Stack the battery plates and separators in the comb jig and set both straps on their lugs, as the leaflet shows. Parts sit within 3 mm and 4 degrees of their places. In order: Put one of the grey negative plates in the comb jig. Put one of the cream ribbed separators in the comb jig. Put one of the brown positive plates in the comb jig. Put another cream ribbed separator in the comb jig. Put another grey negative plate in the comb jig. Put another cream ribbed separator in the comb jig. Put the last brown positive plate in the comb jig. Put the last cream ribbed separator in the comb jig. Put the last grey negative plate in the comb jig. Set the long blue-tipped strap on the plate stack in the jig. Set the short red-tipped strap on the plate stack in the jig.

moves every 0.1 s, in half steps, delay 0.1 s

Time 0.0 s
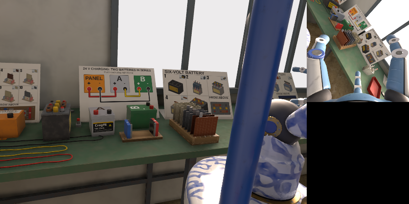C514 R624527424421518559555476580142t500418647i571541647m429541647e633497318

hold
B501503506
B505511520
B508522538
B511530552
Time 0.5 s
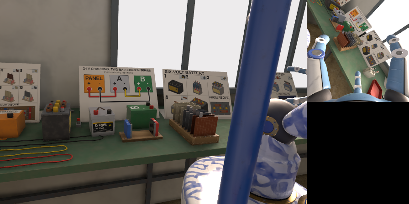C514 R618527427419518556551476582142t500418647i571541647m429541647e632497321

B511532557
B511530554
B509524544
B506515526
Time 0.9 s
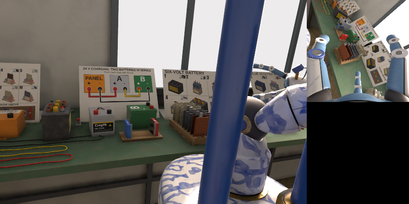C514 R592527435411518542538476589142t500418647i571541647m429541647e623497332

hold
hold
hold
hold
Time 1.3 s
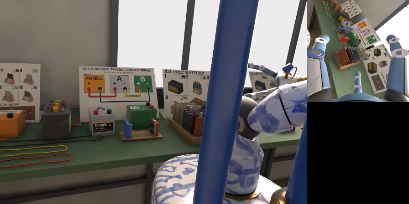C514 R587527436410518540535476590142t500418647i571541647m429541647e620497335

R485500510502500487500t500503500i498499500m502499500
R472500520502500474500t500508500i493496500m507496500
R460498526502502465500t500512500i490494500m510494500
R459498529503502462500t500511500i491495500m509495500
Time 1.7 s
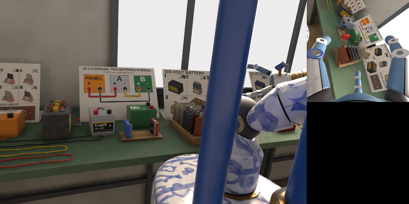C514 R583528439413529540532471590136t500424647i566538647m434538647e618493336

R457498530504500461500t500508500i491495500m509495500
R455500531503498460500t500506500i491495500m509495500
R455500531503498460500t500504500i491495500m509495500
R456498528502498461500t500505500i491495500m509495500
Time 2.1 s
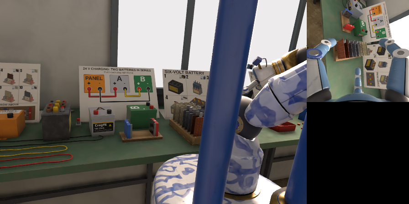C514 R573528445425552541521460589111t500435647i554532647m445532647e609481340

R456498528502498461500t500506500i491495500m509495500
R455500531502496461500t500508500i491494500m509494500
R455500531500496462500t500508500i491494500m510494500
R455498531500496462500t500508500i490494500m510494500
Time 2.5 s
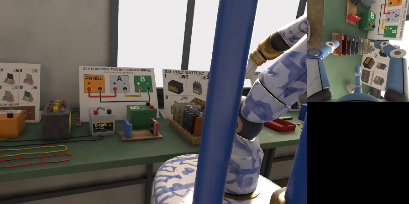C514 R564529452442572539506455589090t500443647i544525647m456525647e597469346

R455498531500494462500t500508500i490494500m510494500
R455500531500494462500t500508500i489494500m511494500
R455500531498494462500t500509500i489494500m511494500
R455500531497494461500t500512499i489494499m511494499
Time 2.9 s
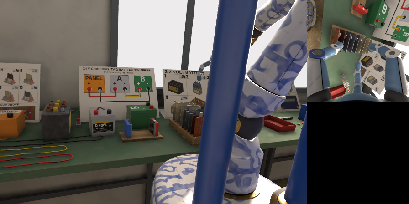C514 R555529458464585537489457589065t500453647i532518647m468518647e582459354

R455500531497492461500t500512499i488494499m512493499
R455502531497492461500t500513500i489494500m511494500
R461500528497494465500t500512500i490494500m510494500
R465500523497494472500t500511500i496497500m504497500
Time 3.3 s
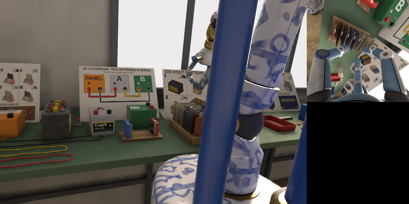C514 R546530464488593533473464589035t500468647i519511647m481511647e568454364

R480500513499496485500t500512500i495497500m505497500
R493500504t500512500
Rt500502499i494497498m506497498
R502498499500500500500t500509495i484491491m516491491
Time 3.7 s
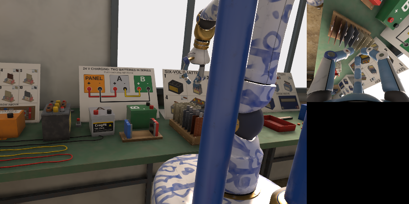C514 R542530466496595532468468589017t500482647i514508647m486508647e561453369

Rt500502500i499499500m501500500
Rt500508498i494496497m506496497
R500500500t500511496i488494493m512494493
Rt500498501i505503502m495503502
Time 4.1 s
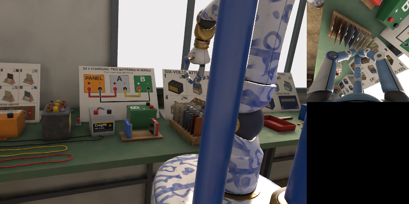C514 R542530466497595532467468589003t500488644i507503644m493503644e562453369

R501502502t500496503
R506512511496500500500
R513524525488500499500
R518544542480500497500i501501501
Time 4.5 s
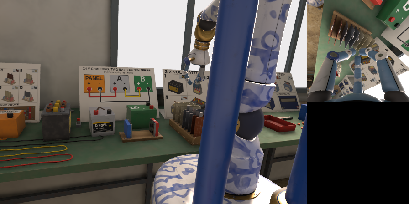C514 R543532468496595530467471590012t500486646i512506646m488507646e560453370

R524558553478500496500
R524566553476500497500
R519566544478500498500
R512566527481500499500
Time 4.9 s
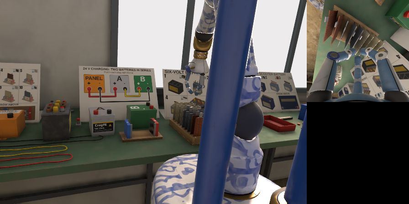C514 R548545478499599513467488594013t500486647i513507647m487507646e543456390

R507562512486500499500
R502556504488500499500
R501552502491500500500
R501542502
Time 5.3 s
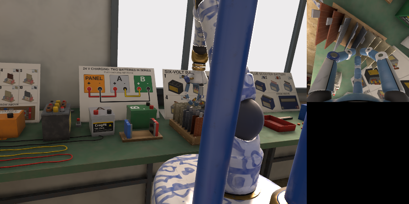C514 R549558481500600501467499594013t500486647i513507647m487507646e536463405

R500530500
R499514498500500500500
hold
R500500500
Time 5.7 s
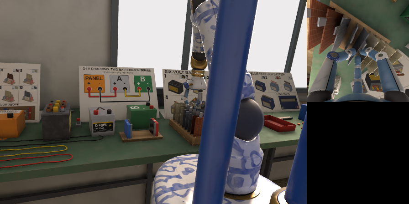C514 R549563481500600500467500594013t500486647i513507647m487507646e535465409

hold
Rt500503500i497499500m502499500
R501500497t500505500i495498500m504498500
R500502496500498500500t500505500i495497500
Rt500505500i495497500m504498500
Rt500500499i495497500m499500500
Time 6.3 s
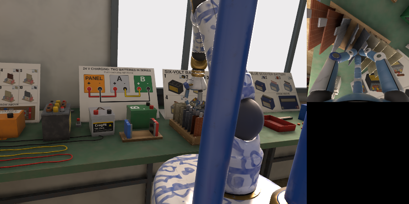C514 R549564480500600500466500594006t500489647i509506647m490506646e535465409

Rt500502499i498498499m501499500
Rt500512493i487491490m513492491
Rt500522487i476485479m525486481
R502496499t500527481i470481471m530482473
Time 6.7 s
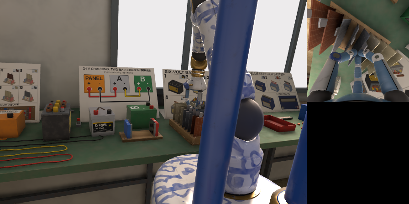C514 R549564480500600500466500594002t500490647i506505647m492505646e535465409

R502478499t500526482i472482473
R500456500t500525483i472482473m528483475
R500428500
R500406500
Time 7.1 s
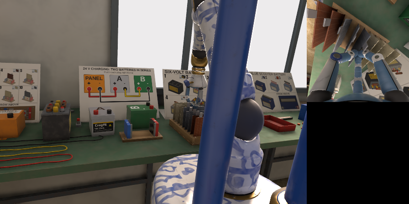C514 R549559480500600500466500594000t500492646i504504645m494504644e536464407

R499396498e507484471
R495396496502500499500
R480410484512500501500
R467426468521500505500
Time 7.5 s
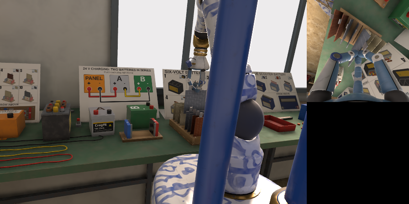C514 R549538480500600501466499594000t500492646i504504645m494504644e539460400

R456458456528500505500
R446486450531500506500
R430502449529500507500
R415506452525500509500
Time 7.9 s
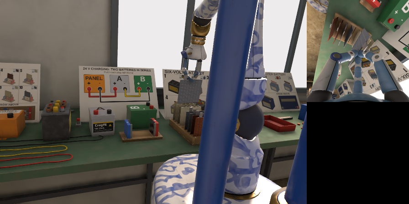C514 R540528472496598521466479592000t500492646i504504645m494504644e551453379

R406508464512498510500
R401508476499498507500
R395514490488500504500
R397518498478500498500
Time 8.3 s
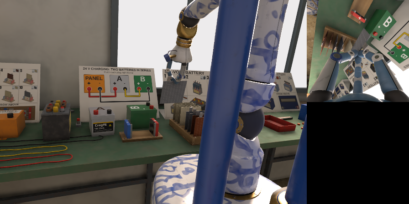C514 R520530463491595530467468589000t500492646i504504645m495504644e558453372

R397522507471500493500
R403526514469500489500
R413536515472500490500
R428544514476498493500
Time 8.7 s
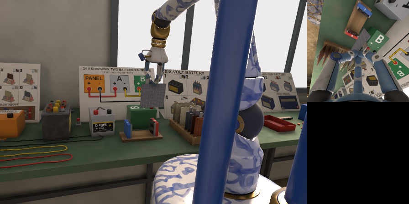C514 R498535464496599512467487593000t500492646i504504645m495504644e537456385

R456542508485498497500
R484538504495500498500
R500524500
hold
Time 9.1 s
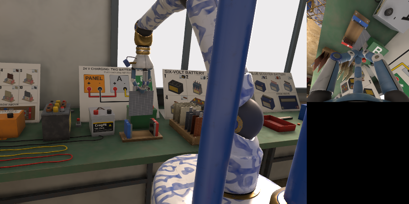C514 R488544465501600500466500594000t500492646i504504645m495504644e524462395

hold
R502498499
hold
hold
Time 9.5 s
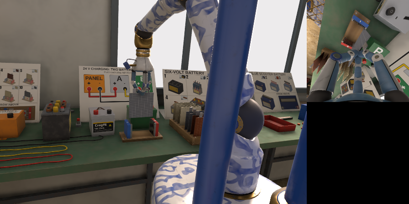C514 R488545465500600500466500594000t500492646i504504645m495504644e524462395

R499506503499500503500
R496514505497498504500
R496520502
R497524499
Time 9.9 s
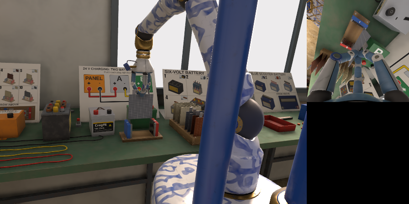C514 R488547465499600499465501594000t500492646i504504645m495504644e524463396

R500530500
R503538501
R502544499
R500546500e482510505
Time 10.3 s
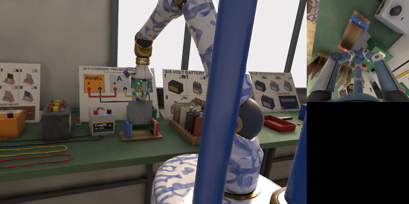C514 R488555465499600499465501594000t500492646i504504645m495504644e522464398

R500538500
R500528500
R501516502
hold
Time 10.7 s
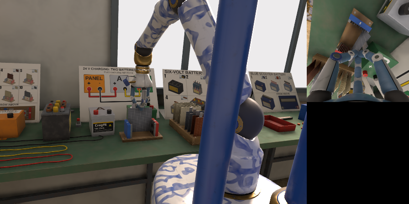C514 R488563465499600499465501594000t500492646i504504645m495504644e519466399

R500500500
hold
Rt500519488i477486481m521487483
Rt500507497i492495495m508495495
Rt500499500i501500500m499500500
Rt500499500i501500500m499500500
Rt500499499i501500499m499501499
R500502500t500499499i501501499m499501499
Rt500498499i502501499
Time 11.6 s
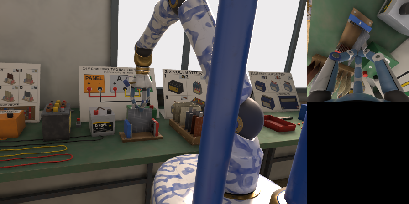C514 R488563465499600499465501594003t500489646i507505646m492505645e519466399

R500500500
R500496500i501500500
R500478500504500503500i503501501m498500501
R503456501509500504500t500499501i504501501m497501502
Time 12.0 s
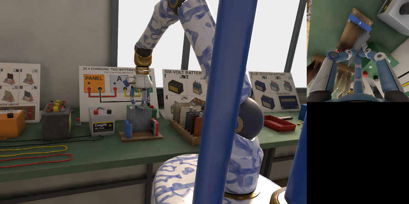C514 R488563465499600499465501594006t500487645i508506645m492506644e519466399

R512432505517500507500m497501502
R525422514524500510500t500499501m497501501
R550438530529500512500i501500501m498501501
R570464546531502511500
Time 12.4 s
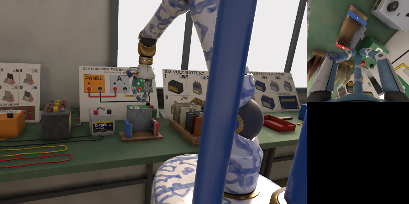C514 R490550467493599511466487593011t500486646i512507646m489507646e528460392

R583480558527502508500
R588486562522500504500
R589494564515502499500
R588500562509502495500
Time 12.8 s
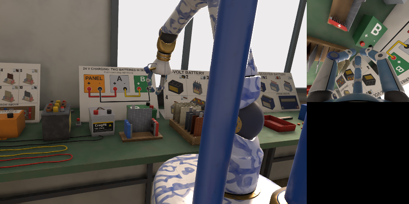C514 R506544479487595530468467589013t500486647i512507647m488507647e538456388

R586504563501502493500
R587506565493502490500
R583512562483502489500
R580518561475502491500
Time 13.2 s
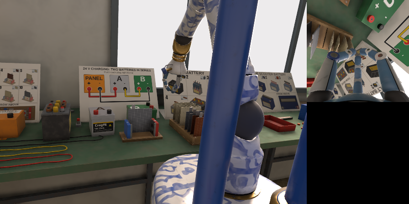C514 R525545493492595531467468589013t500486647i512507647m488507647e537459397

R567532553468502492500
R550544543468500492500
R528554523474500494500e491564580
R509558509480500497500e488550554
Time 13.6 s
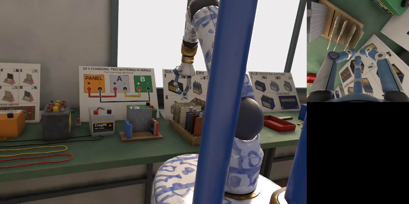C514 R539551504499600510466490594013t500486647i512507647m488507647e535471419

R501548502490500498500
R500534500
R501518497500500500500
hold
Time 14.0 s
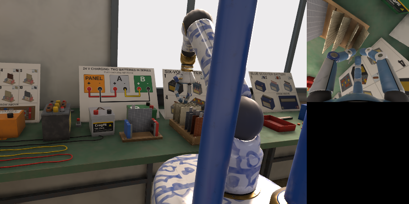C514 R541562505500600500467500594013t500486647i512507647m488507647e533479427

R500500500
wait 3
R499500498t500505500i495497500m504497500
R497502499
Rt500505500i495497500m505497500
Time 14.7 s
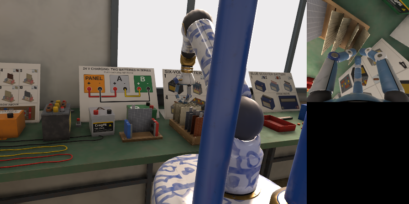C514 R541562505500600500466500594009t500488647i510506647m489506647e533479427

Rt500501500i495497500m505497500
Rt500505497i493496496m506496496
Rt500515491i482488486m518489487
Rt500525484i472483475m527484476
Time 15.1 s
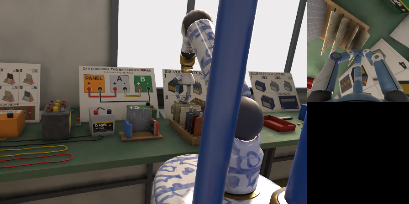C514 R540563505500600500466500594001t500490647i506504647m493504647e533479427

R500496500t500526482i471482472m529483472
R500478500i472482473m529483473
R500454500i471482472
R500424500500502500500t500524484m528483474
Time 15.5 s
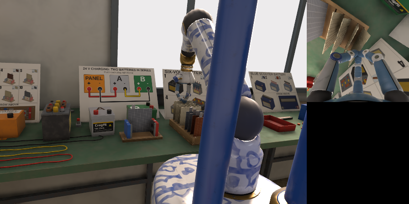C514 R540560505500600500466500594000t500492645i505504645m495504645e533478426

R499402498
R500390496500500500500
R496392488503500501500
R486412462513500502500
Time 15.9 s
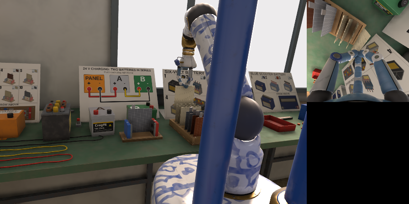C514 R540539504500600501467499594000t500492645i505504645m495504645e536475423

R475436432525500505500
R468466406531500506500
R464492399533500507500
R458506400529498507500
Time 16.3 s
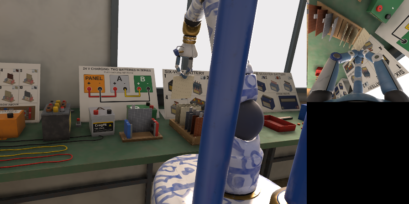C514 R535527489496598520468480592000t500492645i505504645m495504645e539460400

R449508400520498507500
R439508408508498507500
R431508417499498507500
R417512438488500502500
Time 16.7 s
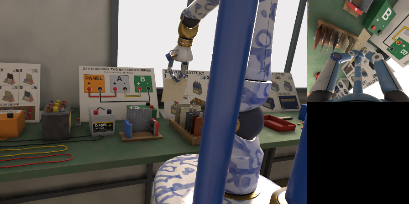C514 R523529469490594533468465588000t500492645i505504645m495504645e554453375

R406516460478500498500
R396524488468500492500
R399528506465500489500
R404538515467500488500i471482473
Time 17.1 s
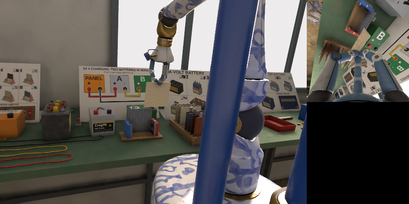C514 R503533461494598517467482593000t500492645i505504645m495504645e547454379

R417544515472500490500
R451546510484500495500
R480542506493498499500
R498524501
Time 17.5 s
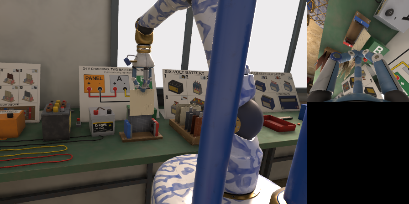C514 R489542463501600500467500594000t500492645i505504645m495504645e528461394

R500510500
R502504499
hold
hold
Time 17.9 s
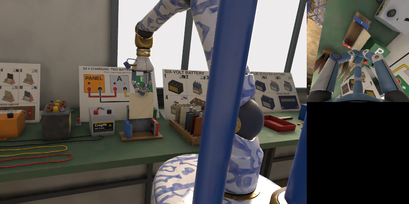C514 R489545463500600500466500594000t500492645i505504645m495504645e527461395

hold
R497506504
R496516505499500503500
R497524504e488506504
R500530500
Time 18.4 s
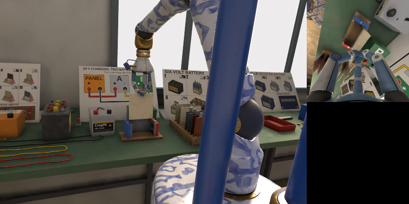C514 R488546464499600500466500594000t500492645i505504645m495504645e527462396

R499540498
R500550500
R501546502
R500536500
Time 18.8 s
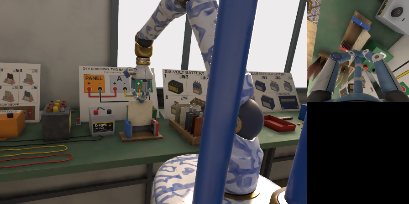C514 R488555464499600499466500594000t500492645i505504645m495504645e524463397

R500518500
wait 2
Rt500519489i477486481m522486482
Rt500507497i491495495m508495495
Rt500499500i501500500m499500500
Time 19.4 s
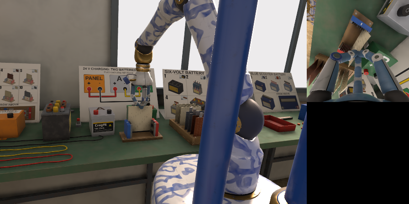C514 R488560464499600499466500594000t500492645i505504645m495504645e523464398

Ri501501500m499501500
Rt500499499i501501499m499501499
Rt500499499i501501499m499501499
Rt500498499i502501499m498501499
Rt500498499
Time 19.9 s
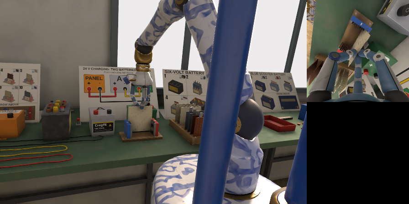C514 R488560464499600500466500594005t500488646i507506646m492506645e523464399

R502496499i501500500m499500500
R502478499505500502500t500500501i503501501m498500501
R504458498512504505500t500499501i504501501m497501501
R520442494516524509500t500499501m497501501
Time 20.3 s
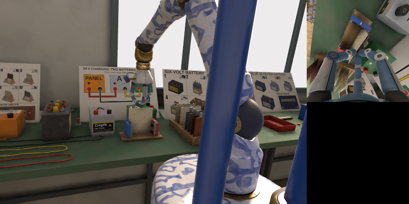C514 R488557464498600502466497594008t500487646i509507646m490506645e524463397

R536442492519546515500m498501501
R553456490518564517500
R561476488513576520500
R564486488510580522500
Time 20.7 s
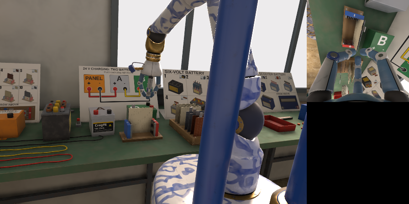C514 R497546463490598517504483598012t500486646i512507646m488507646e536456386

R564488488508580523500
R564490488503582523500
R562494489501582522500
R562498489497582520500
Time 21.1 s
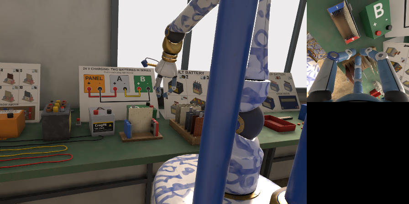C514 R510544461486595528561486578012t500486646i512507646m488507646e550453377

R562500489492582518500
R561500490492580518500
R559500491492580518500
R561500490494580519500
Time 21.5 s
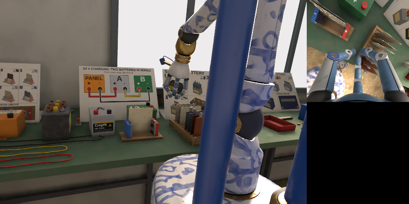C514 R524544459490595530596501529012t500486646i512507646m488507646e558453371

R561502490494582519500
R562504489492582518500
R562504489489580517500
R563508491485580515500
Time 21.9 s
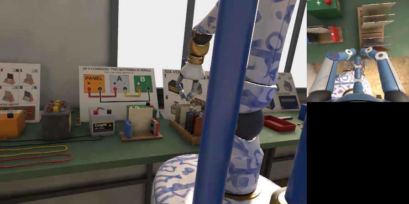C514 R537545457494595529594516470012t500486646i512507646m488507646e561453367

R566510492482580512500
R569514493478580510500
R568518491477578508500
R555534493475564504500
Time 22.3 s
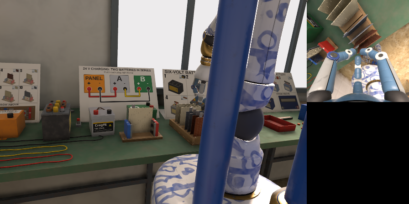C514 R552547455498598517558515420012t500486646i512507646m488507646e559453369

R538550498476544502500
R519554501481524499500
R507546501487508498500
R502526499493500499500
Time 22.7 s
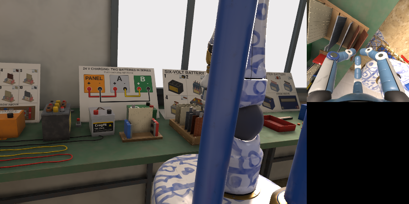C514 R559558454500600502533502406012t500486646i512507646m488507646e552454382

R500508500
hold
hold
hold
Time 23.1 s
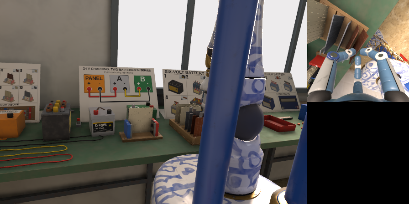C514 R559560454500600500533500406012t500486646i512507646m488507646e551455385

R500500500
R498504496
R496510493
R496516493501500502500
R497518495
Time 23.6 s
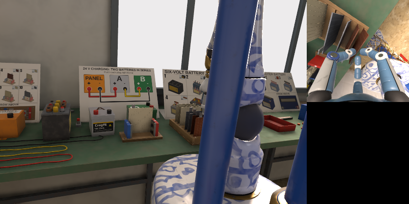C514 R558561453500600500533500406012t500486646i512507646m488507646e551455385

R499516498
hold
hold
hold
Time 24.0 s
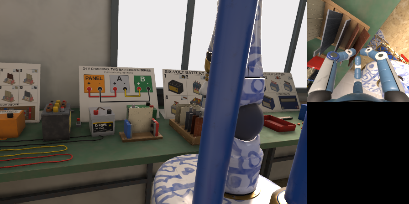C514 R558564453499600500533500406012t500486646i512507646m488507646e550455386

Rt500504500i497498500m504498500
R501500502
Rt500504500i496498500m504498500
Rt500504500i496498500m504497500
Rt500499500i498499500m504497500
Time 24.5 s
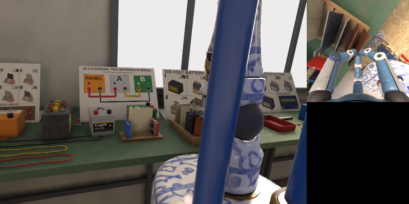C514 R558564453499600500533500406006t500489646i510506646m491506647e550455387

Ri501500500m504497500
Rt500505498i495496497m506496497
R500496500t500517492i482489488m517489487
R500478500t500525485i471483477m527484475
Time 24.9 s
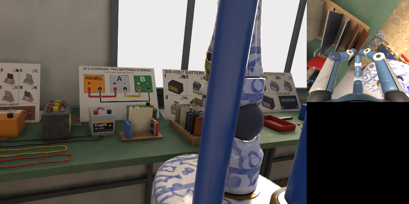C514 R558564453499600500533500406003t500489647i508505646m494504647e550455387

R500454500t500527482i470482472m530482471
R500426500
R500404500499500498500
R500392500i471482473
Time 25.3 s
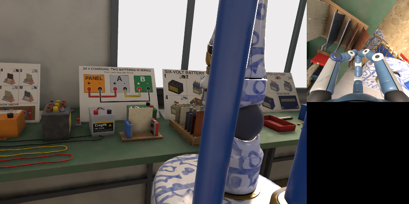C514 R558555453499600501533501406000t500492646i505504645m496504646e553454381

R500390500500498500500
R496396500500488500500
R486406499503474501500
R475438500509452500500e525500471
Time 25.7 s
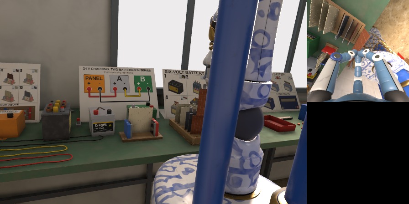C514 R558532453500600501537501407000t500492646i505504645m495504646e557453372

R466470500515430499500
R462492497517420498500
R462500497518422495500
R461502498519420492500
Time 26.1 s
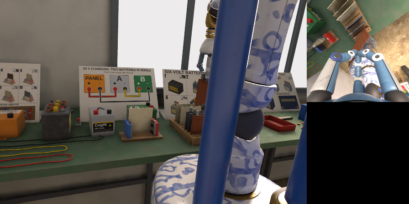C514 R551523453499599511574508433000t500492646i505504645m495504646e563453366

R462502500519422490500
R462502500518422488500
R462502500517422486500e533508485
R461502503517422484500e529508496
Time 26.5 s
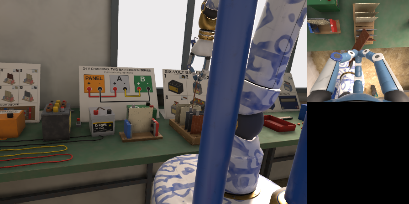C514 R543524453497597524599507487000t500492646i505504645m495504646e568454360

R460502506513422482500e521504505
R461500507510422481500
R460502510507422480500
R461502512506422481500
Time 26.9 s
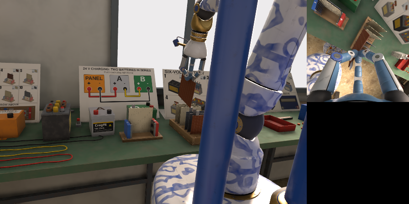C514 R534524454494595531590492544000t500492646i505504645m495504646e572455361

R461502512505422479500
R461500512507422478500
R459500513507422480500e494498526
R457502514506422481500e490498528
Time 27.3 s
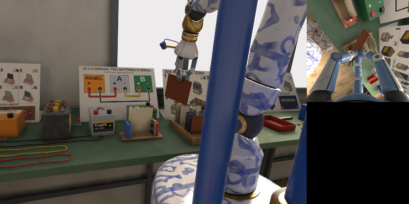C514 R526525456491595531549477584000t500492646i505504645m495504646e570455366

R453506514503422480500
R435516514496430480500
R415528516487442480500
R403536518477460483500
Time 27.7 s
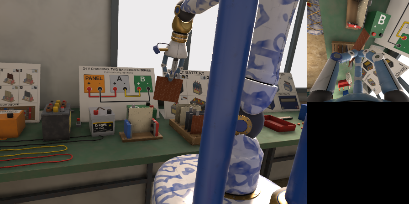C514 R515527459489596527494473596000t500492646i505504645m495504646e562454373

R404542515472476486500
R412552513473484487500
R427556512476488490500
R456552508484492495500
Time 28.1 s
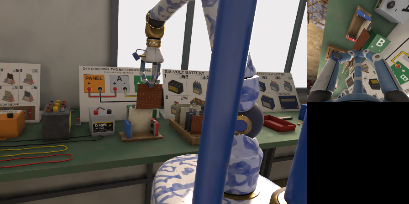C514 R495536461498600507470493595000t500492646i505504645m496504646e529458384

R486542503
R500524500
R500508500
R500502500
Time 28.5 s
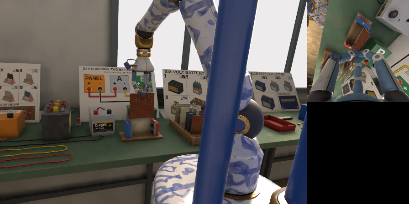C514 R489546462501600500466500594000t500492646i505504645m496504646e519463389

hold
hold
hold
R501506502498502501500
R499514503498504501500
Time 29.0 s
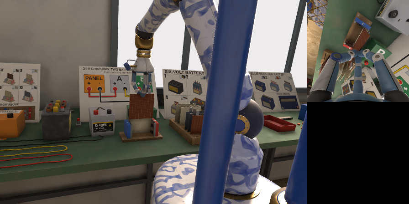C514 R489546462500600500467500594000t500492646i505504645m496504646e519463389

R499520503
R498524501
R500534500
R500542500
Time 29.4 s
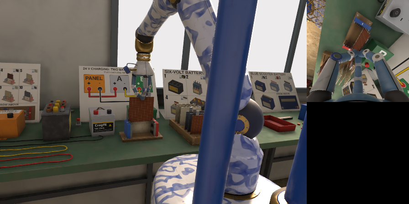C514 R489550462500600499468501595000t500492646i505504645m496504646e518464391

R500538500
R500528500
R502514499
hold
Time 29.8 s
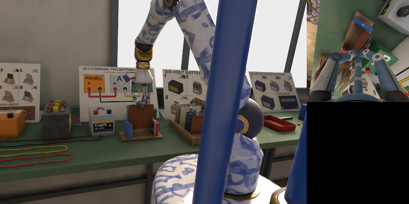C514 R489558462500600499468501595000t500492646i505504645m496504646e515466392

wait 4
R500500500t500514492i484490489m516490488
Rt500501500i499500500m501500500
Rt500499500i501500500m499500500
Rt500499500i501500500m499501500
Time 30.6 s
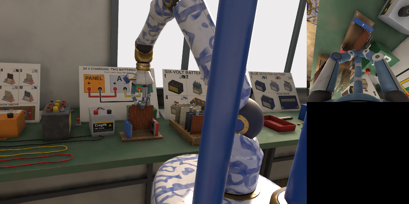C514 R489559462500600499468501595000t500491646i506504646m495504646e515466392

Rt500499499i501500499m498501499
Rt500499499i501501499
Rt500497500i503502500m495502500
Rt500497500i504502501
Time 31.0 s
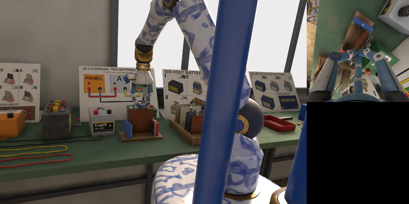C514 R489559462500600499468501595004t500489646i508505645m493505646e515466392

Rm496501501
hold
R500490500501500502500
R500470500507500505500i502501500m499501500
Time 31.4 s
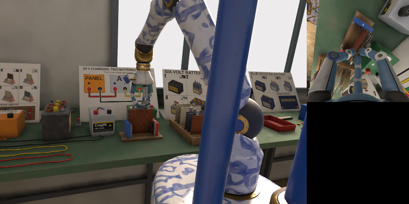C514 R489559462500600499468501595011t500486646i511507646m489507646e515466392

R511454503515500508500
R527444513524500510500i501500500
R549448528530500513500
R569464540532500513500
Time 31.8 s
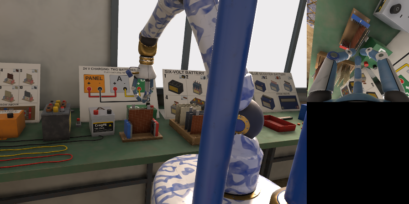C514 R491550464494599510469489594013t500486646i513507646m488507646e524460387

R581478550527500508500e554482482
R586488554522500502500e532492496
R587494556515500499500e516498509
R588498557509500495500e501504522
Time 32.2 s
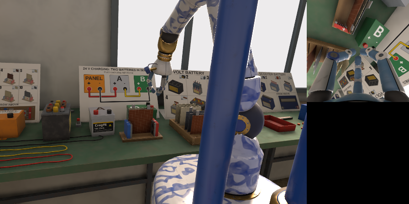C514 R507544475487595529470468590013t500486646i513507646m488508646e536456384

R585502557502500492500e483510536
R586506558497500490500
R585510557485500490500
R582516556476502490500
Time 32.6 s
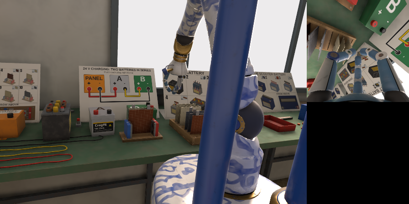C514 R526545487492595531468468589013t500486646i513507646m488508646e534458391

R570526551470502491500
R555540539468500492500
R537552526472500495500
R516556512478500498500
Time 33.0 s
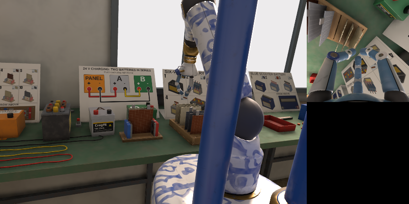C514 R541550498499599511467489594013t500486646i513507646m488508646e529469413

R504550503487500498500
R498540501495500498500
R500524500
R500510500
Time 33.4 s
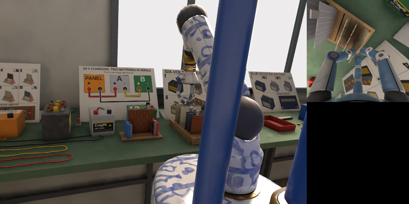C514 R543561499500600500467501594013t500486646i513507646m488508646e528477422

hold
hold
hold
hold
R498500496501500502500t500502500i498499500m501499500
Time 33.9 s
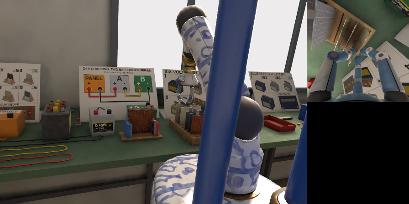C514 R543563499500600500467500594013t500486646i513507646m488508646e528477423

Rt500504500i496498500m503497500
R498500496t500504500
Rt500504500i496498500m504498500
Rt500499500i496498500m504498500
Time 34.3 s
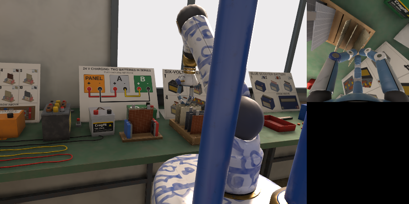C514 R543563498500600500467500594007t500489646i510506646m490506646e528477422

Rt500499500i500499500m504497500
Ri501500500m504497500
R500496500t500501499i498499499m501499499
R500478500t500512494i486492491m513492491
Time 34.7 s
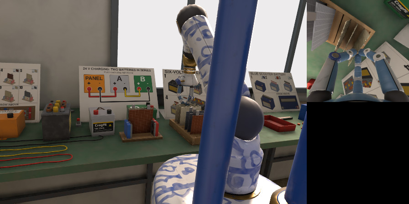C514 R543563498500600500467500594004t500488647i509505647m493504647e528477422

R500454500t500521488i474485481m523486480e500492491
R500426500t500526483i469482472m530482472e504488486
R500404500e509484484
R501394497i471483474m529483473
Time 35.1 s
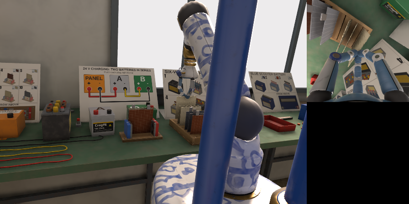C514 R542551499500600500467499594000t500491645i505503645m495503645e528475420

R497396490502500499500
R486412465513500502500
R473432437522500504500
R466462416530500505500
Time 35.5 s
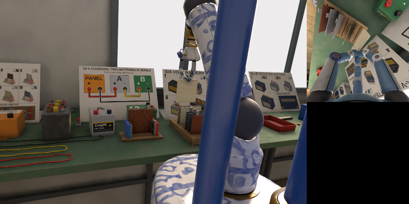C514 R540530494498600507467493594000t500491645i505503645m495503645e531468412

R464492408532500505500
R455508404529500507500
R445508405521498509500
R434508415509498509500
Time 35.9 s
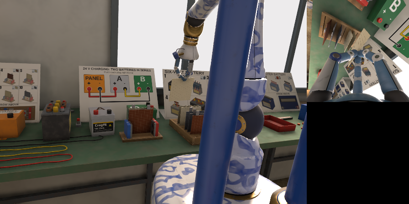C514 R531528474493595529468470590000t500491645i505503645m495503645e548454380

R426508426499500507500
R416510445488500502500
R404516465478500496500
R398522491470500491500
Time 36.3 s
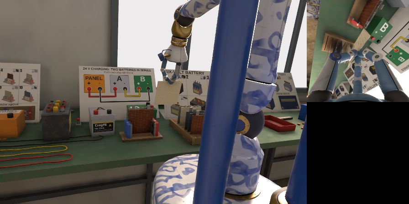C514 R515530460490596527468471590000t500491645i505503645m495503645e561453372

R397528507468500490500
R406536514468500490500
R420544516473500492500
R452546512484500495500
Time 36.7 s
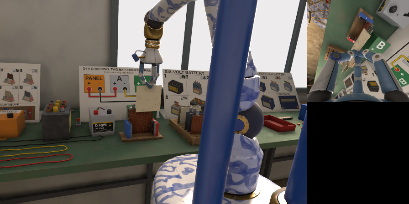C514 R494537460499600505467495594000t500491645i505503645m495503645e534456384

R480542506493500499500
R499526503
R501512502
hold
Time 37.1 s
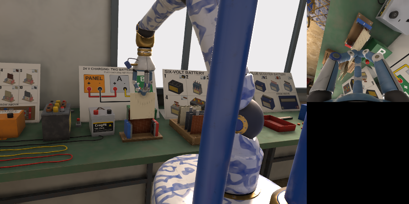C514 R490544461500600500467500594000t500491645i505503645m495503645e523461390

hold
hold
R498506501499496503500
R497514504497494504500
R497522504
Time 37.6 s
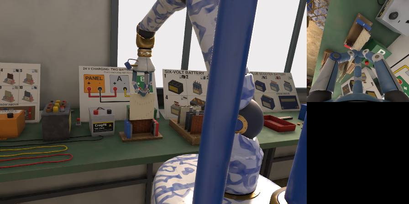C514 R489546461499600500465500594000t500491645i505503645m495503645e524461390

R498528501
R500538500
R500546500e482510505
R500544500
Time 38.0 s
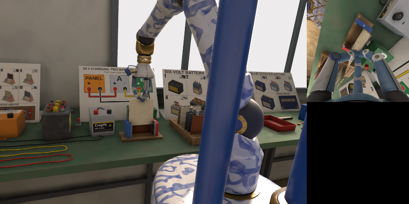C514 R489553461498600499464501593000t500491645i505503645m495503645e522462392

R500534500
R503518501
hold
hold
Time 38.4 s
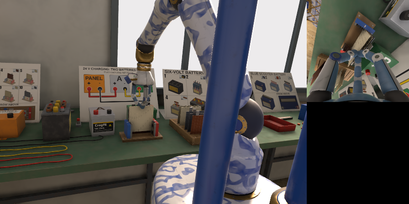C514 R489559461498600499464501593000t500491645i505503645m495503645e519464393

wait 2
Rt500518489i477487482m523487481
Rt500506497i492495495m509495495
Rt500499500i501500500m499500500
Rt500499500i501500500m499500500
Rt500499499i501501499m499501499
Rt500499499i501501499m499501499
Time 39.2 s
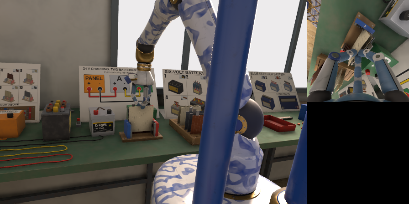C514 R489559461498600499464500593003t500488646i507505646m493504646e519464393

Rt500499499i501501499m498501499
Rt500499500
R500496500i501500500m499500500
R499480498505500502500i503501501m497501501
R504462498512500505500t500499501i504501502m497502502
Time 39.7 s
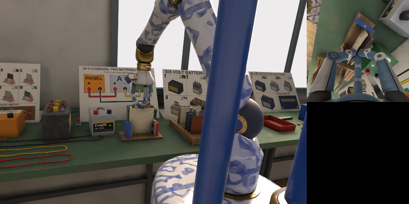C514 R489559461498600499464500593006t500487645i508505645m491505645e519464393

R523448501521500509500m497502501
R547442507526500511500t500499501i503501501
R574454510529502512500
R592472514528502510500
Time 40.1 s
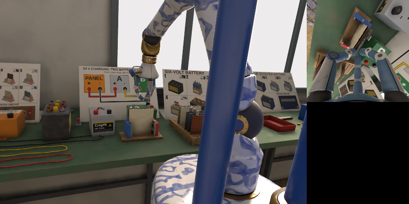C514 R494549462492599513465485592011t500486646i512506646m488507646e530458385

R600484517522502504500
R603490518517502498500m499500500
R601498519509502495500
R601502519502502492500
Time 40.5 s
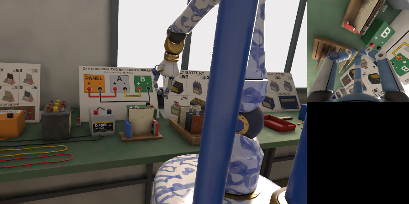C514 R514544466488595530467468589013t500486647i513507646m488507646e549454378

R599506520495504491500
R597508520488504490500
R596514523478502489500
R589522523472500490500e426520574
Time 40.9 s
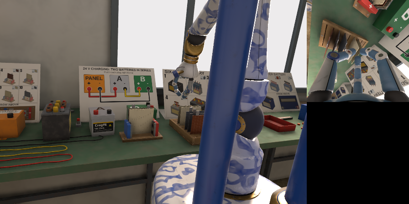C514 R536545471494596528467472590013t500486647i513507646m487507646e550454379

R569538518471502493500
R545552512472502495500
R522558507478500496500
R506556503486500499500
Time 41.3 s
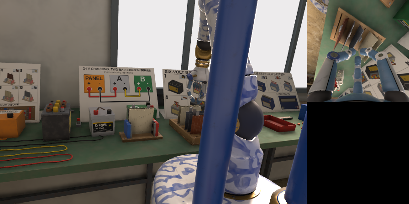C514 R551553474499600507467493594013t500486647i513507646m487507646e536459396

R500544500493500499500
R500530500
R499516498
hold
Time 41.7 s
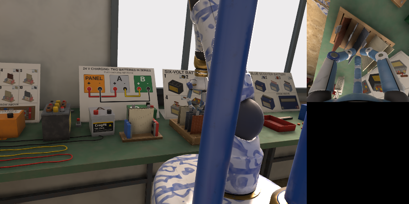C514 R552563474500600499467501594013t500486647i513507646m487507646e532464405

hold
hold
R499500498t500503500i498499500m502499500
R496502497t500505500i496498500m504498500
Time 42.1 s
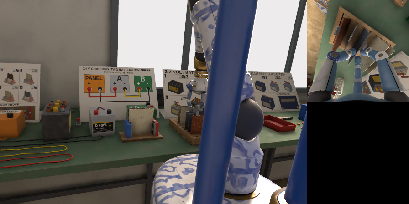C514 R552564474500600500467500594013t500486647i513507646m487507646e532464405

Rt500505500i496498500
Rt500505500i496498500m504498500
Rt500500499i499500500m504498500
Rm504497500
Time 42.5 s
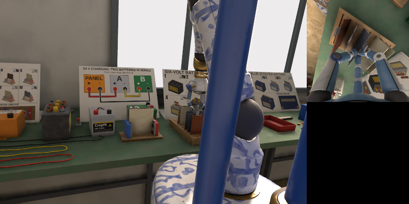C514 R551564474500600500467500594005t500490647i509506647m491506647e532464405

Rm505497499
R500496500t500505498i494496497m506496497
R502480499t500516492i482489488m517489487
R500458500t500525485i472483477m526484476
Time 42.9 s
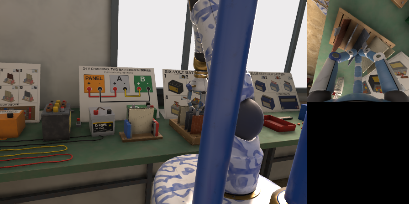C514 R551563474500600500467500594002t500489646i508505646m494504647e532464405

R500428500t500526483i470482473m529482472
R500406500
R502396499500500500500t500525483e516484466
R495398496503500501500
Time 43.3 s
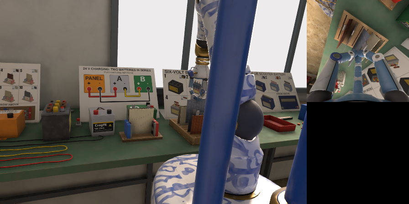C514 R551547474500600500466500594000t500492646i506504645m496504645e536460399

R480412484510500502500
R468426470520500503500
R456456456527500504500
R445488452531500506500
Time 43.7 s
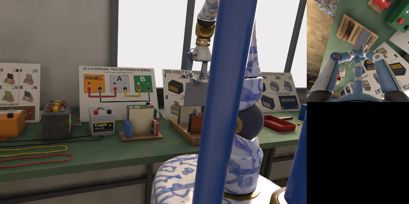C514 R546529470498599512467489594000t500492646i506504645m496504645e545455385

R429504452527500508500
R414506453524500510500
R403506463512498510500
R401508476500498509500
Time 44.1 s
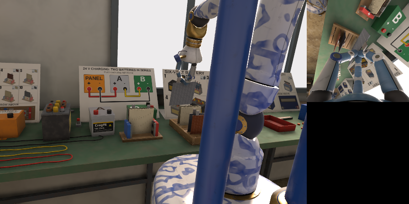C514 R530530460492595530468469589000t500492646i506504645m496504645e567454369

R398514491488500504500
R398518500478500498500
R397522507473500492500
R400526513469500489500
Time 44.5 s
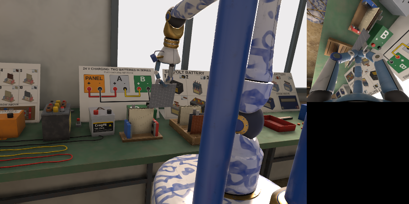C514 R508533457492598520468478592000t500492646i506504645m496504645e556453374

R412536513470498491500
R426544515476498493500
R457544509486500496500
R484538504
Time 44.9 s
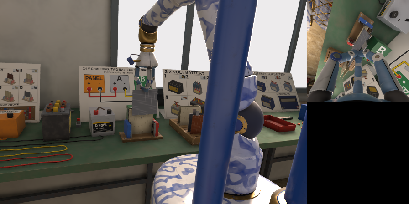C514 R491541459500600501466499594000t500492646i506504645m496504645e529459387

R500522500498500501500
R501510502
hold
R502498499501500502500
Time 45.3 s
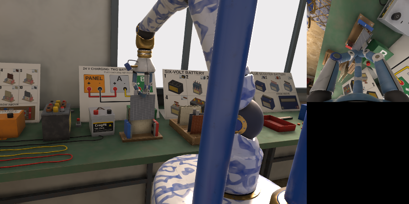C514 R490546459500600500466501594000t500492646i506504645m496504645e525461390

R502498499
hold
hold
R499506503498500501500
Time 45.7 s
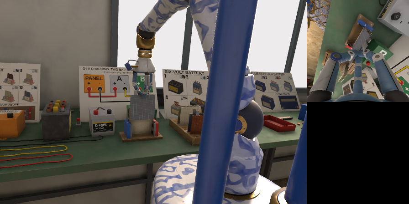C514 R490546459500600500466500594000t500492646i506504645m496504645e525460390

R497514504496502502500
R497520504
R500524500
R502534499
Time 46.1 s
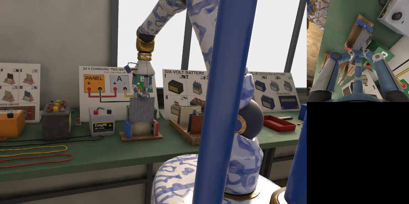C514 R490549460499600498467501594000t500492646i506504645m496504645e524461391

R500542500e482508505
R498538501
R500530500
R502516499
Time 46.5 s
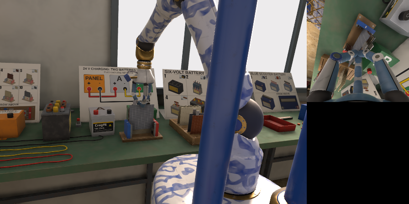C514 R489558460499600498467501594000t500492646i506504645m496504645e521463392

hold
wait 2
Rt500519488i477486482m522486481
Rt500507497i492495495m508495495
Rt500499500i501500500m499500500
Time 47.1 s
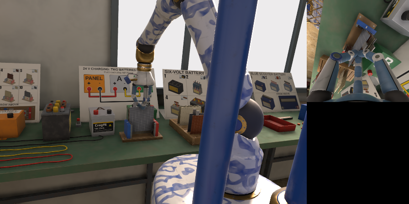C514 R490559460499600498467501594000t500491646i506504645m495504645e520463393

Rt500499500i501500500m499501500
Rt500499499i501501499m499501499
Rt500499499i501501499m498501499
Rt500497500i503502500m496502500
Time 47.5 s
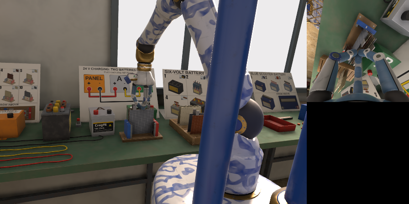C514 R490559460499600498467501594003t500489646i508505645m493505645e520463393

Ri504502501m495502501
R500498500
R500482500505500502500t500499500m497501501
R504462500512500505500m497501501
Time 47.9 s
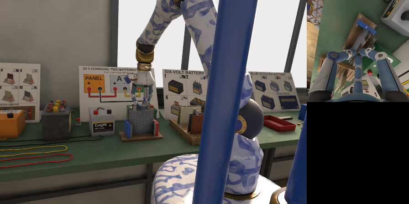C514 R490559460499600499467501594010t500486646i511507646m489507646e520463393

R519446506521500509500
R537442519527500513500m499500500
R562454530529500512500
R578472540530500509500
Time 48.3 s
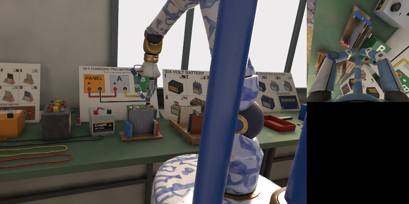C514 R495547463491598515468483593012t500486646i512507646m487508646e531458386

R588484546525500505500
R588490546519500501500
R590496549512502496500
R590500549505502493500
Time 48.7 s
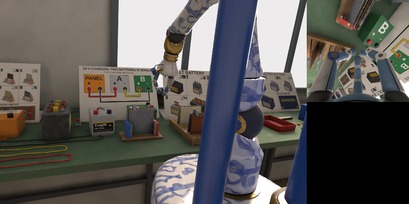C514 R513544473488594531469467589012t500486646i512507646m487507646e543454382

R589504552498500492500
R588508550491500491500
R586514549481502490500
R580520548474502489500e455540594
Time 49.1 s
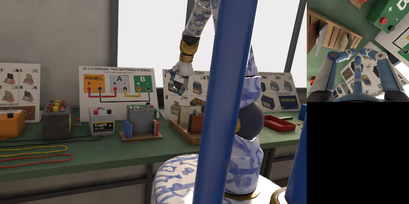C514 R533545484494596527467472590012t500486646i512507646m487507646e540456389

R563534541470500491500
R546546530469500494500
R525554516476500497500i501500500
R507554505483500498500
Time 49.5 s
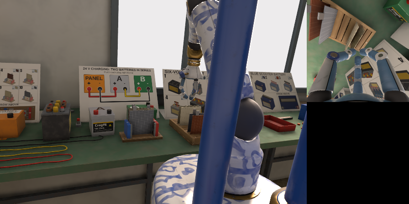C514 R545554492499600505467495594012t500486646i512507646m487507646e533466410

R500544500
R500532500
R500516500
hold
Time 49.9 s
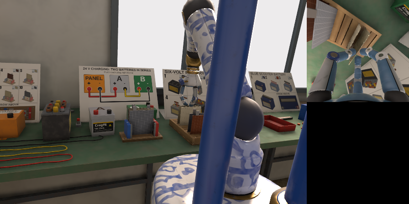C514 R546562492500600500466500594013t500486646i513507646m487507646e531472417

R500500500
hold
Rt500502500i498499500m502499500
R498500496t500504500i497498500m504498500
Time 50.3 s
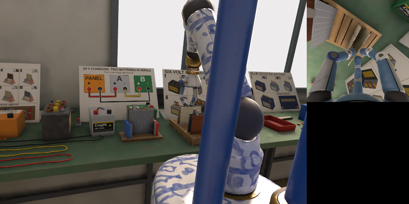C514 R546563492500600500467500594013t500486646i513507646m487507646e531472417

R496502497i497498500
Rt500504500i496498500m504498500
R498500501498500501500t500499500i496498500m504497500
Rt500499500i501500500m504497500
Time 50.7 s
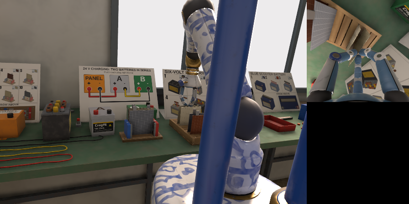C514 R545563492500600500466500594005t500490647i509506647m491506647e531471417

Rm505497500
Rt500506498i493496497m506496496
R502496499t500517491i480489487m518489486
R502478499t500525484i470483476m527484475
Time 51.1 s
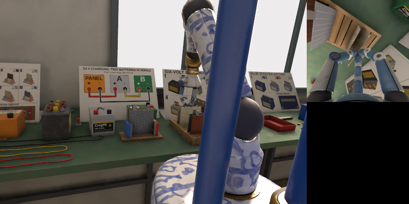C514 R545563492500600499466500594002t500489646i508504646m495504647e531472417

R500456500t500526483i470483473m529483472
R499428498
R499406498
R499394498502502499500t500524484e506482477
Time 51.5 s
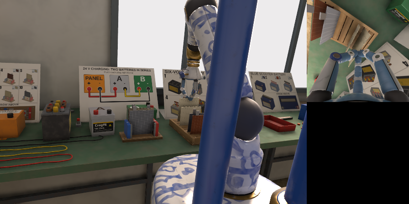C514 R545551491500600500466500594000t500492645i506504645m496504645e532469415

R496396493503502501500
R484408470513500502500
R475428445522500504500
R466460423528500505500
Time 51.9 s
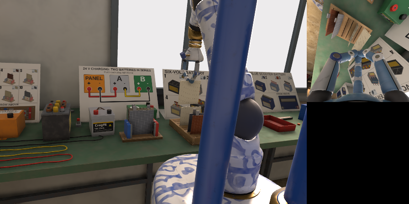C514 R543531488499600507467493594000t500492645i506504645m496504645e535463405

R459490415531500506500
R448506412529498507500
R439508412523498508500
R429506422511498508500
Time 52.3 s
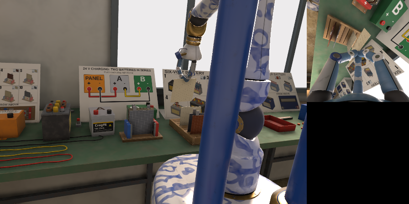C514 R533528470493596529467471590000t500492645i506504645m496504645e553453377

R421506433498500505500
R408512452488500502500
R403518471478500498500
R398524496469500494500
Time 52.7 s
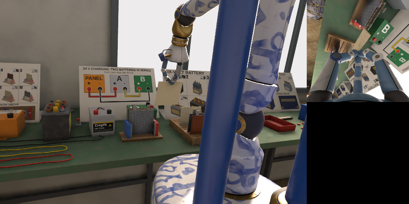C514 R515530457491596527468471590000t500492645i506504645m496504645e562453370

R398528509468500490500
R406536514469500489500
R422544515473500492500
R454546511484500495500
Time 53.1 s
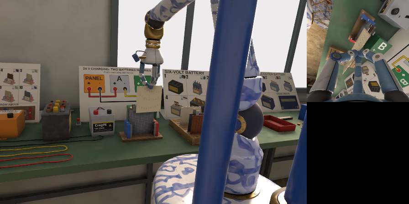C514 R495537457499600505467495594000t500492645i506504645m496504645e538455383

R480540506
R498524501
R501510502
R501504502
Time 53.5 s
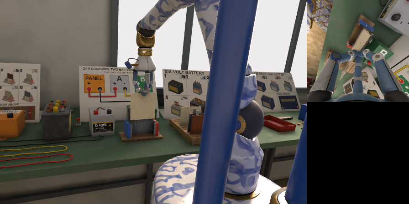C514 R491544458500600500467500594000t500492645i506504645m496504645e528459389

hold
hold
hold
R500508500497498504500
R499516503
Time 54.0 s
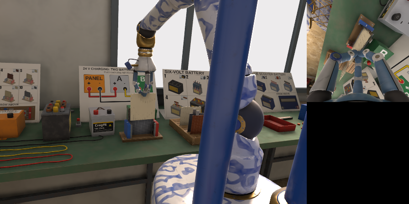C514 R491545458500600500467500594000t500492645i506504645m496504645e528459389

R499522503
R500528500498500501500
R500538500
R500546500
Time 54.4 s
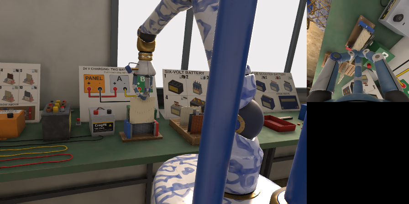C514 R490549458499600499466501594000t500492645i506504645m496504645e527460391

R500542500
R500532500
R500518500
hold
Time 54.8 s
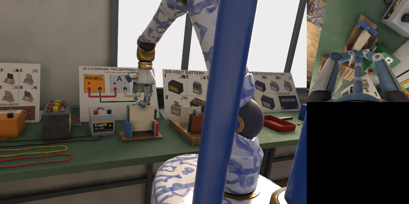C514 R490558458498600498466501594000t500492645i506504645m496504645e525462393

hold
hold
Rt500519489i477486482m523486481
Rt500507497i491495495m508495495
Rt500499500i501500500m499500500
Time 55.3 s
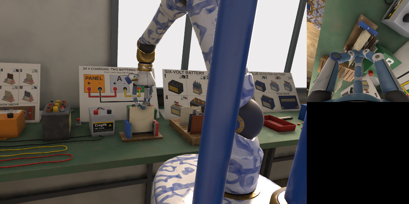C514 R490559458498600498466501594000t500492645i506504645m496504645e524462393

Ri501501500m499501500
Rt500499499i501501499m499501499
Rt500499499i501501499m499501499
Rt500498499i502501499m498501499
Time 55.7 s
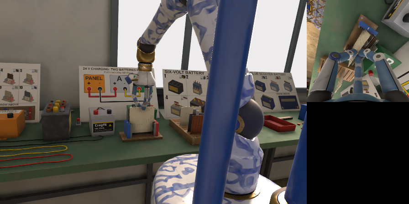C514 R490559458498600498466501594004t500489646i508506645m494505646e524462393

Rm498501500
R500496500i501500500m498501500
R502478499506500503500t500501500
R504460500512504505500t500500501i501500501m496501501
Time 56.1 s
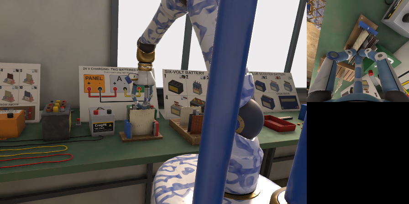C514 R490558458498600499466500594007t500487645i509506645m492506645e525462393

R520448496518524508500t500499501i502501501
R537448496521548514500i502501501m497501501
R551462498518566517500i502501501
R556478499512576518500
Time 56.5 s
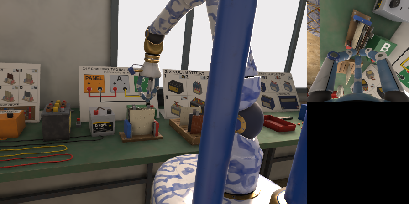C514 R496548458491599514490485598011t500486646i511507646m489507646e535456385

R556486499509580520500t500499500
R557488497507578521500i501500500m499500500
R560492497505580522500
R559494500501580522500
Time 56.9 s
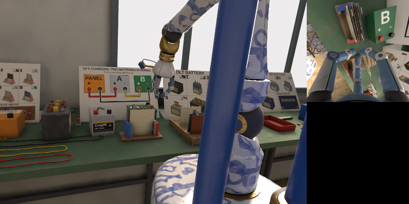C514 R508545458487596526549483586012t500486646i512507646m488507646e550453377

R556498499497580520500
R554500498493580517500
R555500500492580518500
R555500500493578517500e521502489
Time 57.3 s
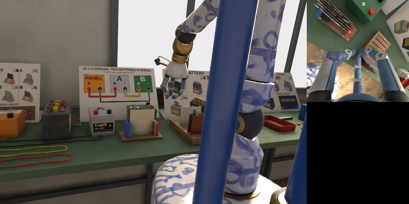C514 R520544459489595530590497544013t500485646i512507646m487507646e558453372

R556500499494580519500
R556502499494580519500
R556502499493580517500
R555504500491578516500
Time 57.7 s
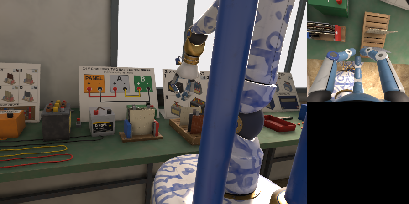C514 R532544459492595530598512486013t500485646i512507646m487507646e562453369

R557506501486578517500
R563510503483580514500
R563512503481580510500
R560516502477576508500
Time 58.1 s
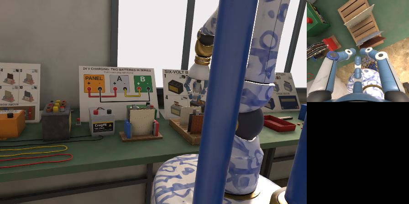C514 R545546459497597522572518433013t500485646i512507646m487507646e560453370

R553532501475566504500
R542548502476552502500
R522556504479530500500
R508558502484510500500
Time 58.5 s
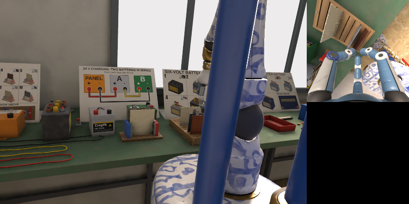C514 R556554459500600505535505406013t500485646i512507646m487507646e551454382

R500548500
R499534498
R502516499
hold
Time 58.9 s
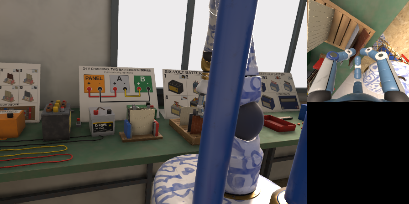C514 R556564459500600500533500406013t500485646i512507646m487507646e545456392

R500500500
hold
Rt500502500i498499500m502499500
Rt500504500i496498500m504498500
R499500498500498500500
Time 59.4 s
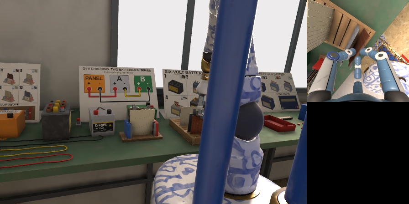C514 R556564459500600500533500406011t500486646i512507646m488507646e545456392

Rt500504500i496498500m504498500
Rt500502500i496498500m504498500
Rt500499500i496497500m504497500
Ri495497500m499500500
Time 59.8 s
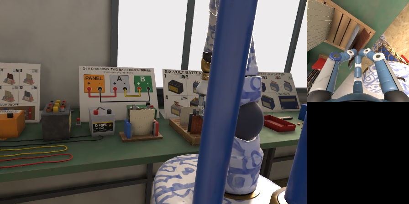C514 R556564459500600500534500406004t500489647i508505647m492505647e545456392

Rt500506497i494496496m506496496
R500496500t500517491i482489485m519489486
R500480500t500526484i472483474m529483475
R500456500t500526483i471482472m530482472
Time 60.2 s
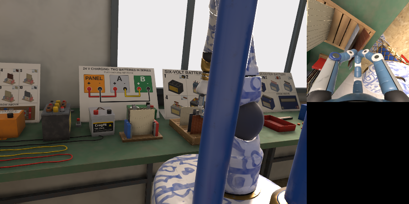C514 R556563459500600500534500406000t500490646i505504646m494504646e545456392

R500426500
R500402500m529483473
R500392500
R500390500
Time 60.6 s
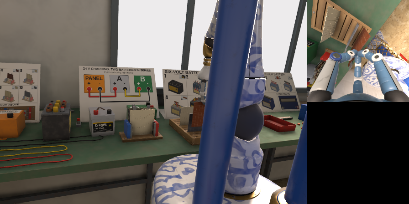C514 R556546459500600501534501406000t500491645i505504645m495504645e550454384

R495394498500490500500
R489402497504476500500
R479436491509452500500
R469470489513432500500
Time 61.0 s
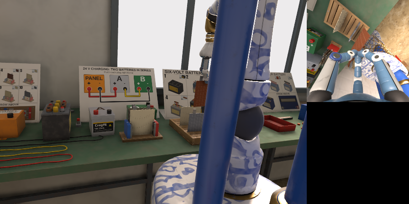C514 R555525458500600504545504411000t500491645i505504645m495504645e555453376

R466492487517422498500e541502458
R466500487518420495500e546504459
R466502487519420492500e546506464
R467502488519422490500e546508466
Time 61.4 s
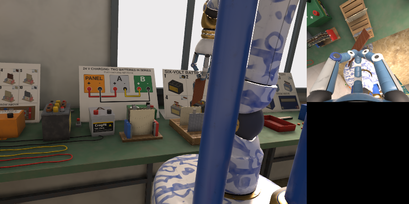C514 R547523456498599516587510451000t500491645i505504645m495504645e563453367

R466502487520422487500
R465502489519422485500
R464502492516422483500
R465502494511422483500
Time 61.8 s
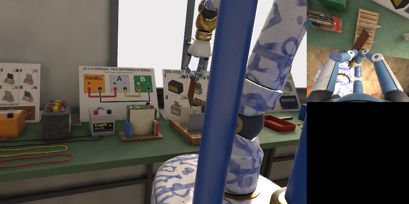C514 R540524453495596528600502508000t500491645i505504645m495504645e572455361

R464500497508422482500e524506510
R464500501506422481500e519504519
R463502504505422479500e510502522
R463502504505422479500e505500522
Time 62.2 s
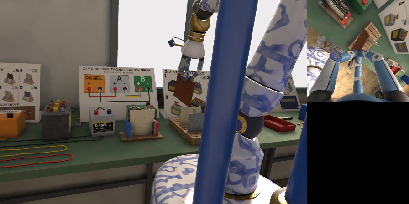C514 R532524453492595531578487561000t500491645i505504645m495504645e577456363

R464502501506422481500e505500522
R464502501507422480500e505500522
R461502503507422478500e501500527
R454504504503424480500
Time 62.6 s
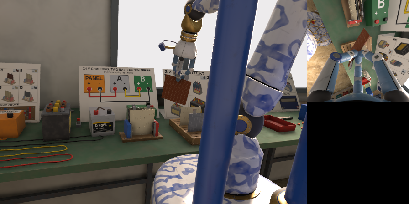C514 R524525453490595531529473592000t500491645i505504645m495504645e577456368

R438516506494430480500
R419528509485440481500
R406536512477460483500
R405540513474476485500
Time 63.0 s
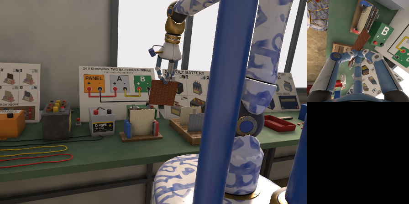C514 R509530454492598519479480596000t500491645i505504645m495504645e564454376

R409548512474484489500
R425556513477488492500
R460552510486494496500
R484544504
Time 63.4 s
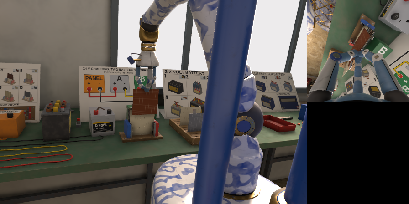C514 R492541456501600501467499594000t500491645i505504645m495504645e524459381

R498526501499500503500
hold
R503502501
hold
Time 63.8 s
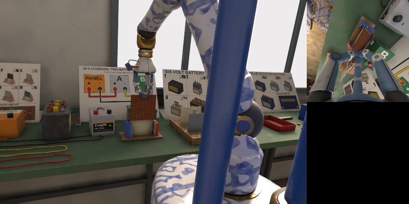C514 R491546457500600500467500594000t500491645i505504645m495504645e519462383

hold
R500498500
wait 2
R498506501499500498500
R496516502
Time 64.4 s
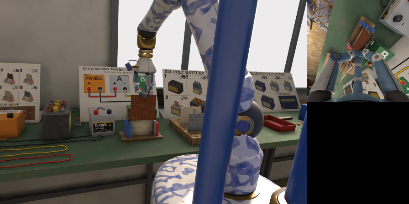C514 R491546456500600500467500594000t500491645i505504645m495504645e519461383

R496522502
R500524500
R500532500500498500500
R500542500
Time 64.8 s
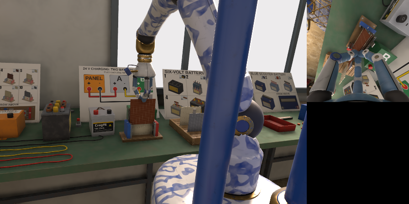C514 R491551457500600500467500594000t500491645i505504645m495504645e517463384

R502540499
R502528499
R500514500
hold
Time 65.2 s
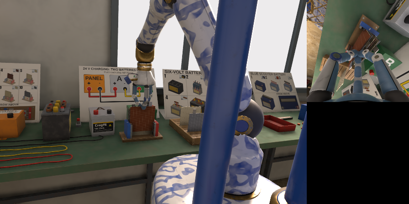C514 R491559457501600500466501594000t500491645i505504645m495504645e515464386

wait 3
Rt500519488i477486481m523486481
Rt500507497i492495495m509495495
Rt500499500i501500500m499500500
Rt500499500i501500500m499500500
Rt500499499i501500499m499500499
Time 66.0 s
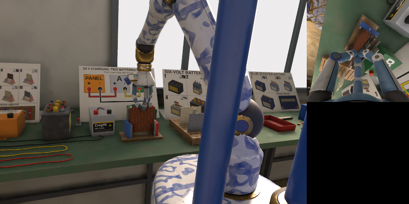C514 R491559457501600500466500594001t500490646i506504646m494504646e514464386

Rt500499499i501501499m499501499
Rt500497500i504503500m497502500
Ri505503501m496502501
R500498500m496502501
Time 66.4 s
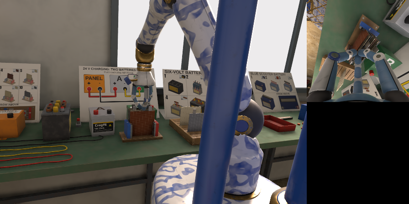C514 R491559457501600500466500594005t500488646i508505645m492505645e514464386

R502482499504500503500
R504462500511500508500
R520446507518500513500t500499500i501500500
R540444515525500514500
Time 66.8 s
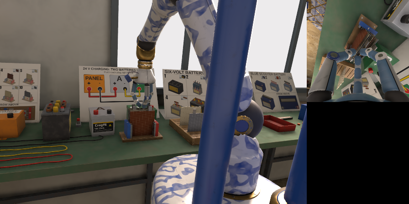C514 R491555457498600504466496594012t500486646i512507646m488507646e518462384

R564458527529502512500
R581474536528502510500
R589484543523500506500
R593490546518500499500
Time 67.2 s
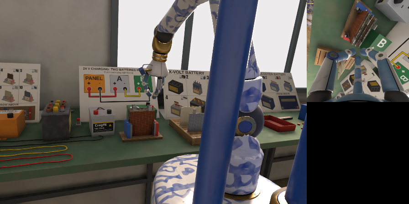C514 R503545463488597523468475591013t500485646i512507646m488507646e538455379

R591496547512502496500e511498503
R588500546505502493500
R589504548497502490500
R589508548491502491500
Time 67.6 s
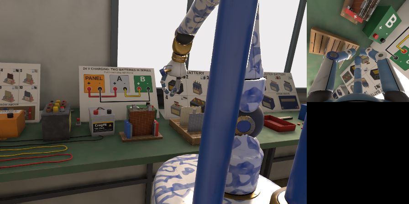C514 R522544473490594532468467589013t500485646i512507646m488507646e543454380

R585514548481502490500
R583520544474502489500
R565534538471500493500
R547548529472500495500
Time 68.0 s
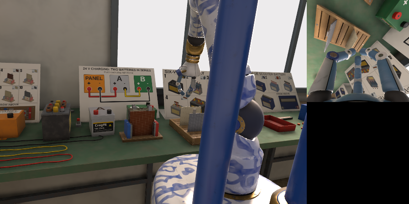C514 R541547483497598519467481593013t500485646i512507646m488507646e530460395

R525554516476500497500
R507554505483500498500
R502544499e484524529
R499530498
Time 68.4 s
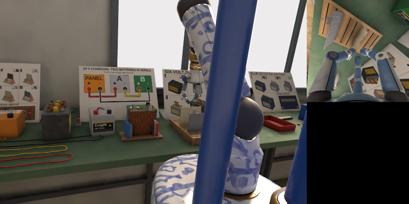C514 R548558487500600501467499594013t500485646i512507646m488507646e526470412

R497516499500500500500
hold
hold
R500498500
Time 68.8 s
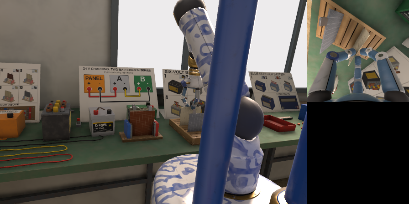C514 R547563487500600500467500594013t500485646i512507646m488507646e524472414

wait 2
R499500498t500504500i496498500m504498500
hold
R499500498i496497500m504498500
Rt500504500i496497500m504497500
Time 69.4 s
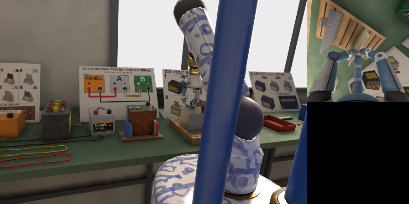C514 R547563486500600500467500594008t500488646i510506647m490506647e524472414

Rt500499500i496497500m504497500
Ri500499500m504497500
Rt500505497i493496496m506496496
R500496500t500517492i481489486m518489486
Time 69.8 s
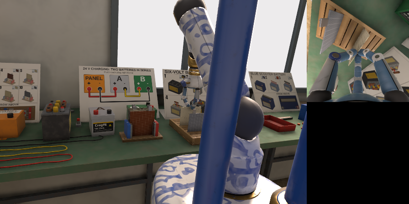C514 R547563486500600500467500594004t500488647i508504647m493504647e524472414

R500478500t500525485i471484475m528484475
R500456500t500526483i469482472m529483472
R502428499
R502406499
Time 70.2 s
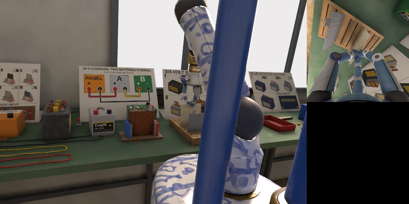C514 R547558486500600500467500594000t500491645i505504646m495504645e525470412

R499396498
R496398493503500501500
R485410472513500502500e517464434
R472428447520500503500e534448393
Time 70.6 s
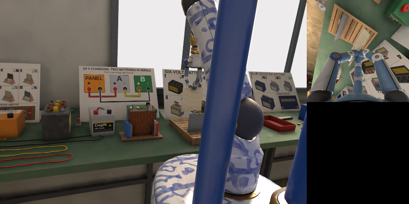C514 R547537486500600502467498594000t500492645i505503646m495504645e529465406

R467458434524500503500
R468488431525500505500
R460508430523500506500e676474401
R444512426523500508500e674500427
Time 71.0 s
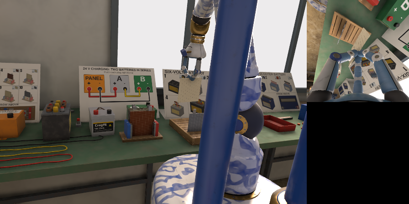C514 R540527474497598519467481592000t500492645i505503646m495504645e545454381

R431504426518500508500e618512446
R420502432506498508500e555510471
R411508448494498506500
R404516465482500501500
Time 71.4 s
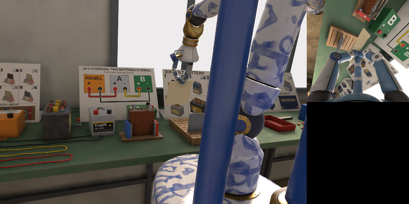C514 R526529458491594532468467589000t500492645i505503646m495504645e572455369

R398522487473500496500
R396524506468500492500
R403530514469500489500
R410540514472500490500
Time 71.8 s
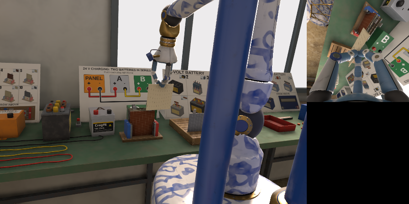C514 R505533453494599515467483593000t500492645i505503646m495504645e551453376

R436546512478500493500
R468544508
R491532505
R501516502
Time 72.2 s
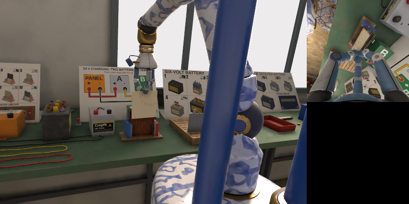C514 R492542455501600500467500594000t500492645i505503646m495504645e527459384

R501506502
hold
hold
R499508503499500503500
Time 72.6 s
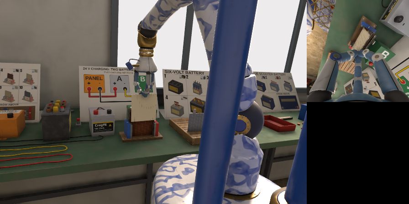C514 R492545455500600501467499594000t500492645i505503646m495504645e527459385

R497518504497502504500
R497524504
R498526501
R500536500
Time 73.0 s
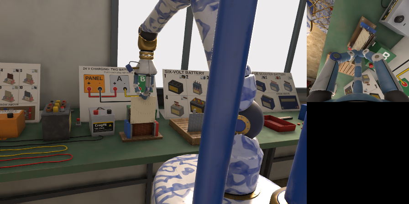C514 R491548456498600499468500595000t500492645i505503646m495504645e525460386

R500546500
R500544500
R500532500
R502518499
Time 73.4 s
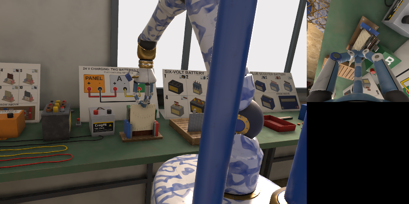C514 R491557456499600499468500595000t500492645i505503646m495504645e522461388

hold
hold
hold
hold
Rt500513493i483490488m516490488
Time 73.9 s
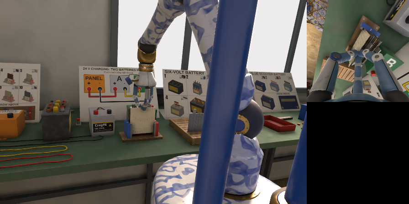C514 R491559456498600499468500595000t500492645i505503646m495504645e522462388

Rt500501500i499500500m501500500
Rt500499500i501500500m499500500
Rt500499500i501500500m499500500
Rt500499499i502500499m499500499
Rt500498499i502501499m498501499
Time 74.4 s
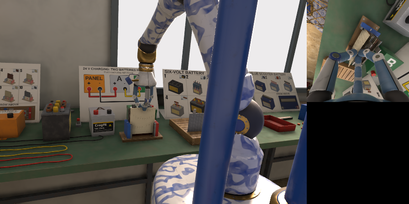C514 R491559456498600499468500595003t500489646i507505646m493505646e522462388

Rt500498499
Rt500498499
Rt500499500i503501500m497501500
Rt500500501i503501501m497501501
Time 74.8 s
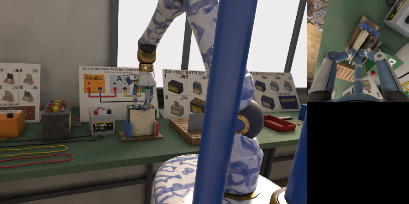C514 R491559456498600499468500595007t500487645i509506645m492506645e522462388

R500490500503500501500t500500501i503501501m497501501
R500472500506500503500i502501501m497501501
R513454500514500506500t500499501
R536442503524500510500
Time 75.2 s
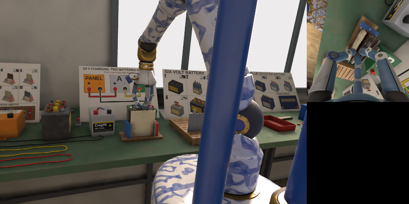C514 R491556456497600502468498595011t500486646i512507646m489507646e524460387

R563446507529500512500
R585464511528500510500
R595482513524500507500
R599490515519500501500
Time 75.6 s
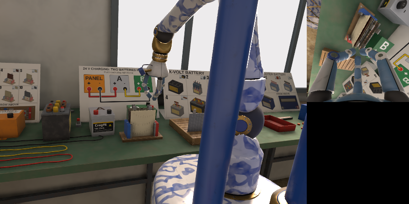C514 R503546458489597521469477592013t500485647i512507646m487507646e545454378

R602494516512500496500
R603498518507502492500e551502489
R600504517499502489500e528502497
R600508517492502489500
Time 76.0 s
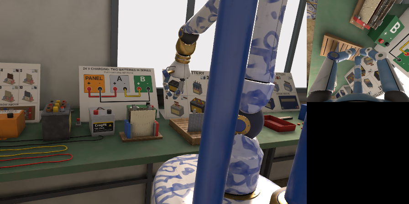C514 R525544462489595531469468589013t500485647i512507646m487507646e561453374

R598512518483502489500
R596516519474500489500
R582526517472500490500
R554542516474500494500
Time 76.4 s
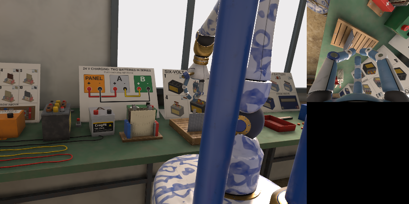C514 R546547465496598519467481593013t500485647i512507646m487507646e552454379

R532556510476500497500
R514560506481500499500
R503552501490500498500
R499538498
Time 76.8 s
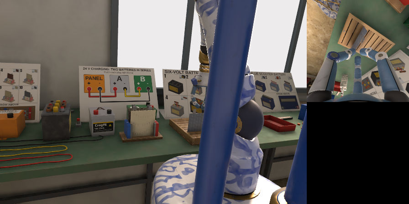C514 R554558467500600502467498594013t500485647i512507646m487507646e532460396

R500524500
R500510500500500500500
hold
hold
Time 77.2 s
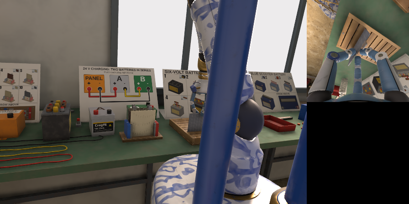C514 R554564467500600500467500594013t500485647i512507646m487507646e530462400

hold
hold
hold
R498498501
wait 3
R501502497t500506499i496498500m504498500
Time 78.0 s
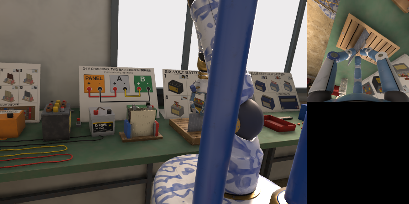C514 R554564467500600500467500594013t500485647i512507646m487507646e530462400

R500502496
Rt500505500i496498500m504498500
Rt500499500i500499500m504497500
Rt500499500m505497500
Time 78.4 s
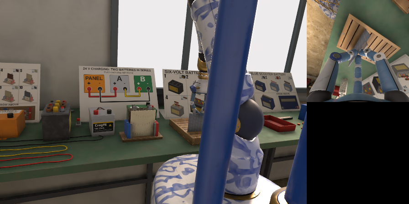C514 R554564467500600500467500594006t500490647i509506647m490506647e531462400

Ri501500500m505497500
Rt500505498i494497497m506496497
R502498499t500516492i481489488m517489487
R502480499t500525485i471484477m527484475
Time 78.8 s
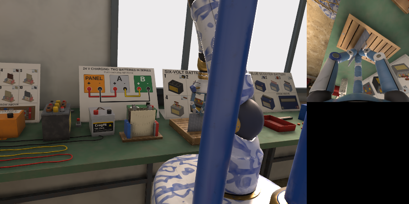C514 R554564467500600500467500594002t500489647i508505646m495504647e531462400

R500456500t500526482i470483473m529482471
R500430500t500526482e514484467
R499410498i471483474m529482472e520482462
R499398498e527480461
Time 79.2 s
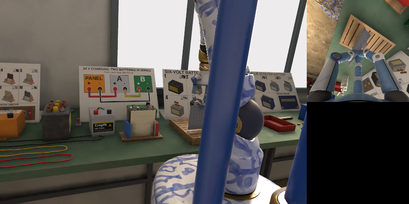C514 R554553467500600500467500594000t500491646i506504645m496504646e533460395

R496398497502500499500
R483406484510500502500
R468424470517500502500
R455460458525500505500e683494413
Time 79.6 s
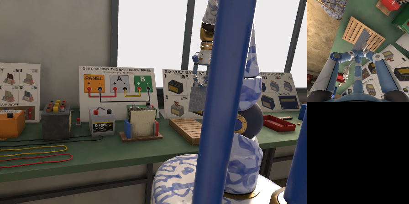C514 R551532464499600506467494594000t500492646i506504645m496504646e543455384

R442488459531500506500
R425496458530500509500
R410502460523500508500
R402508469512500510500
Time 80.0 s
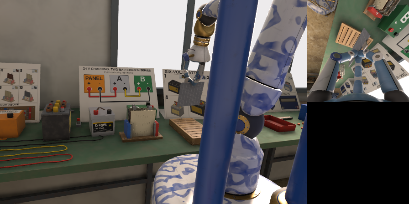C514 R537529456494596527467473591000t500492646i506504645m496504646e575456368

R399510481500498509500
R398514491488498504500
R396518501479500500500
R396522508472500495500
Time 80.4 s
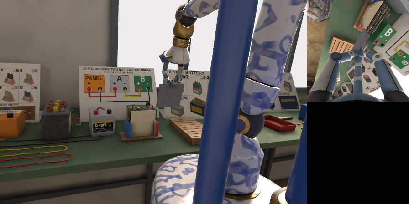C514 R516531451491596525468474591000t500492646i506504645m496504646e569454369

R400528513470500491500
R410536514472500490500
R425544513476500493500
R456544510485500497500
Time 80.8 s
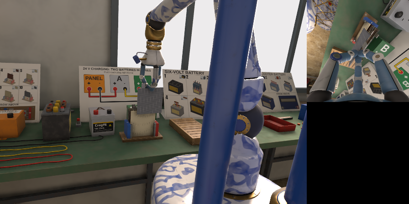C514 R496538453499600505467495594000t500492646i506504645m496504646e539455380

R484538504e457514514
R498524501e481506503
R500512500
hold
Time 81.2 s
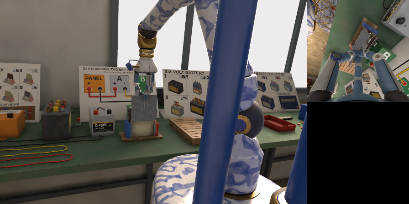C514 R492546453500600500467500594000t500492646i506504645m496504646e528458385

R501498502
hold
hold
R498508501
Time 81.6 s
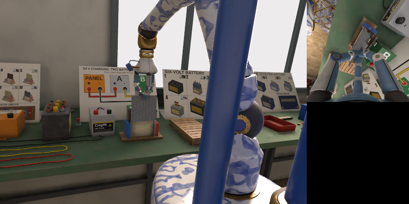C514 R492546454500600500467500594000t500492646i506504645m496504646e528458385

R499516503497502499500
R499520503
R500524500498502501500
R499534498
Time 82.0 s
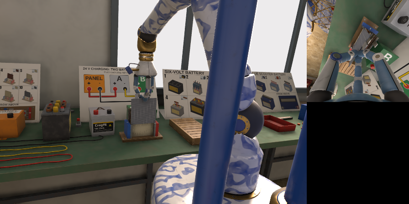C514 R492549454500600499468501595000t500492646i506504645m496504646e526459386

R500542500
R500538500
R502528499
R502514499
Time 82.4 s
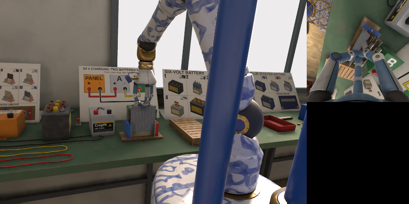C514 R492558454500600498468501595000t500492646i506504645m496504646e523461388

hold
R500500500
hold
Rt500520488i477486482m523486481
Rt500507497i491495495m509495495
Rt500499500i501500500m499500500
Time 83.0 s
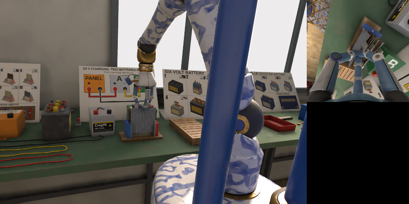C514 R492559454500600499468501595000t500491646i506504645m496504646e522461388

Rt500499500i501501500m499501500
Rt500499499i501501499m499501499
Rt500499499i501501499m498501499
Rt500495500i504503500m493504500
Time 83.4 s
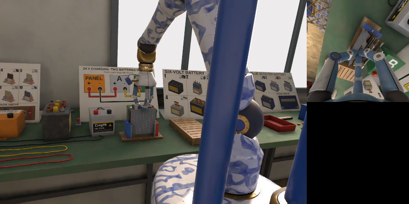C514 R492559454500600499468501595003t500489646i508505646m494505646e522461388

Rt500488501i510506501m488506501
Rt500490500i510505501m487506501
Rm487505501
Rt500498500i505503501m488504502
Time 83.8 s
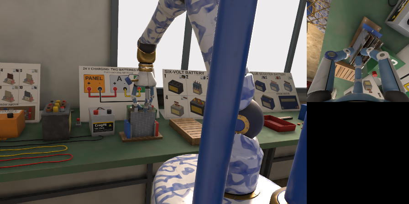C514 R492559454500600499468501595020t500479647i515509646m488509645e522461388

Ri504503501m488503502
R500498500i504503501m494501501
R500482500i504504502
R503462501502498499500i504504502m498498501
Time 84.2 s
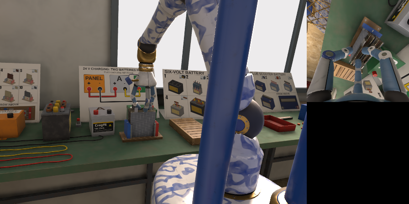C514 R492559454499600499468501595031t500477647i518509646m477514647e523461388

R510454502506488503500i501501501m500497500
R516458500513480507500i499499500m503498500
R522470499515474508500i498499499m505499499
R524482498517472507500
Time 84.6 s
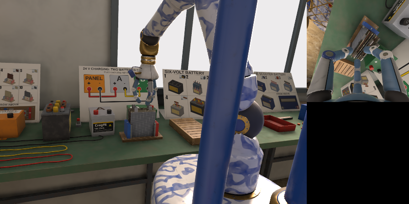C514 R493550454497600504461495592033t500477647i521512647m476512647e530458385

R523488501518470504500
R523488501520470503500
R524488498520472503500
R524488498520472503500
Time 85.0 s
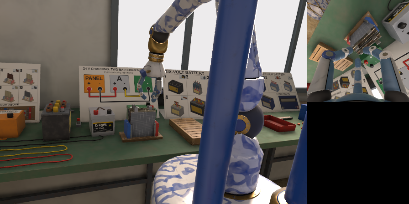C514 R498547455491598516442482580030t500477647i520512646m480512646e542454379

R522490502520474503500
R519492501517476502500
R511494499509486500500
hold
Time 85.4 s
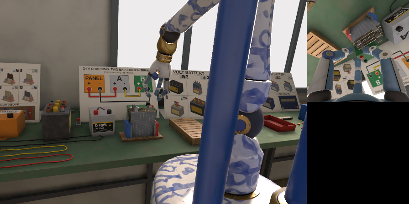C514 R503544455484595527429470563030t500477647i520512646m480512646e553453375

R500500500
hold
hold
hold
R500496500
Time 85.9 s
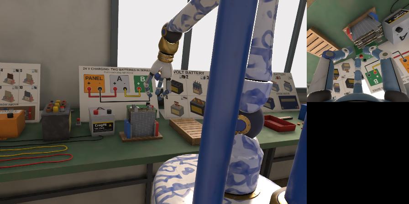C514 R503544455484595528428469562030t500477647i520512646m480512646e554453375

R500484500e503486501
R500470500e501468502
R500456500e500458500
R500446500e505458497
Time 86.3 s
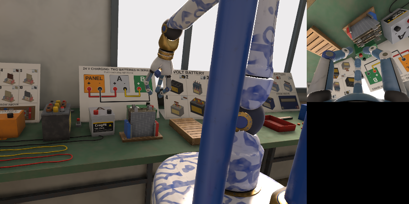C514 R503541455484595528428469562030t500477647i520512646m480512646e555450375

R500450500e504460498
R500460500e500460500
R500462500e500458500
R501460502e500458500
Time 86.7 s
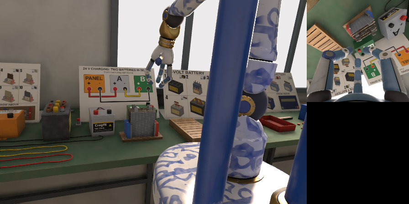C514 R503530455484595528428469562030t500477647i520512646m480512646e555441375

R501460502e500458500
R498460501e498458501
R500468500e496458500
R500484500e496472500
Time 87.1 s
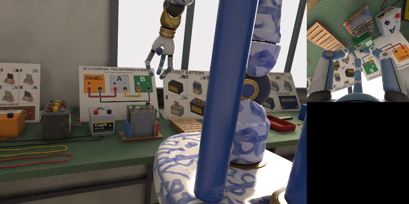C514 R503522455484595528428469562030t500477647i520512646m480512646e555432375

Re498490501
hold
hold
hold
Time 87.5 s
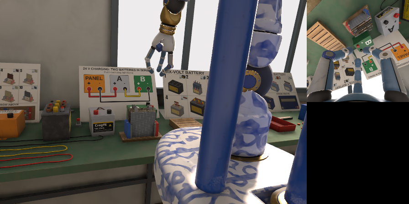C514 R503520455484595528428469562030t500477647i520512646m480512646e555429375

R500498500
B500502501
B501507501
B503514500
B504520500
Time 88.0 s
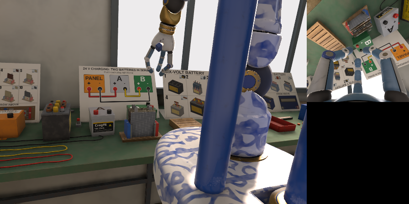C514 R502520455484595528428469562030t500477647i520512646m480512646e553429375

B505526500
B506532500
B507538501
B508542501
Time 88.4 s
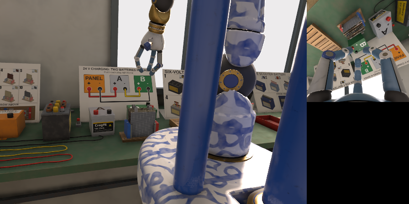C514 R491520453484595528428469562030t500477647i520512646m480512646e542429373

B509547500
B510551500
B511555501
B511556501
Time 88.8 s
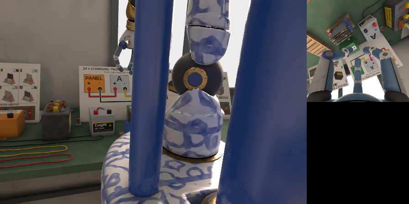C514 R471520450484595528427469562030t500477647i520512646m480512646e522429370

B511558501
B511560501
B512561501
B512559501
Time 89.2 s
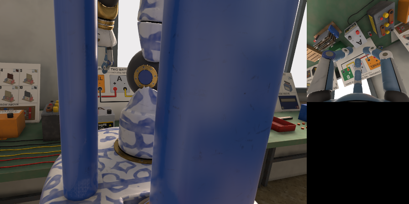C514 R446520446484595528427469561030t500477647i520512646m480512646e497429366

B511558501
B510556500
B510554500
B510551501
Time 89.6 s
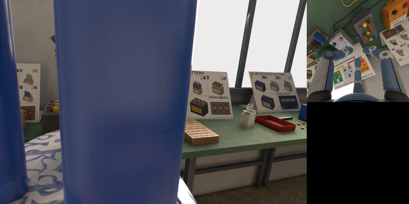C514 R420520442484595528427469561030t500477647i520512646m480512646e472429363

B509546501
B508542500
B507538500
B506531501
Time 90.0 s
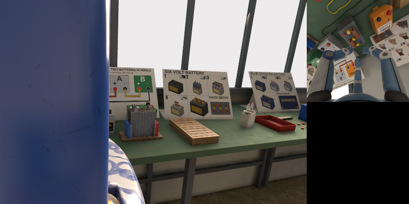C514 R400520439484595528427469561030t500477647i520512646m480512646e452429360

B505525501
B504519500
B503513500
B501507500
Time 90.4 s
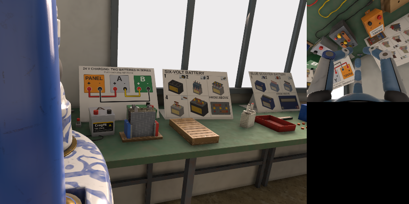C514 R388520437484595528427470561030t500477647i520512646m480512646e440429358

hold
hold
hold
hold
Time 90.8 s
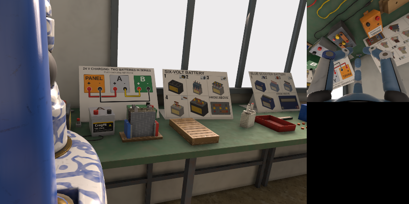C514 R386520437484595528427469561030t500477647i520512646m480512646e439429357

hold
R499506519502498499500
R498514542504496495500
R495520566505494493500
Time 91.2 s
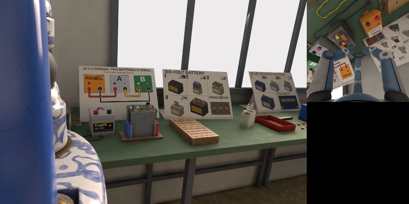C514 R386520438484595528427469561030t500477647i520512646m480512646e437429358

R495526584506494490500
R495530596508492489500
R492532600510492490500
R494532599510492490500
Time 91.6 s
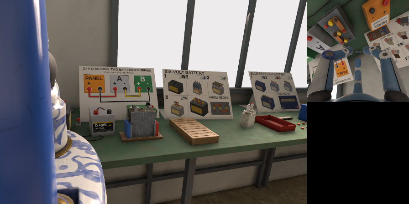C514 R385526455489594531422473556030t500477647i520512646m480512646e418432367

R495532600510492488500
R495532600510492488500
R494532599510490490500
R495532596509490491500
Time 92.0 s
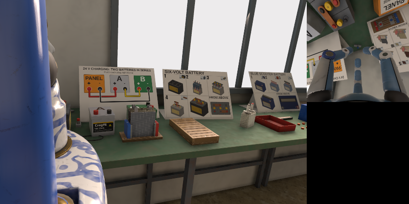C514 R384533477495593536416477550030t500477647i520512646m480512646e403442382

R494534594509492491500
R495540591509494491500e469564564
R494546582507494492500e474566562
R497552574506494494500e484566559
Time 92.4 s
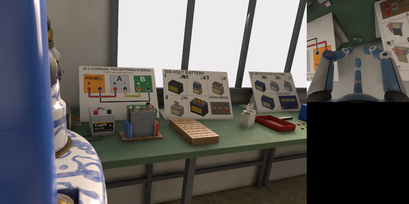C514 R382541497500592540412481544030t500477647i520512646m480512646e397455397

R499558566506496494500e491566555
R502560558e496562548
R500560550504498498500
R500562543
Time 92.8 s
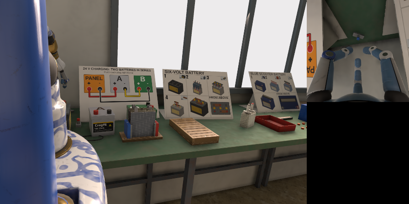C514 R382553511503591542410484541030t500477647i520512646m480512646e394469409

R502564538
R503564535
R501562531503498501500
R501552527
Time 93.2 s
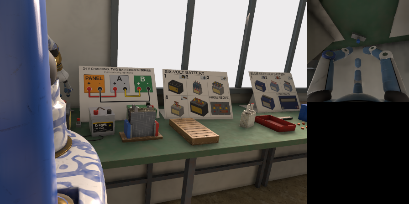C514 R382567520503590543410484540030t500477647i520512646m480512646e395483418

R501540520
R501524511
hold
hold
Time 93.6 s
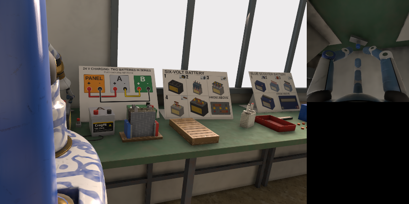C514 R383576524503590543410484540030t500477647i520512646m480512646e396491422

hold
R500510504
R501522511
R500530513
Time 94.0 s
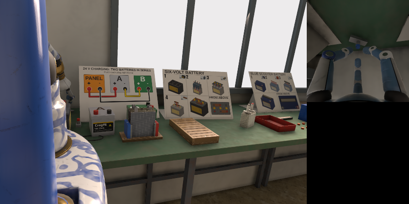C514 R383577525503590544410484540030t500477647i520512646m480512646e397492423

R502532512503500501500
R501530511
R501526511501500502500
R501516506
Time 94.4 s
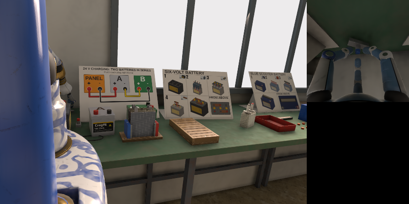C514 R383583527503590544410483540030t500477647i520512646m480512646e398499425

hold
hold
R500500500t500503500i498498500m502499500
R500502500t500505500i496497500m504498500
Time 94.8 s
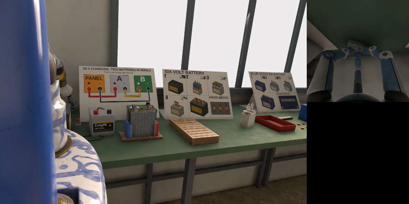C514 R383585528502590544410482540030t500477647i520512646m480512646e399501426

Rt500505500
Rt500505500i496498500m504498500
Rt500505500i496498500m504498500
Rt500505500i496498500m504498500
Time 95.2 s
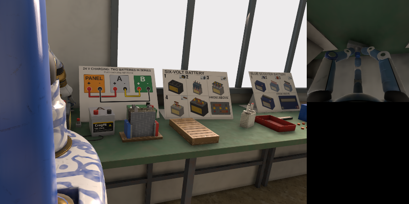C514 R383585528502590544410482540020t500483647i516509646m484510646e399502426

Rt500503500i496498500m504497500
R500500500t500499500i496497500m504497500
Rt500501500i499499500m500499500
Rt500508497i493496496m507496496
Rt500514493i486492491m514493491
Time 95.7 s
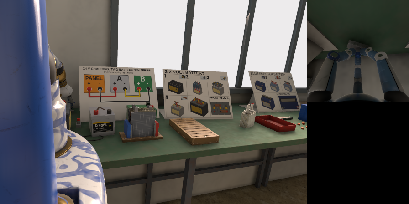C514 R383585528502590544410482540013t500485647i512507647m487507647e399502426

R502496499t500514493i484491490m516491490
R500478491t500513493i485490490
R499456480i484490490
R499430464t500514492i483489488m516490490
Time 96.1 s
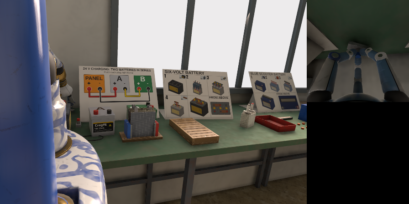C514 R383584528502590544410482540009t500488646i511507646m489507645e398499425

R499408455i482489488
R498398449500502500500e483402448
R498398446e488406443
R506406440497502504500e498410442
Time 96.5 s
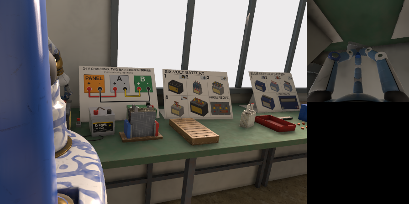C514 R383567519502589545410482539009t500488646i511506646m490507645e395480417

R515414431497504506500e508410439
R526430418493508508500e520410435
R535448409492512511500
R544464404490514515500
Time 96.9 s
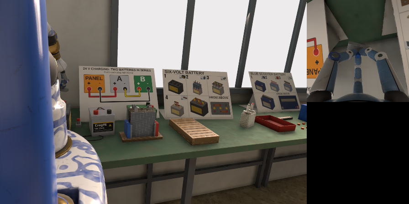C514 R385549504499590544412479542009t500488646i511506646m490507645e397460403

R549474401488516516500
R558478405489518513500
R565480410488520511500
R574484422489524508500
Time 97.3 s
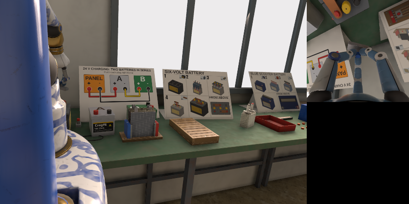C514 R396543484494592539420473553009t500488646i511506646m490507645e407444390

R585488434489526506500
R596492446489528501500
R604496458490530498500t500515492m514490491
R607498467493532495500e512494489
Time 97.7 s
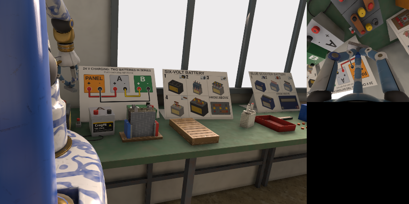C514 R414541469496594533432473568009t500488646i511506646m490507645e417436381

R607500472494534492500
R606500473495534491500
R608500474495532491500
R609498478495530491500
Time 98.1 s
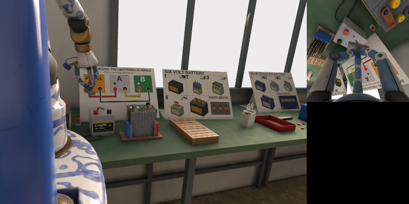C514 R437541463507595529449478583009t500488646i511506646m490506645e420435379

R610498482495530491500
R612500485497530490500
R611500491497526490500
R608502494495524491500
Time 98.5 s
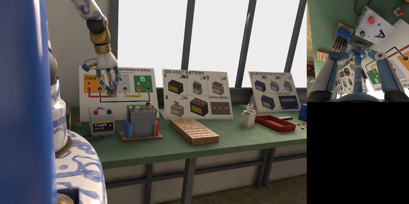C514 R461541459518596524467483593009t500488646i511506646m490506645e422436382

R600508496496520493500e507524551
R570520499499514494500e503522544
R538526498500508496500
R515520499
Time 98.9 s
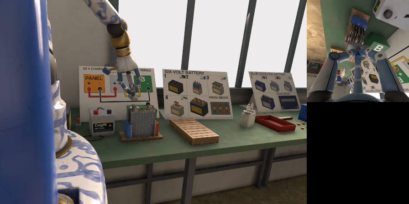C514 R481544458525595518480487597009t500488646i511506646m490506645e424440392

R504508500
hold
hold
R500500500500502500500
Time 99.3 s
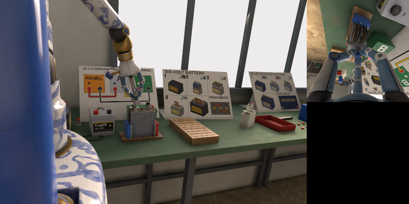C514 R483547458526595518481487597009t500488646i511506646m490506645e424441394

R499502498496508502500
R498506496495512503500i483488488
R496508497495512503500
R499508498
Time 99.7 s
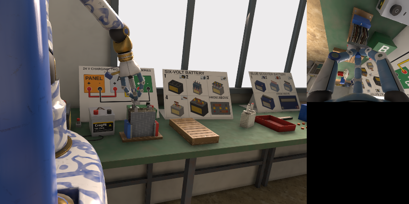C514 R483548457526595514486489598009t500488646i511506646m490506645e423442396

R499508498499502503500
R499510498
R500510500500500500500
R500510500
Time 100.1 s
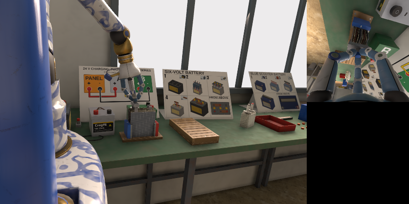C514 R482550457525596512490490599009t500488646i511506646m490506645e423444398

R500508500
R500508500
R500508500
hold
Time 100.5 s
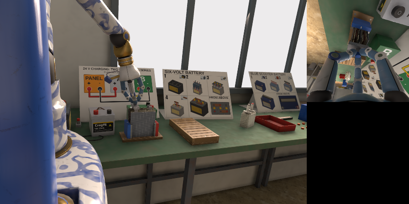C514 R483552457525596512490490599009t500488646i511506646m490506645e424445399

R500498500
hold
hold
hold
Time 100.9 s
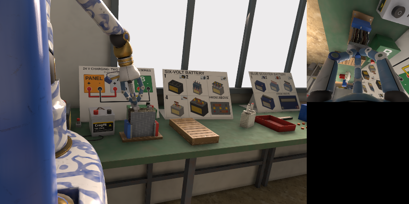C514 R482552457525596512489490599009t500488646i511506646m489506645e424445399

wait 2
Rt500508496i491494495m507495496
Rt500501500i499500500m501500500
Rt500499500i501500500m499500500
Rt500498500i501501500m499501500
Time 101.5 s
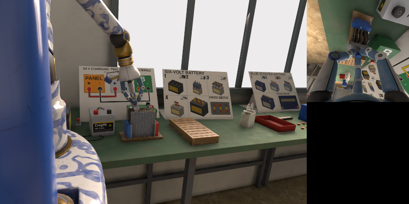C514 R482552457525596512489490599011t500487647i512507646m489507646e424445399

Rt500498499i501501499m498501499
Rt500498499i502501499m498501499
Rt500492500i507504500m493504500
Ri506503501
Ri505503501m495503501
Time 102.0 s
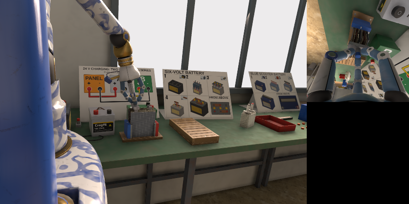C514 R482552457525596512489490599022t500481646i516509646m484509645e424445399

hold
R496490497
R491472496
R478454498496500502500
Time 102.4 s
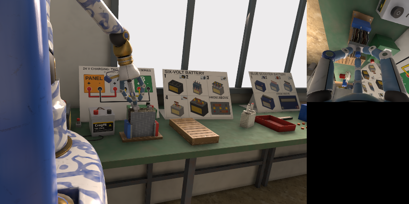C514 R482551457525596512489490599029t500477647i520511647m481511646e423444399

R459444508494502506500
R439452521490502510500
R421470538483502516500
R412486547481504519500
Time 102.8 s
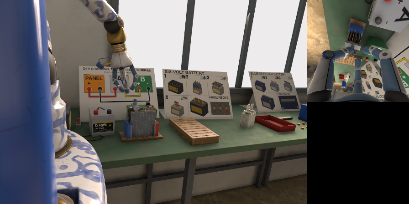C514 R471540459520598507490495599029t500477647i520511647m481511646e420442394

R407494550479504520500
R407498550482502521500
R408502552482502521500
R408508554481502519500e491556559
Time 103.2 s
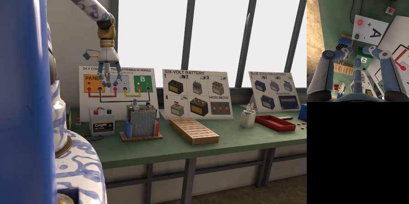C514 R451539469507600493492508599029t500477647i520511647m481511646e417448402

R408514554483502518500e494562560
R410516553484502520500e500564559
R414518551484502520500
R421532547484502517500
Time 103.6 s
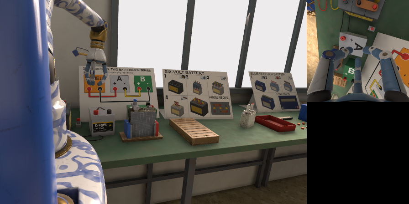C514 R431541480494598479492520598029t500477647i520511647m481511646e416461414

R437550538489502513500
R457562525492502511500
R478568514
R489566506
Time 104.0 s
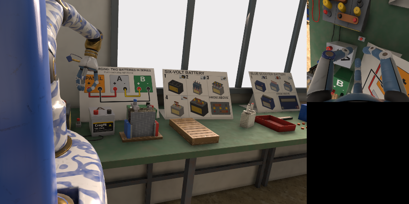C514 R419552486486595471491528596029t500477647i520511647m481511646e417476425

R496552502
R500534500501500502500
R502518499
R500506500
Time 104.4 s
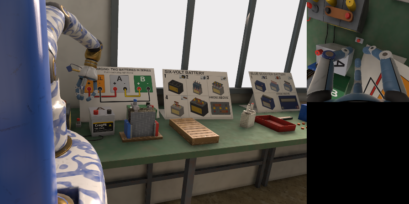C514 R419561487485594471491528596029t500477647i520511647m481511646e417481427

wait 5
R502500499
hold
hold
hold
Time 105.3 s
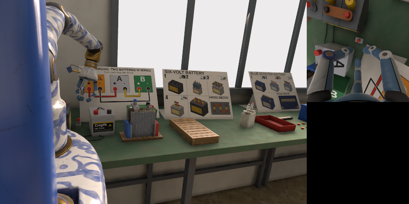C514 R419562487485595471491528596029t500477647i520511647m481511646e417481427

R498516496
R495534491498498501500
R492548489497496499500
R491556487497496499500
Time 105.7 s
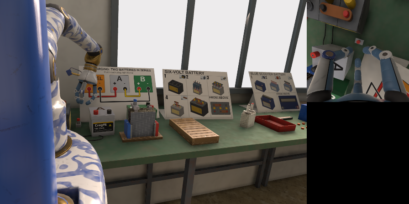C514 R418567486485594470490528595029t500477647i520511647m481511646e417482428

R490556485498496501500
R491552487e483522502
R492546486500498500500e482518501
R493538488
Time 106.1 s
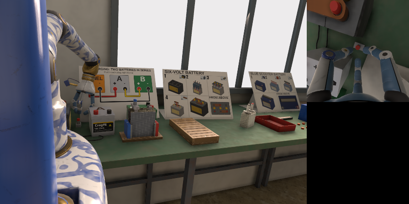C514 R416579483485594469488530595029t500477647i520511647m481511646e414487429

R497530490
R497524490
R497514495
R498508496
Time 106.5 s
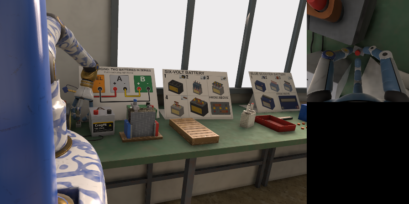C514 R415585480486594469488530595029t500477647i520511647m481511646e413489429

hold
hold
hold
Rt500505500i496498500m503498500
R498500501499500498500
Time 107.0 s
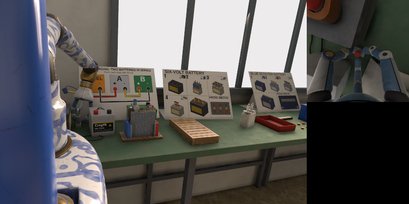C514 R415585480486594469488530595029t500477647i520511647m481511646e412489429

Rt500505500i496497500m503498500
Rt500505500i496497500m503498500
R501500497t500505500i496497500m503498500
Rt500505500i495498500m503498500
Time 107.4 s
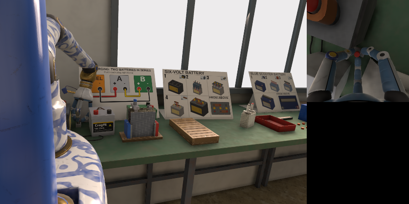C514 R415585480486594468488530595018t500484647i515508647m484509646e412490429

R500500500t500499500i495498500m504498501
Ri495497500
Ri500500499m504498500
Rt500504499i496498498m504498498
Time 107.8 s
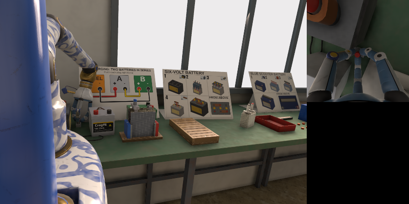C514 R415585480486594468488530595013t500484647i511506648m487507647e412490429

Rt500510496i490495494m509495494
R500496500t500511495i488493493m511494493
R504478507t500511495i486492492m512493493
R508456514m512493492
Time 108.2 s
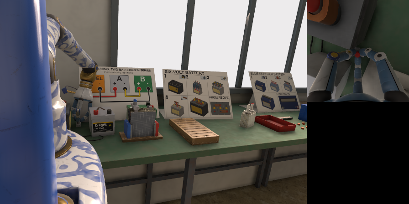C514 R415585480486594468488530595010t500487646i511506646m489507646e412489429

R511430521i486491492m512493493
R512408527t500510495i485491491m513492492
R516398521502502499500t500512494i483490489m515492491
R520394512505502497500t500513493i482489488m517491490
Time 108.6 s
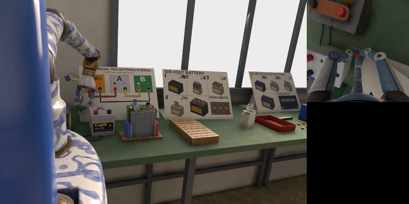C514 R417569485486594469488530595009t500487646i510506646m489506646e415486428

R526394497507500496500t500514493i481489487m517491489
R535402488507498496500e503440471
R560424486505498497500e513454477
R584450487504500498500e527468488
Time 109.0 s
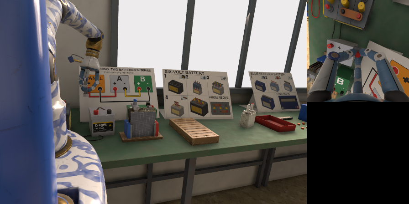C514 R424548485489596474488524596009t500488646i510506646m489506646e417473423

R601474489502500499500
R606488491
R608492490502498499500
R608494490
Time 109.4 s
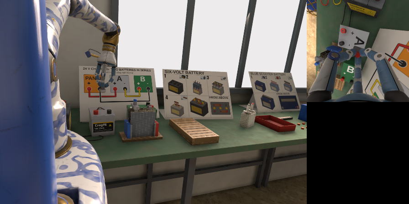C514 R446543483489596476488523597009t500488646i510506646m489506646e425468422

R608494490502498499500
R606494491
R606494486501498497500
R604494478e548510504
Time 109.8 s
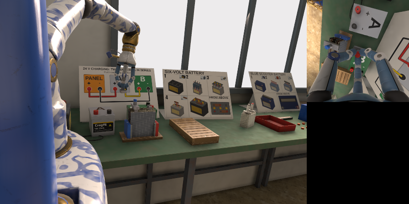C514 R469541481490597477487522597009t500488646i510506646m489506646e437469424

R600496462e539500497
R592500448
R579504435
R565508431i480488486m517492490
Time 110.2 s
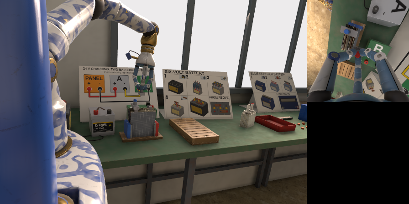C514 R490541472491597477487522597009t500488646i510506646m489506646e447469423

R544518447500498500500
R525524471
R510518488
R501508497
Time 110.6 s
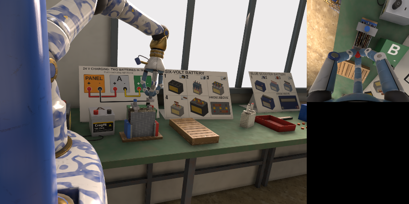C514 R499546463491597477486521597009t500488646i510506646m489507646e450465420

hold
hold
hold
hold
R500504500500502500500
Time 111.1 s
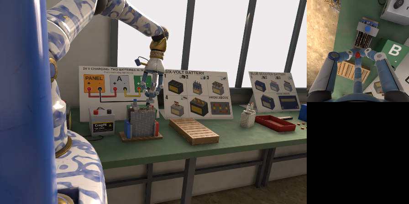C514 R499546463491597477486521597009t500488646i510506646m489507646e450466420

R500508500503504501500
R498510501503506501500
R498508501
R498510501
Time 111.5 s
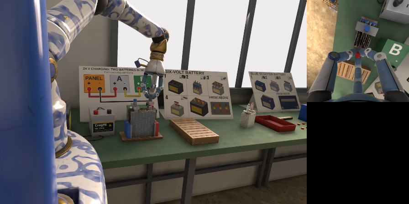C514 R498548463490597479489520597009t500488646i510506646m489507646e450466420

R500510500
R500508500
R500508500
R500510500
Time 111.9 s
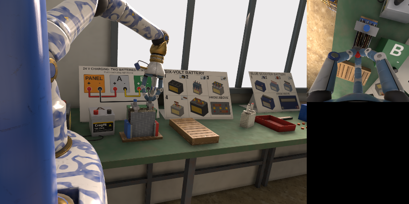C514 R498550463490597479489520597009t500488646i510506646m489507646e450466421

R500510500
R500508500m517493491
R500498500
hold
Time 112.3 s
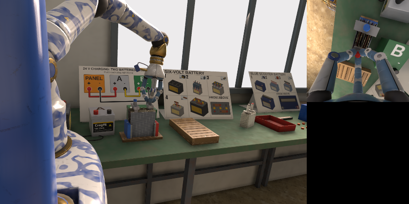C514 R498552463490597479489520597008t500488646i510506646m489507646e450467421

hold
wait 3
R500500500t500512494i481490488m515494492
Rt500506497i491495495m507497496
Rt500499500i501500500m500500501
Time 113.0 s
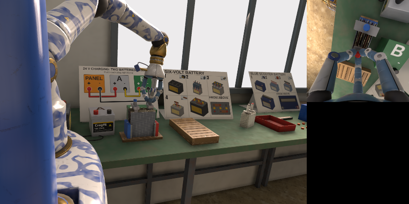C514 R498552463490597479489520597009t500488646i510507646m489507646e450467421

Rt500499500i501500500m499501500
Rt500498500i501501500m499501500
Ri501501499m498501499
Rt500497500i503502500m497502500
Rt500492500i508504500m493504500
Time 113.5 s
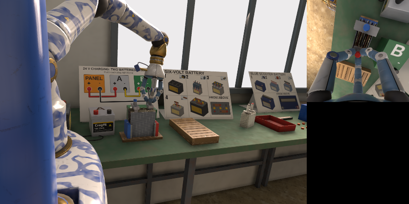C514 R498552463490597479489520597014t500485646i512508646m487508646e450467421

Rt500493500m494503500
hold
Ri502501500
R501488502
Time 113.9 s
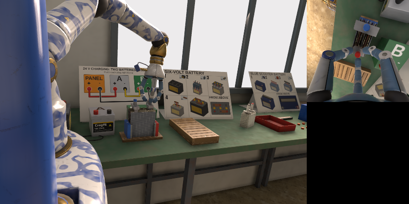C514 R498552463490597479489520597029t500478646i519511647m481511646e450467421

R503470505
R506450506504498498500
R506434503510494497500
R503440494517492493500
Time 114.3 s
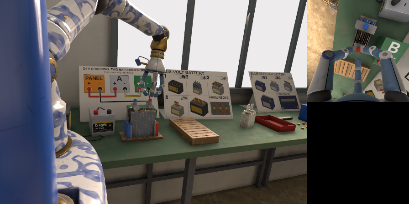C514 R499544464491598481488518598029t500478646i520511647m481512646e451465420

R500454487524490489500
R499464480526486486500
R498466479526486486500
R498468479525486484500
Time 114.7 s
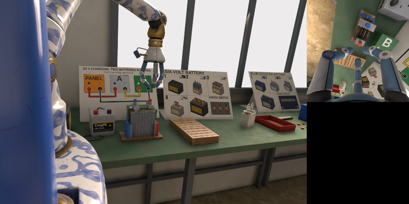C514 R500535462500600498480502598029t500478646i520511647m481512646e445452410

R499468480525486484500
R498468479525486484500
R500468479525486482500
R499472480521488484500
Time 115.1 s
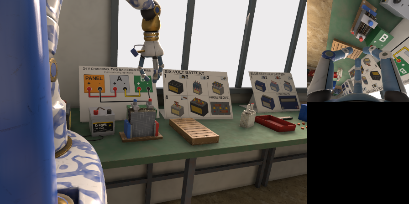C514 R500528458511598518470486594029t500478646i520511647m481512646e440440394

R498476483517490486500
R499484489513494491500
hold
hold
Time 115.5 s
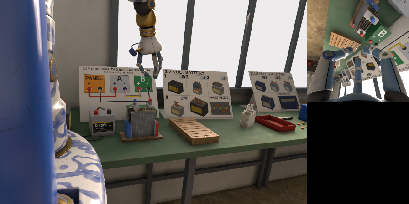C514 R500523455518594530463478590029t500478646i520511647m481512646e439433380

hold
hold
hold
hold
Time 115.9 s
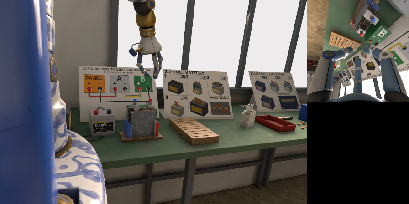C514 R500523455518594530463478590029t500478646i520511647m481512646e439433380

hold
hold
hold
hold
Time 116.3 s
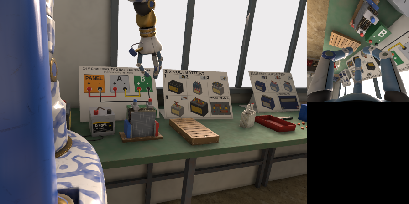C514 R500523455518594530463478590029t500478646i520511647m481512646e439433380

hold
hold
hold
hold
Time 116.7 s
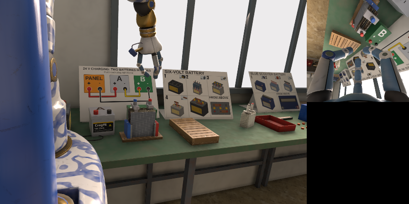C514 R500523455518594530463478590029t500478646i520511647m481512646e439433380

done
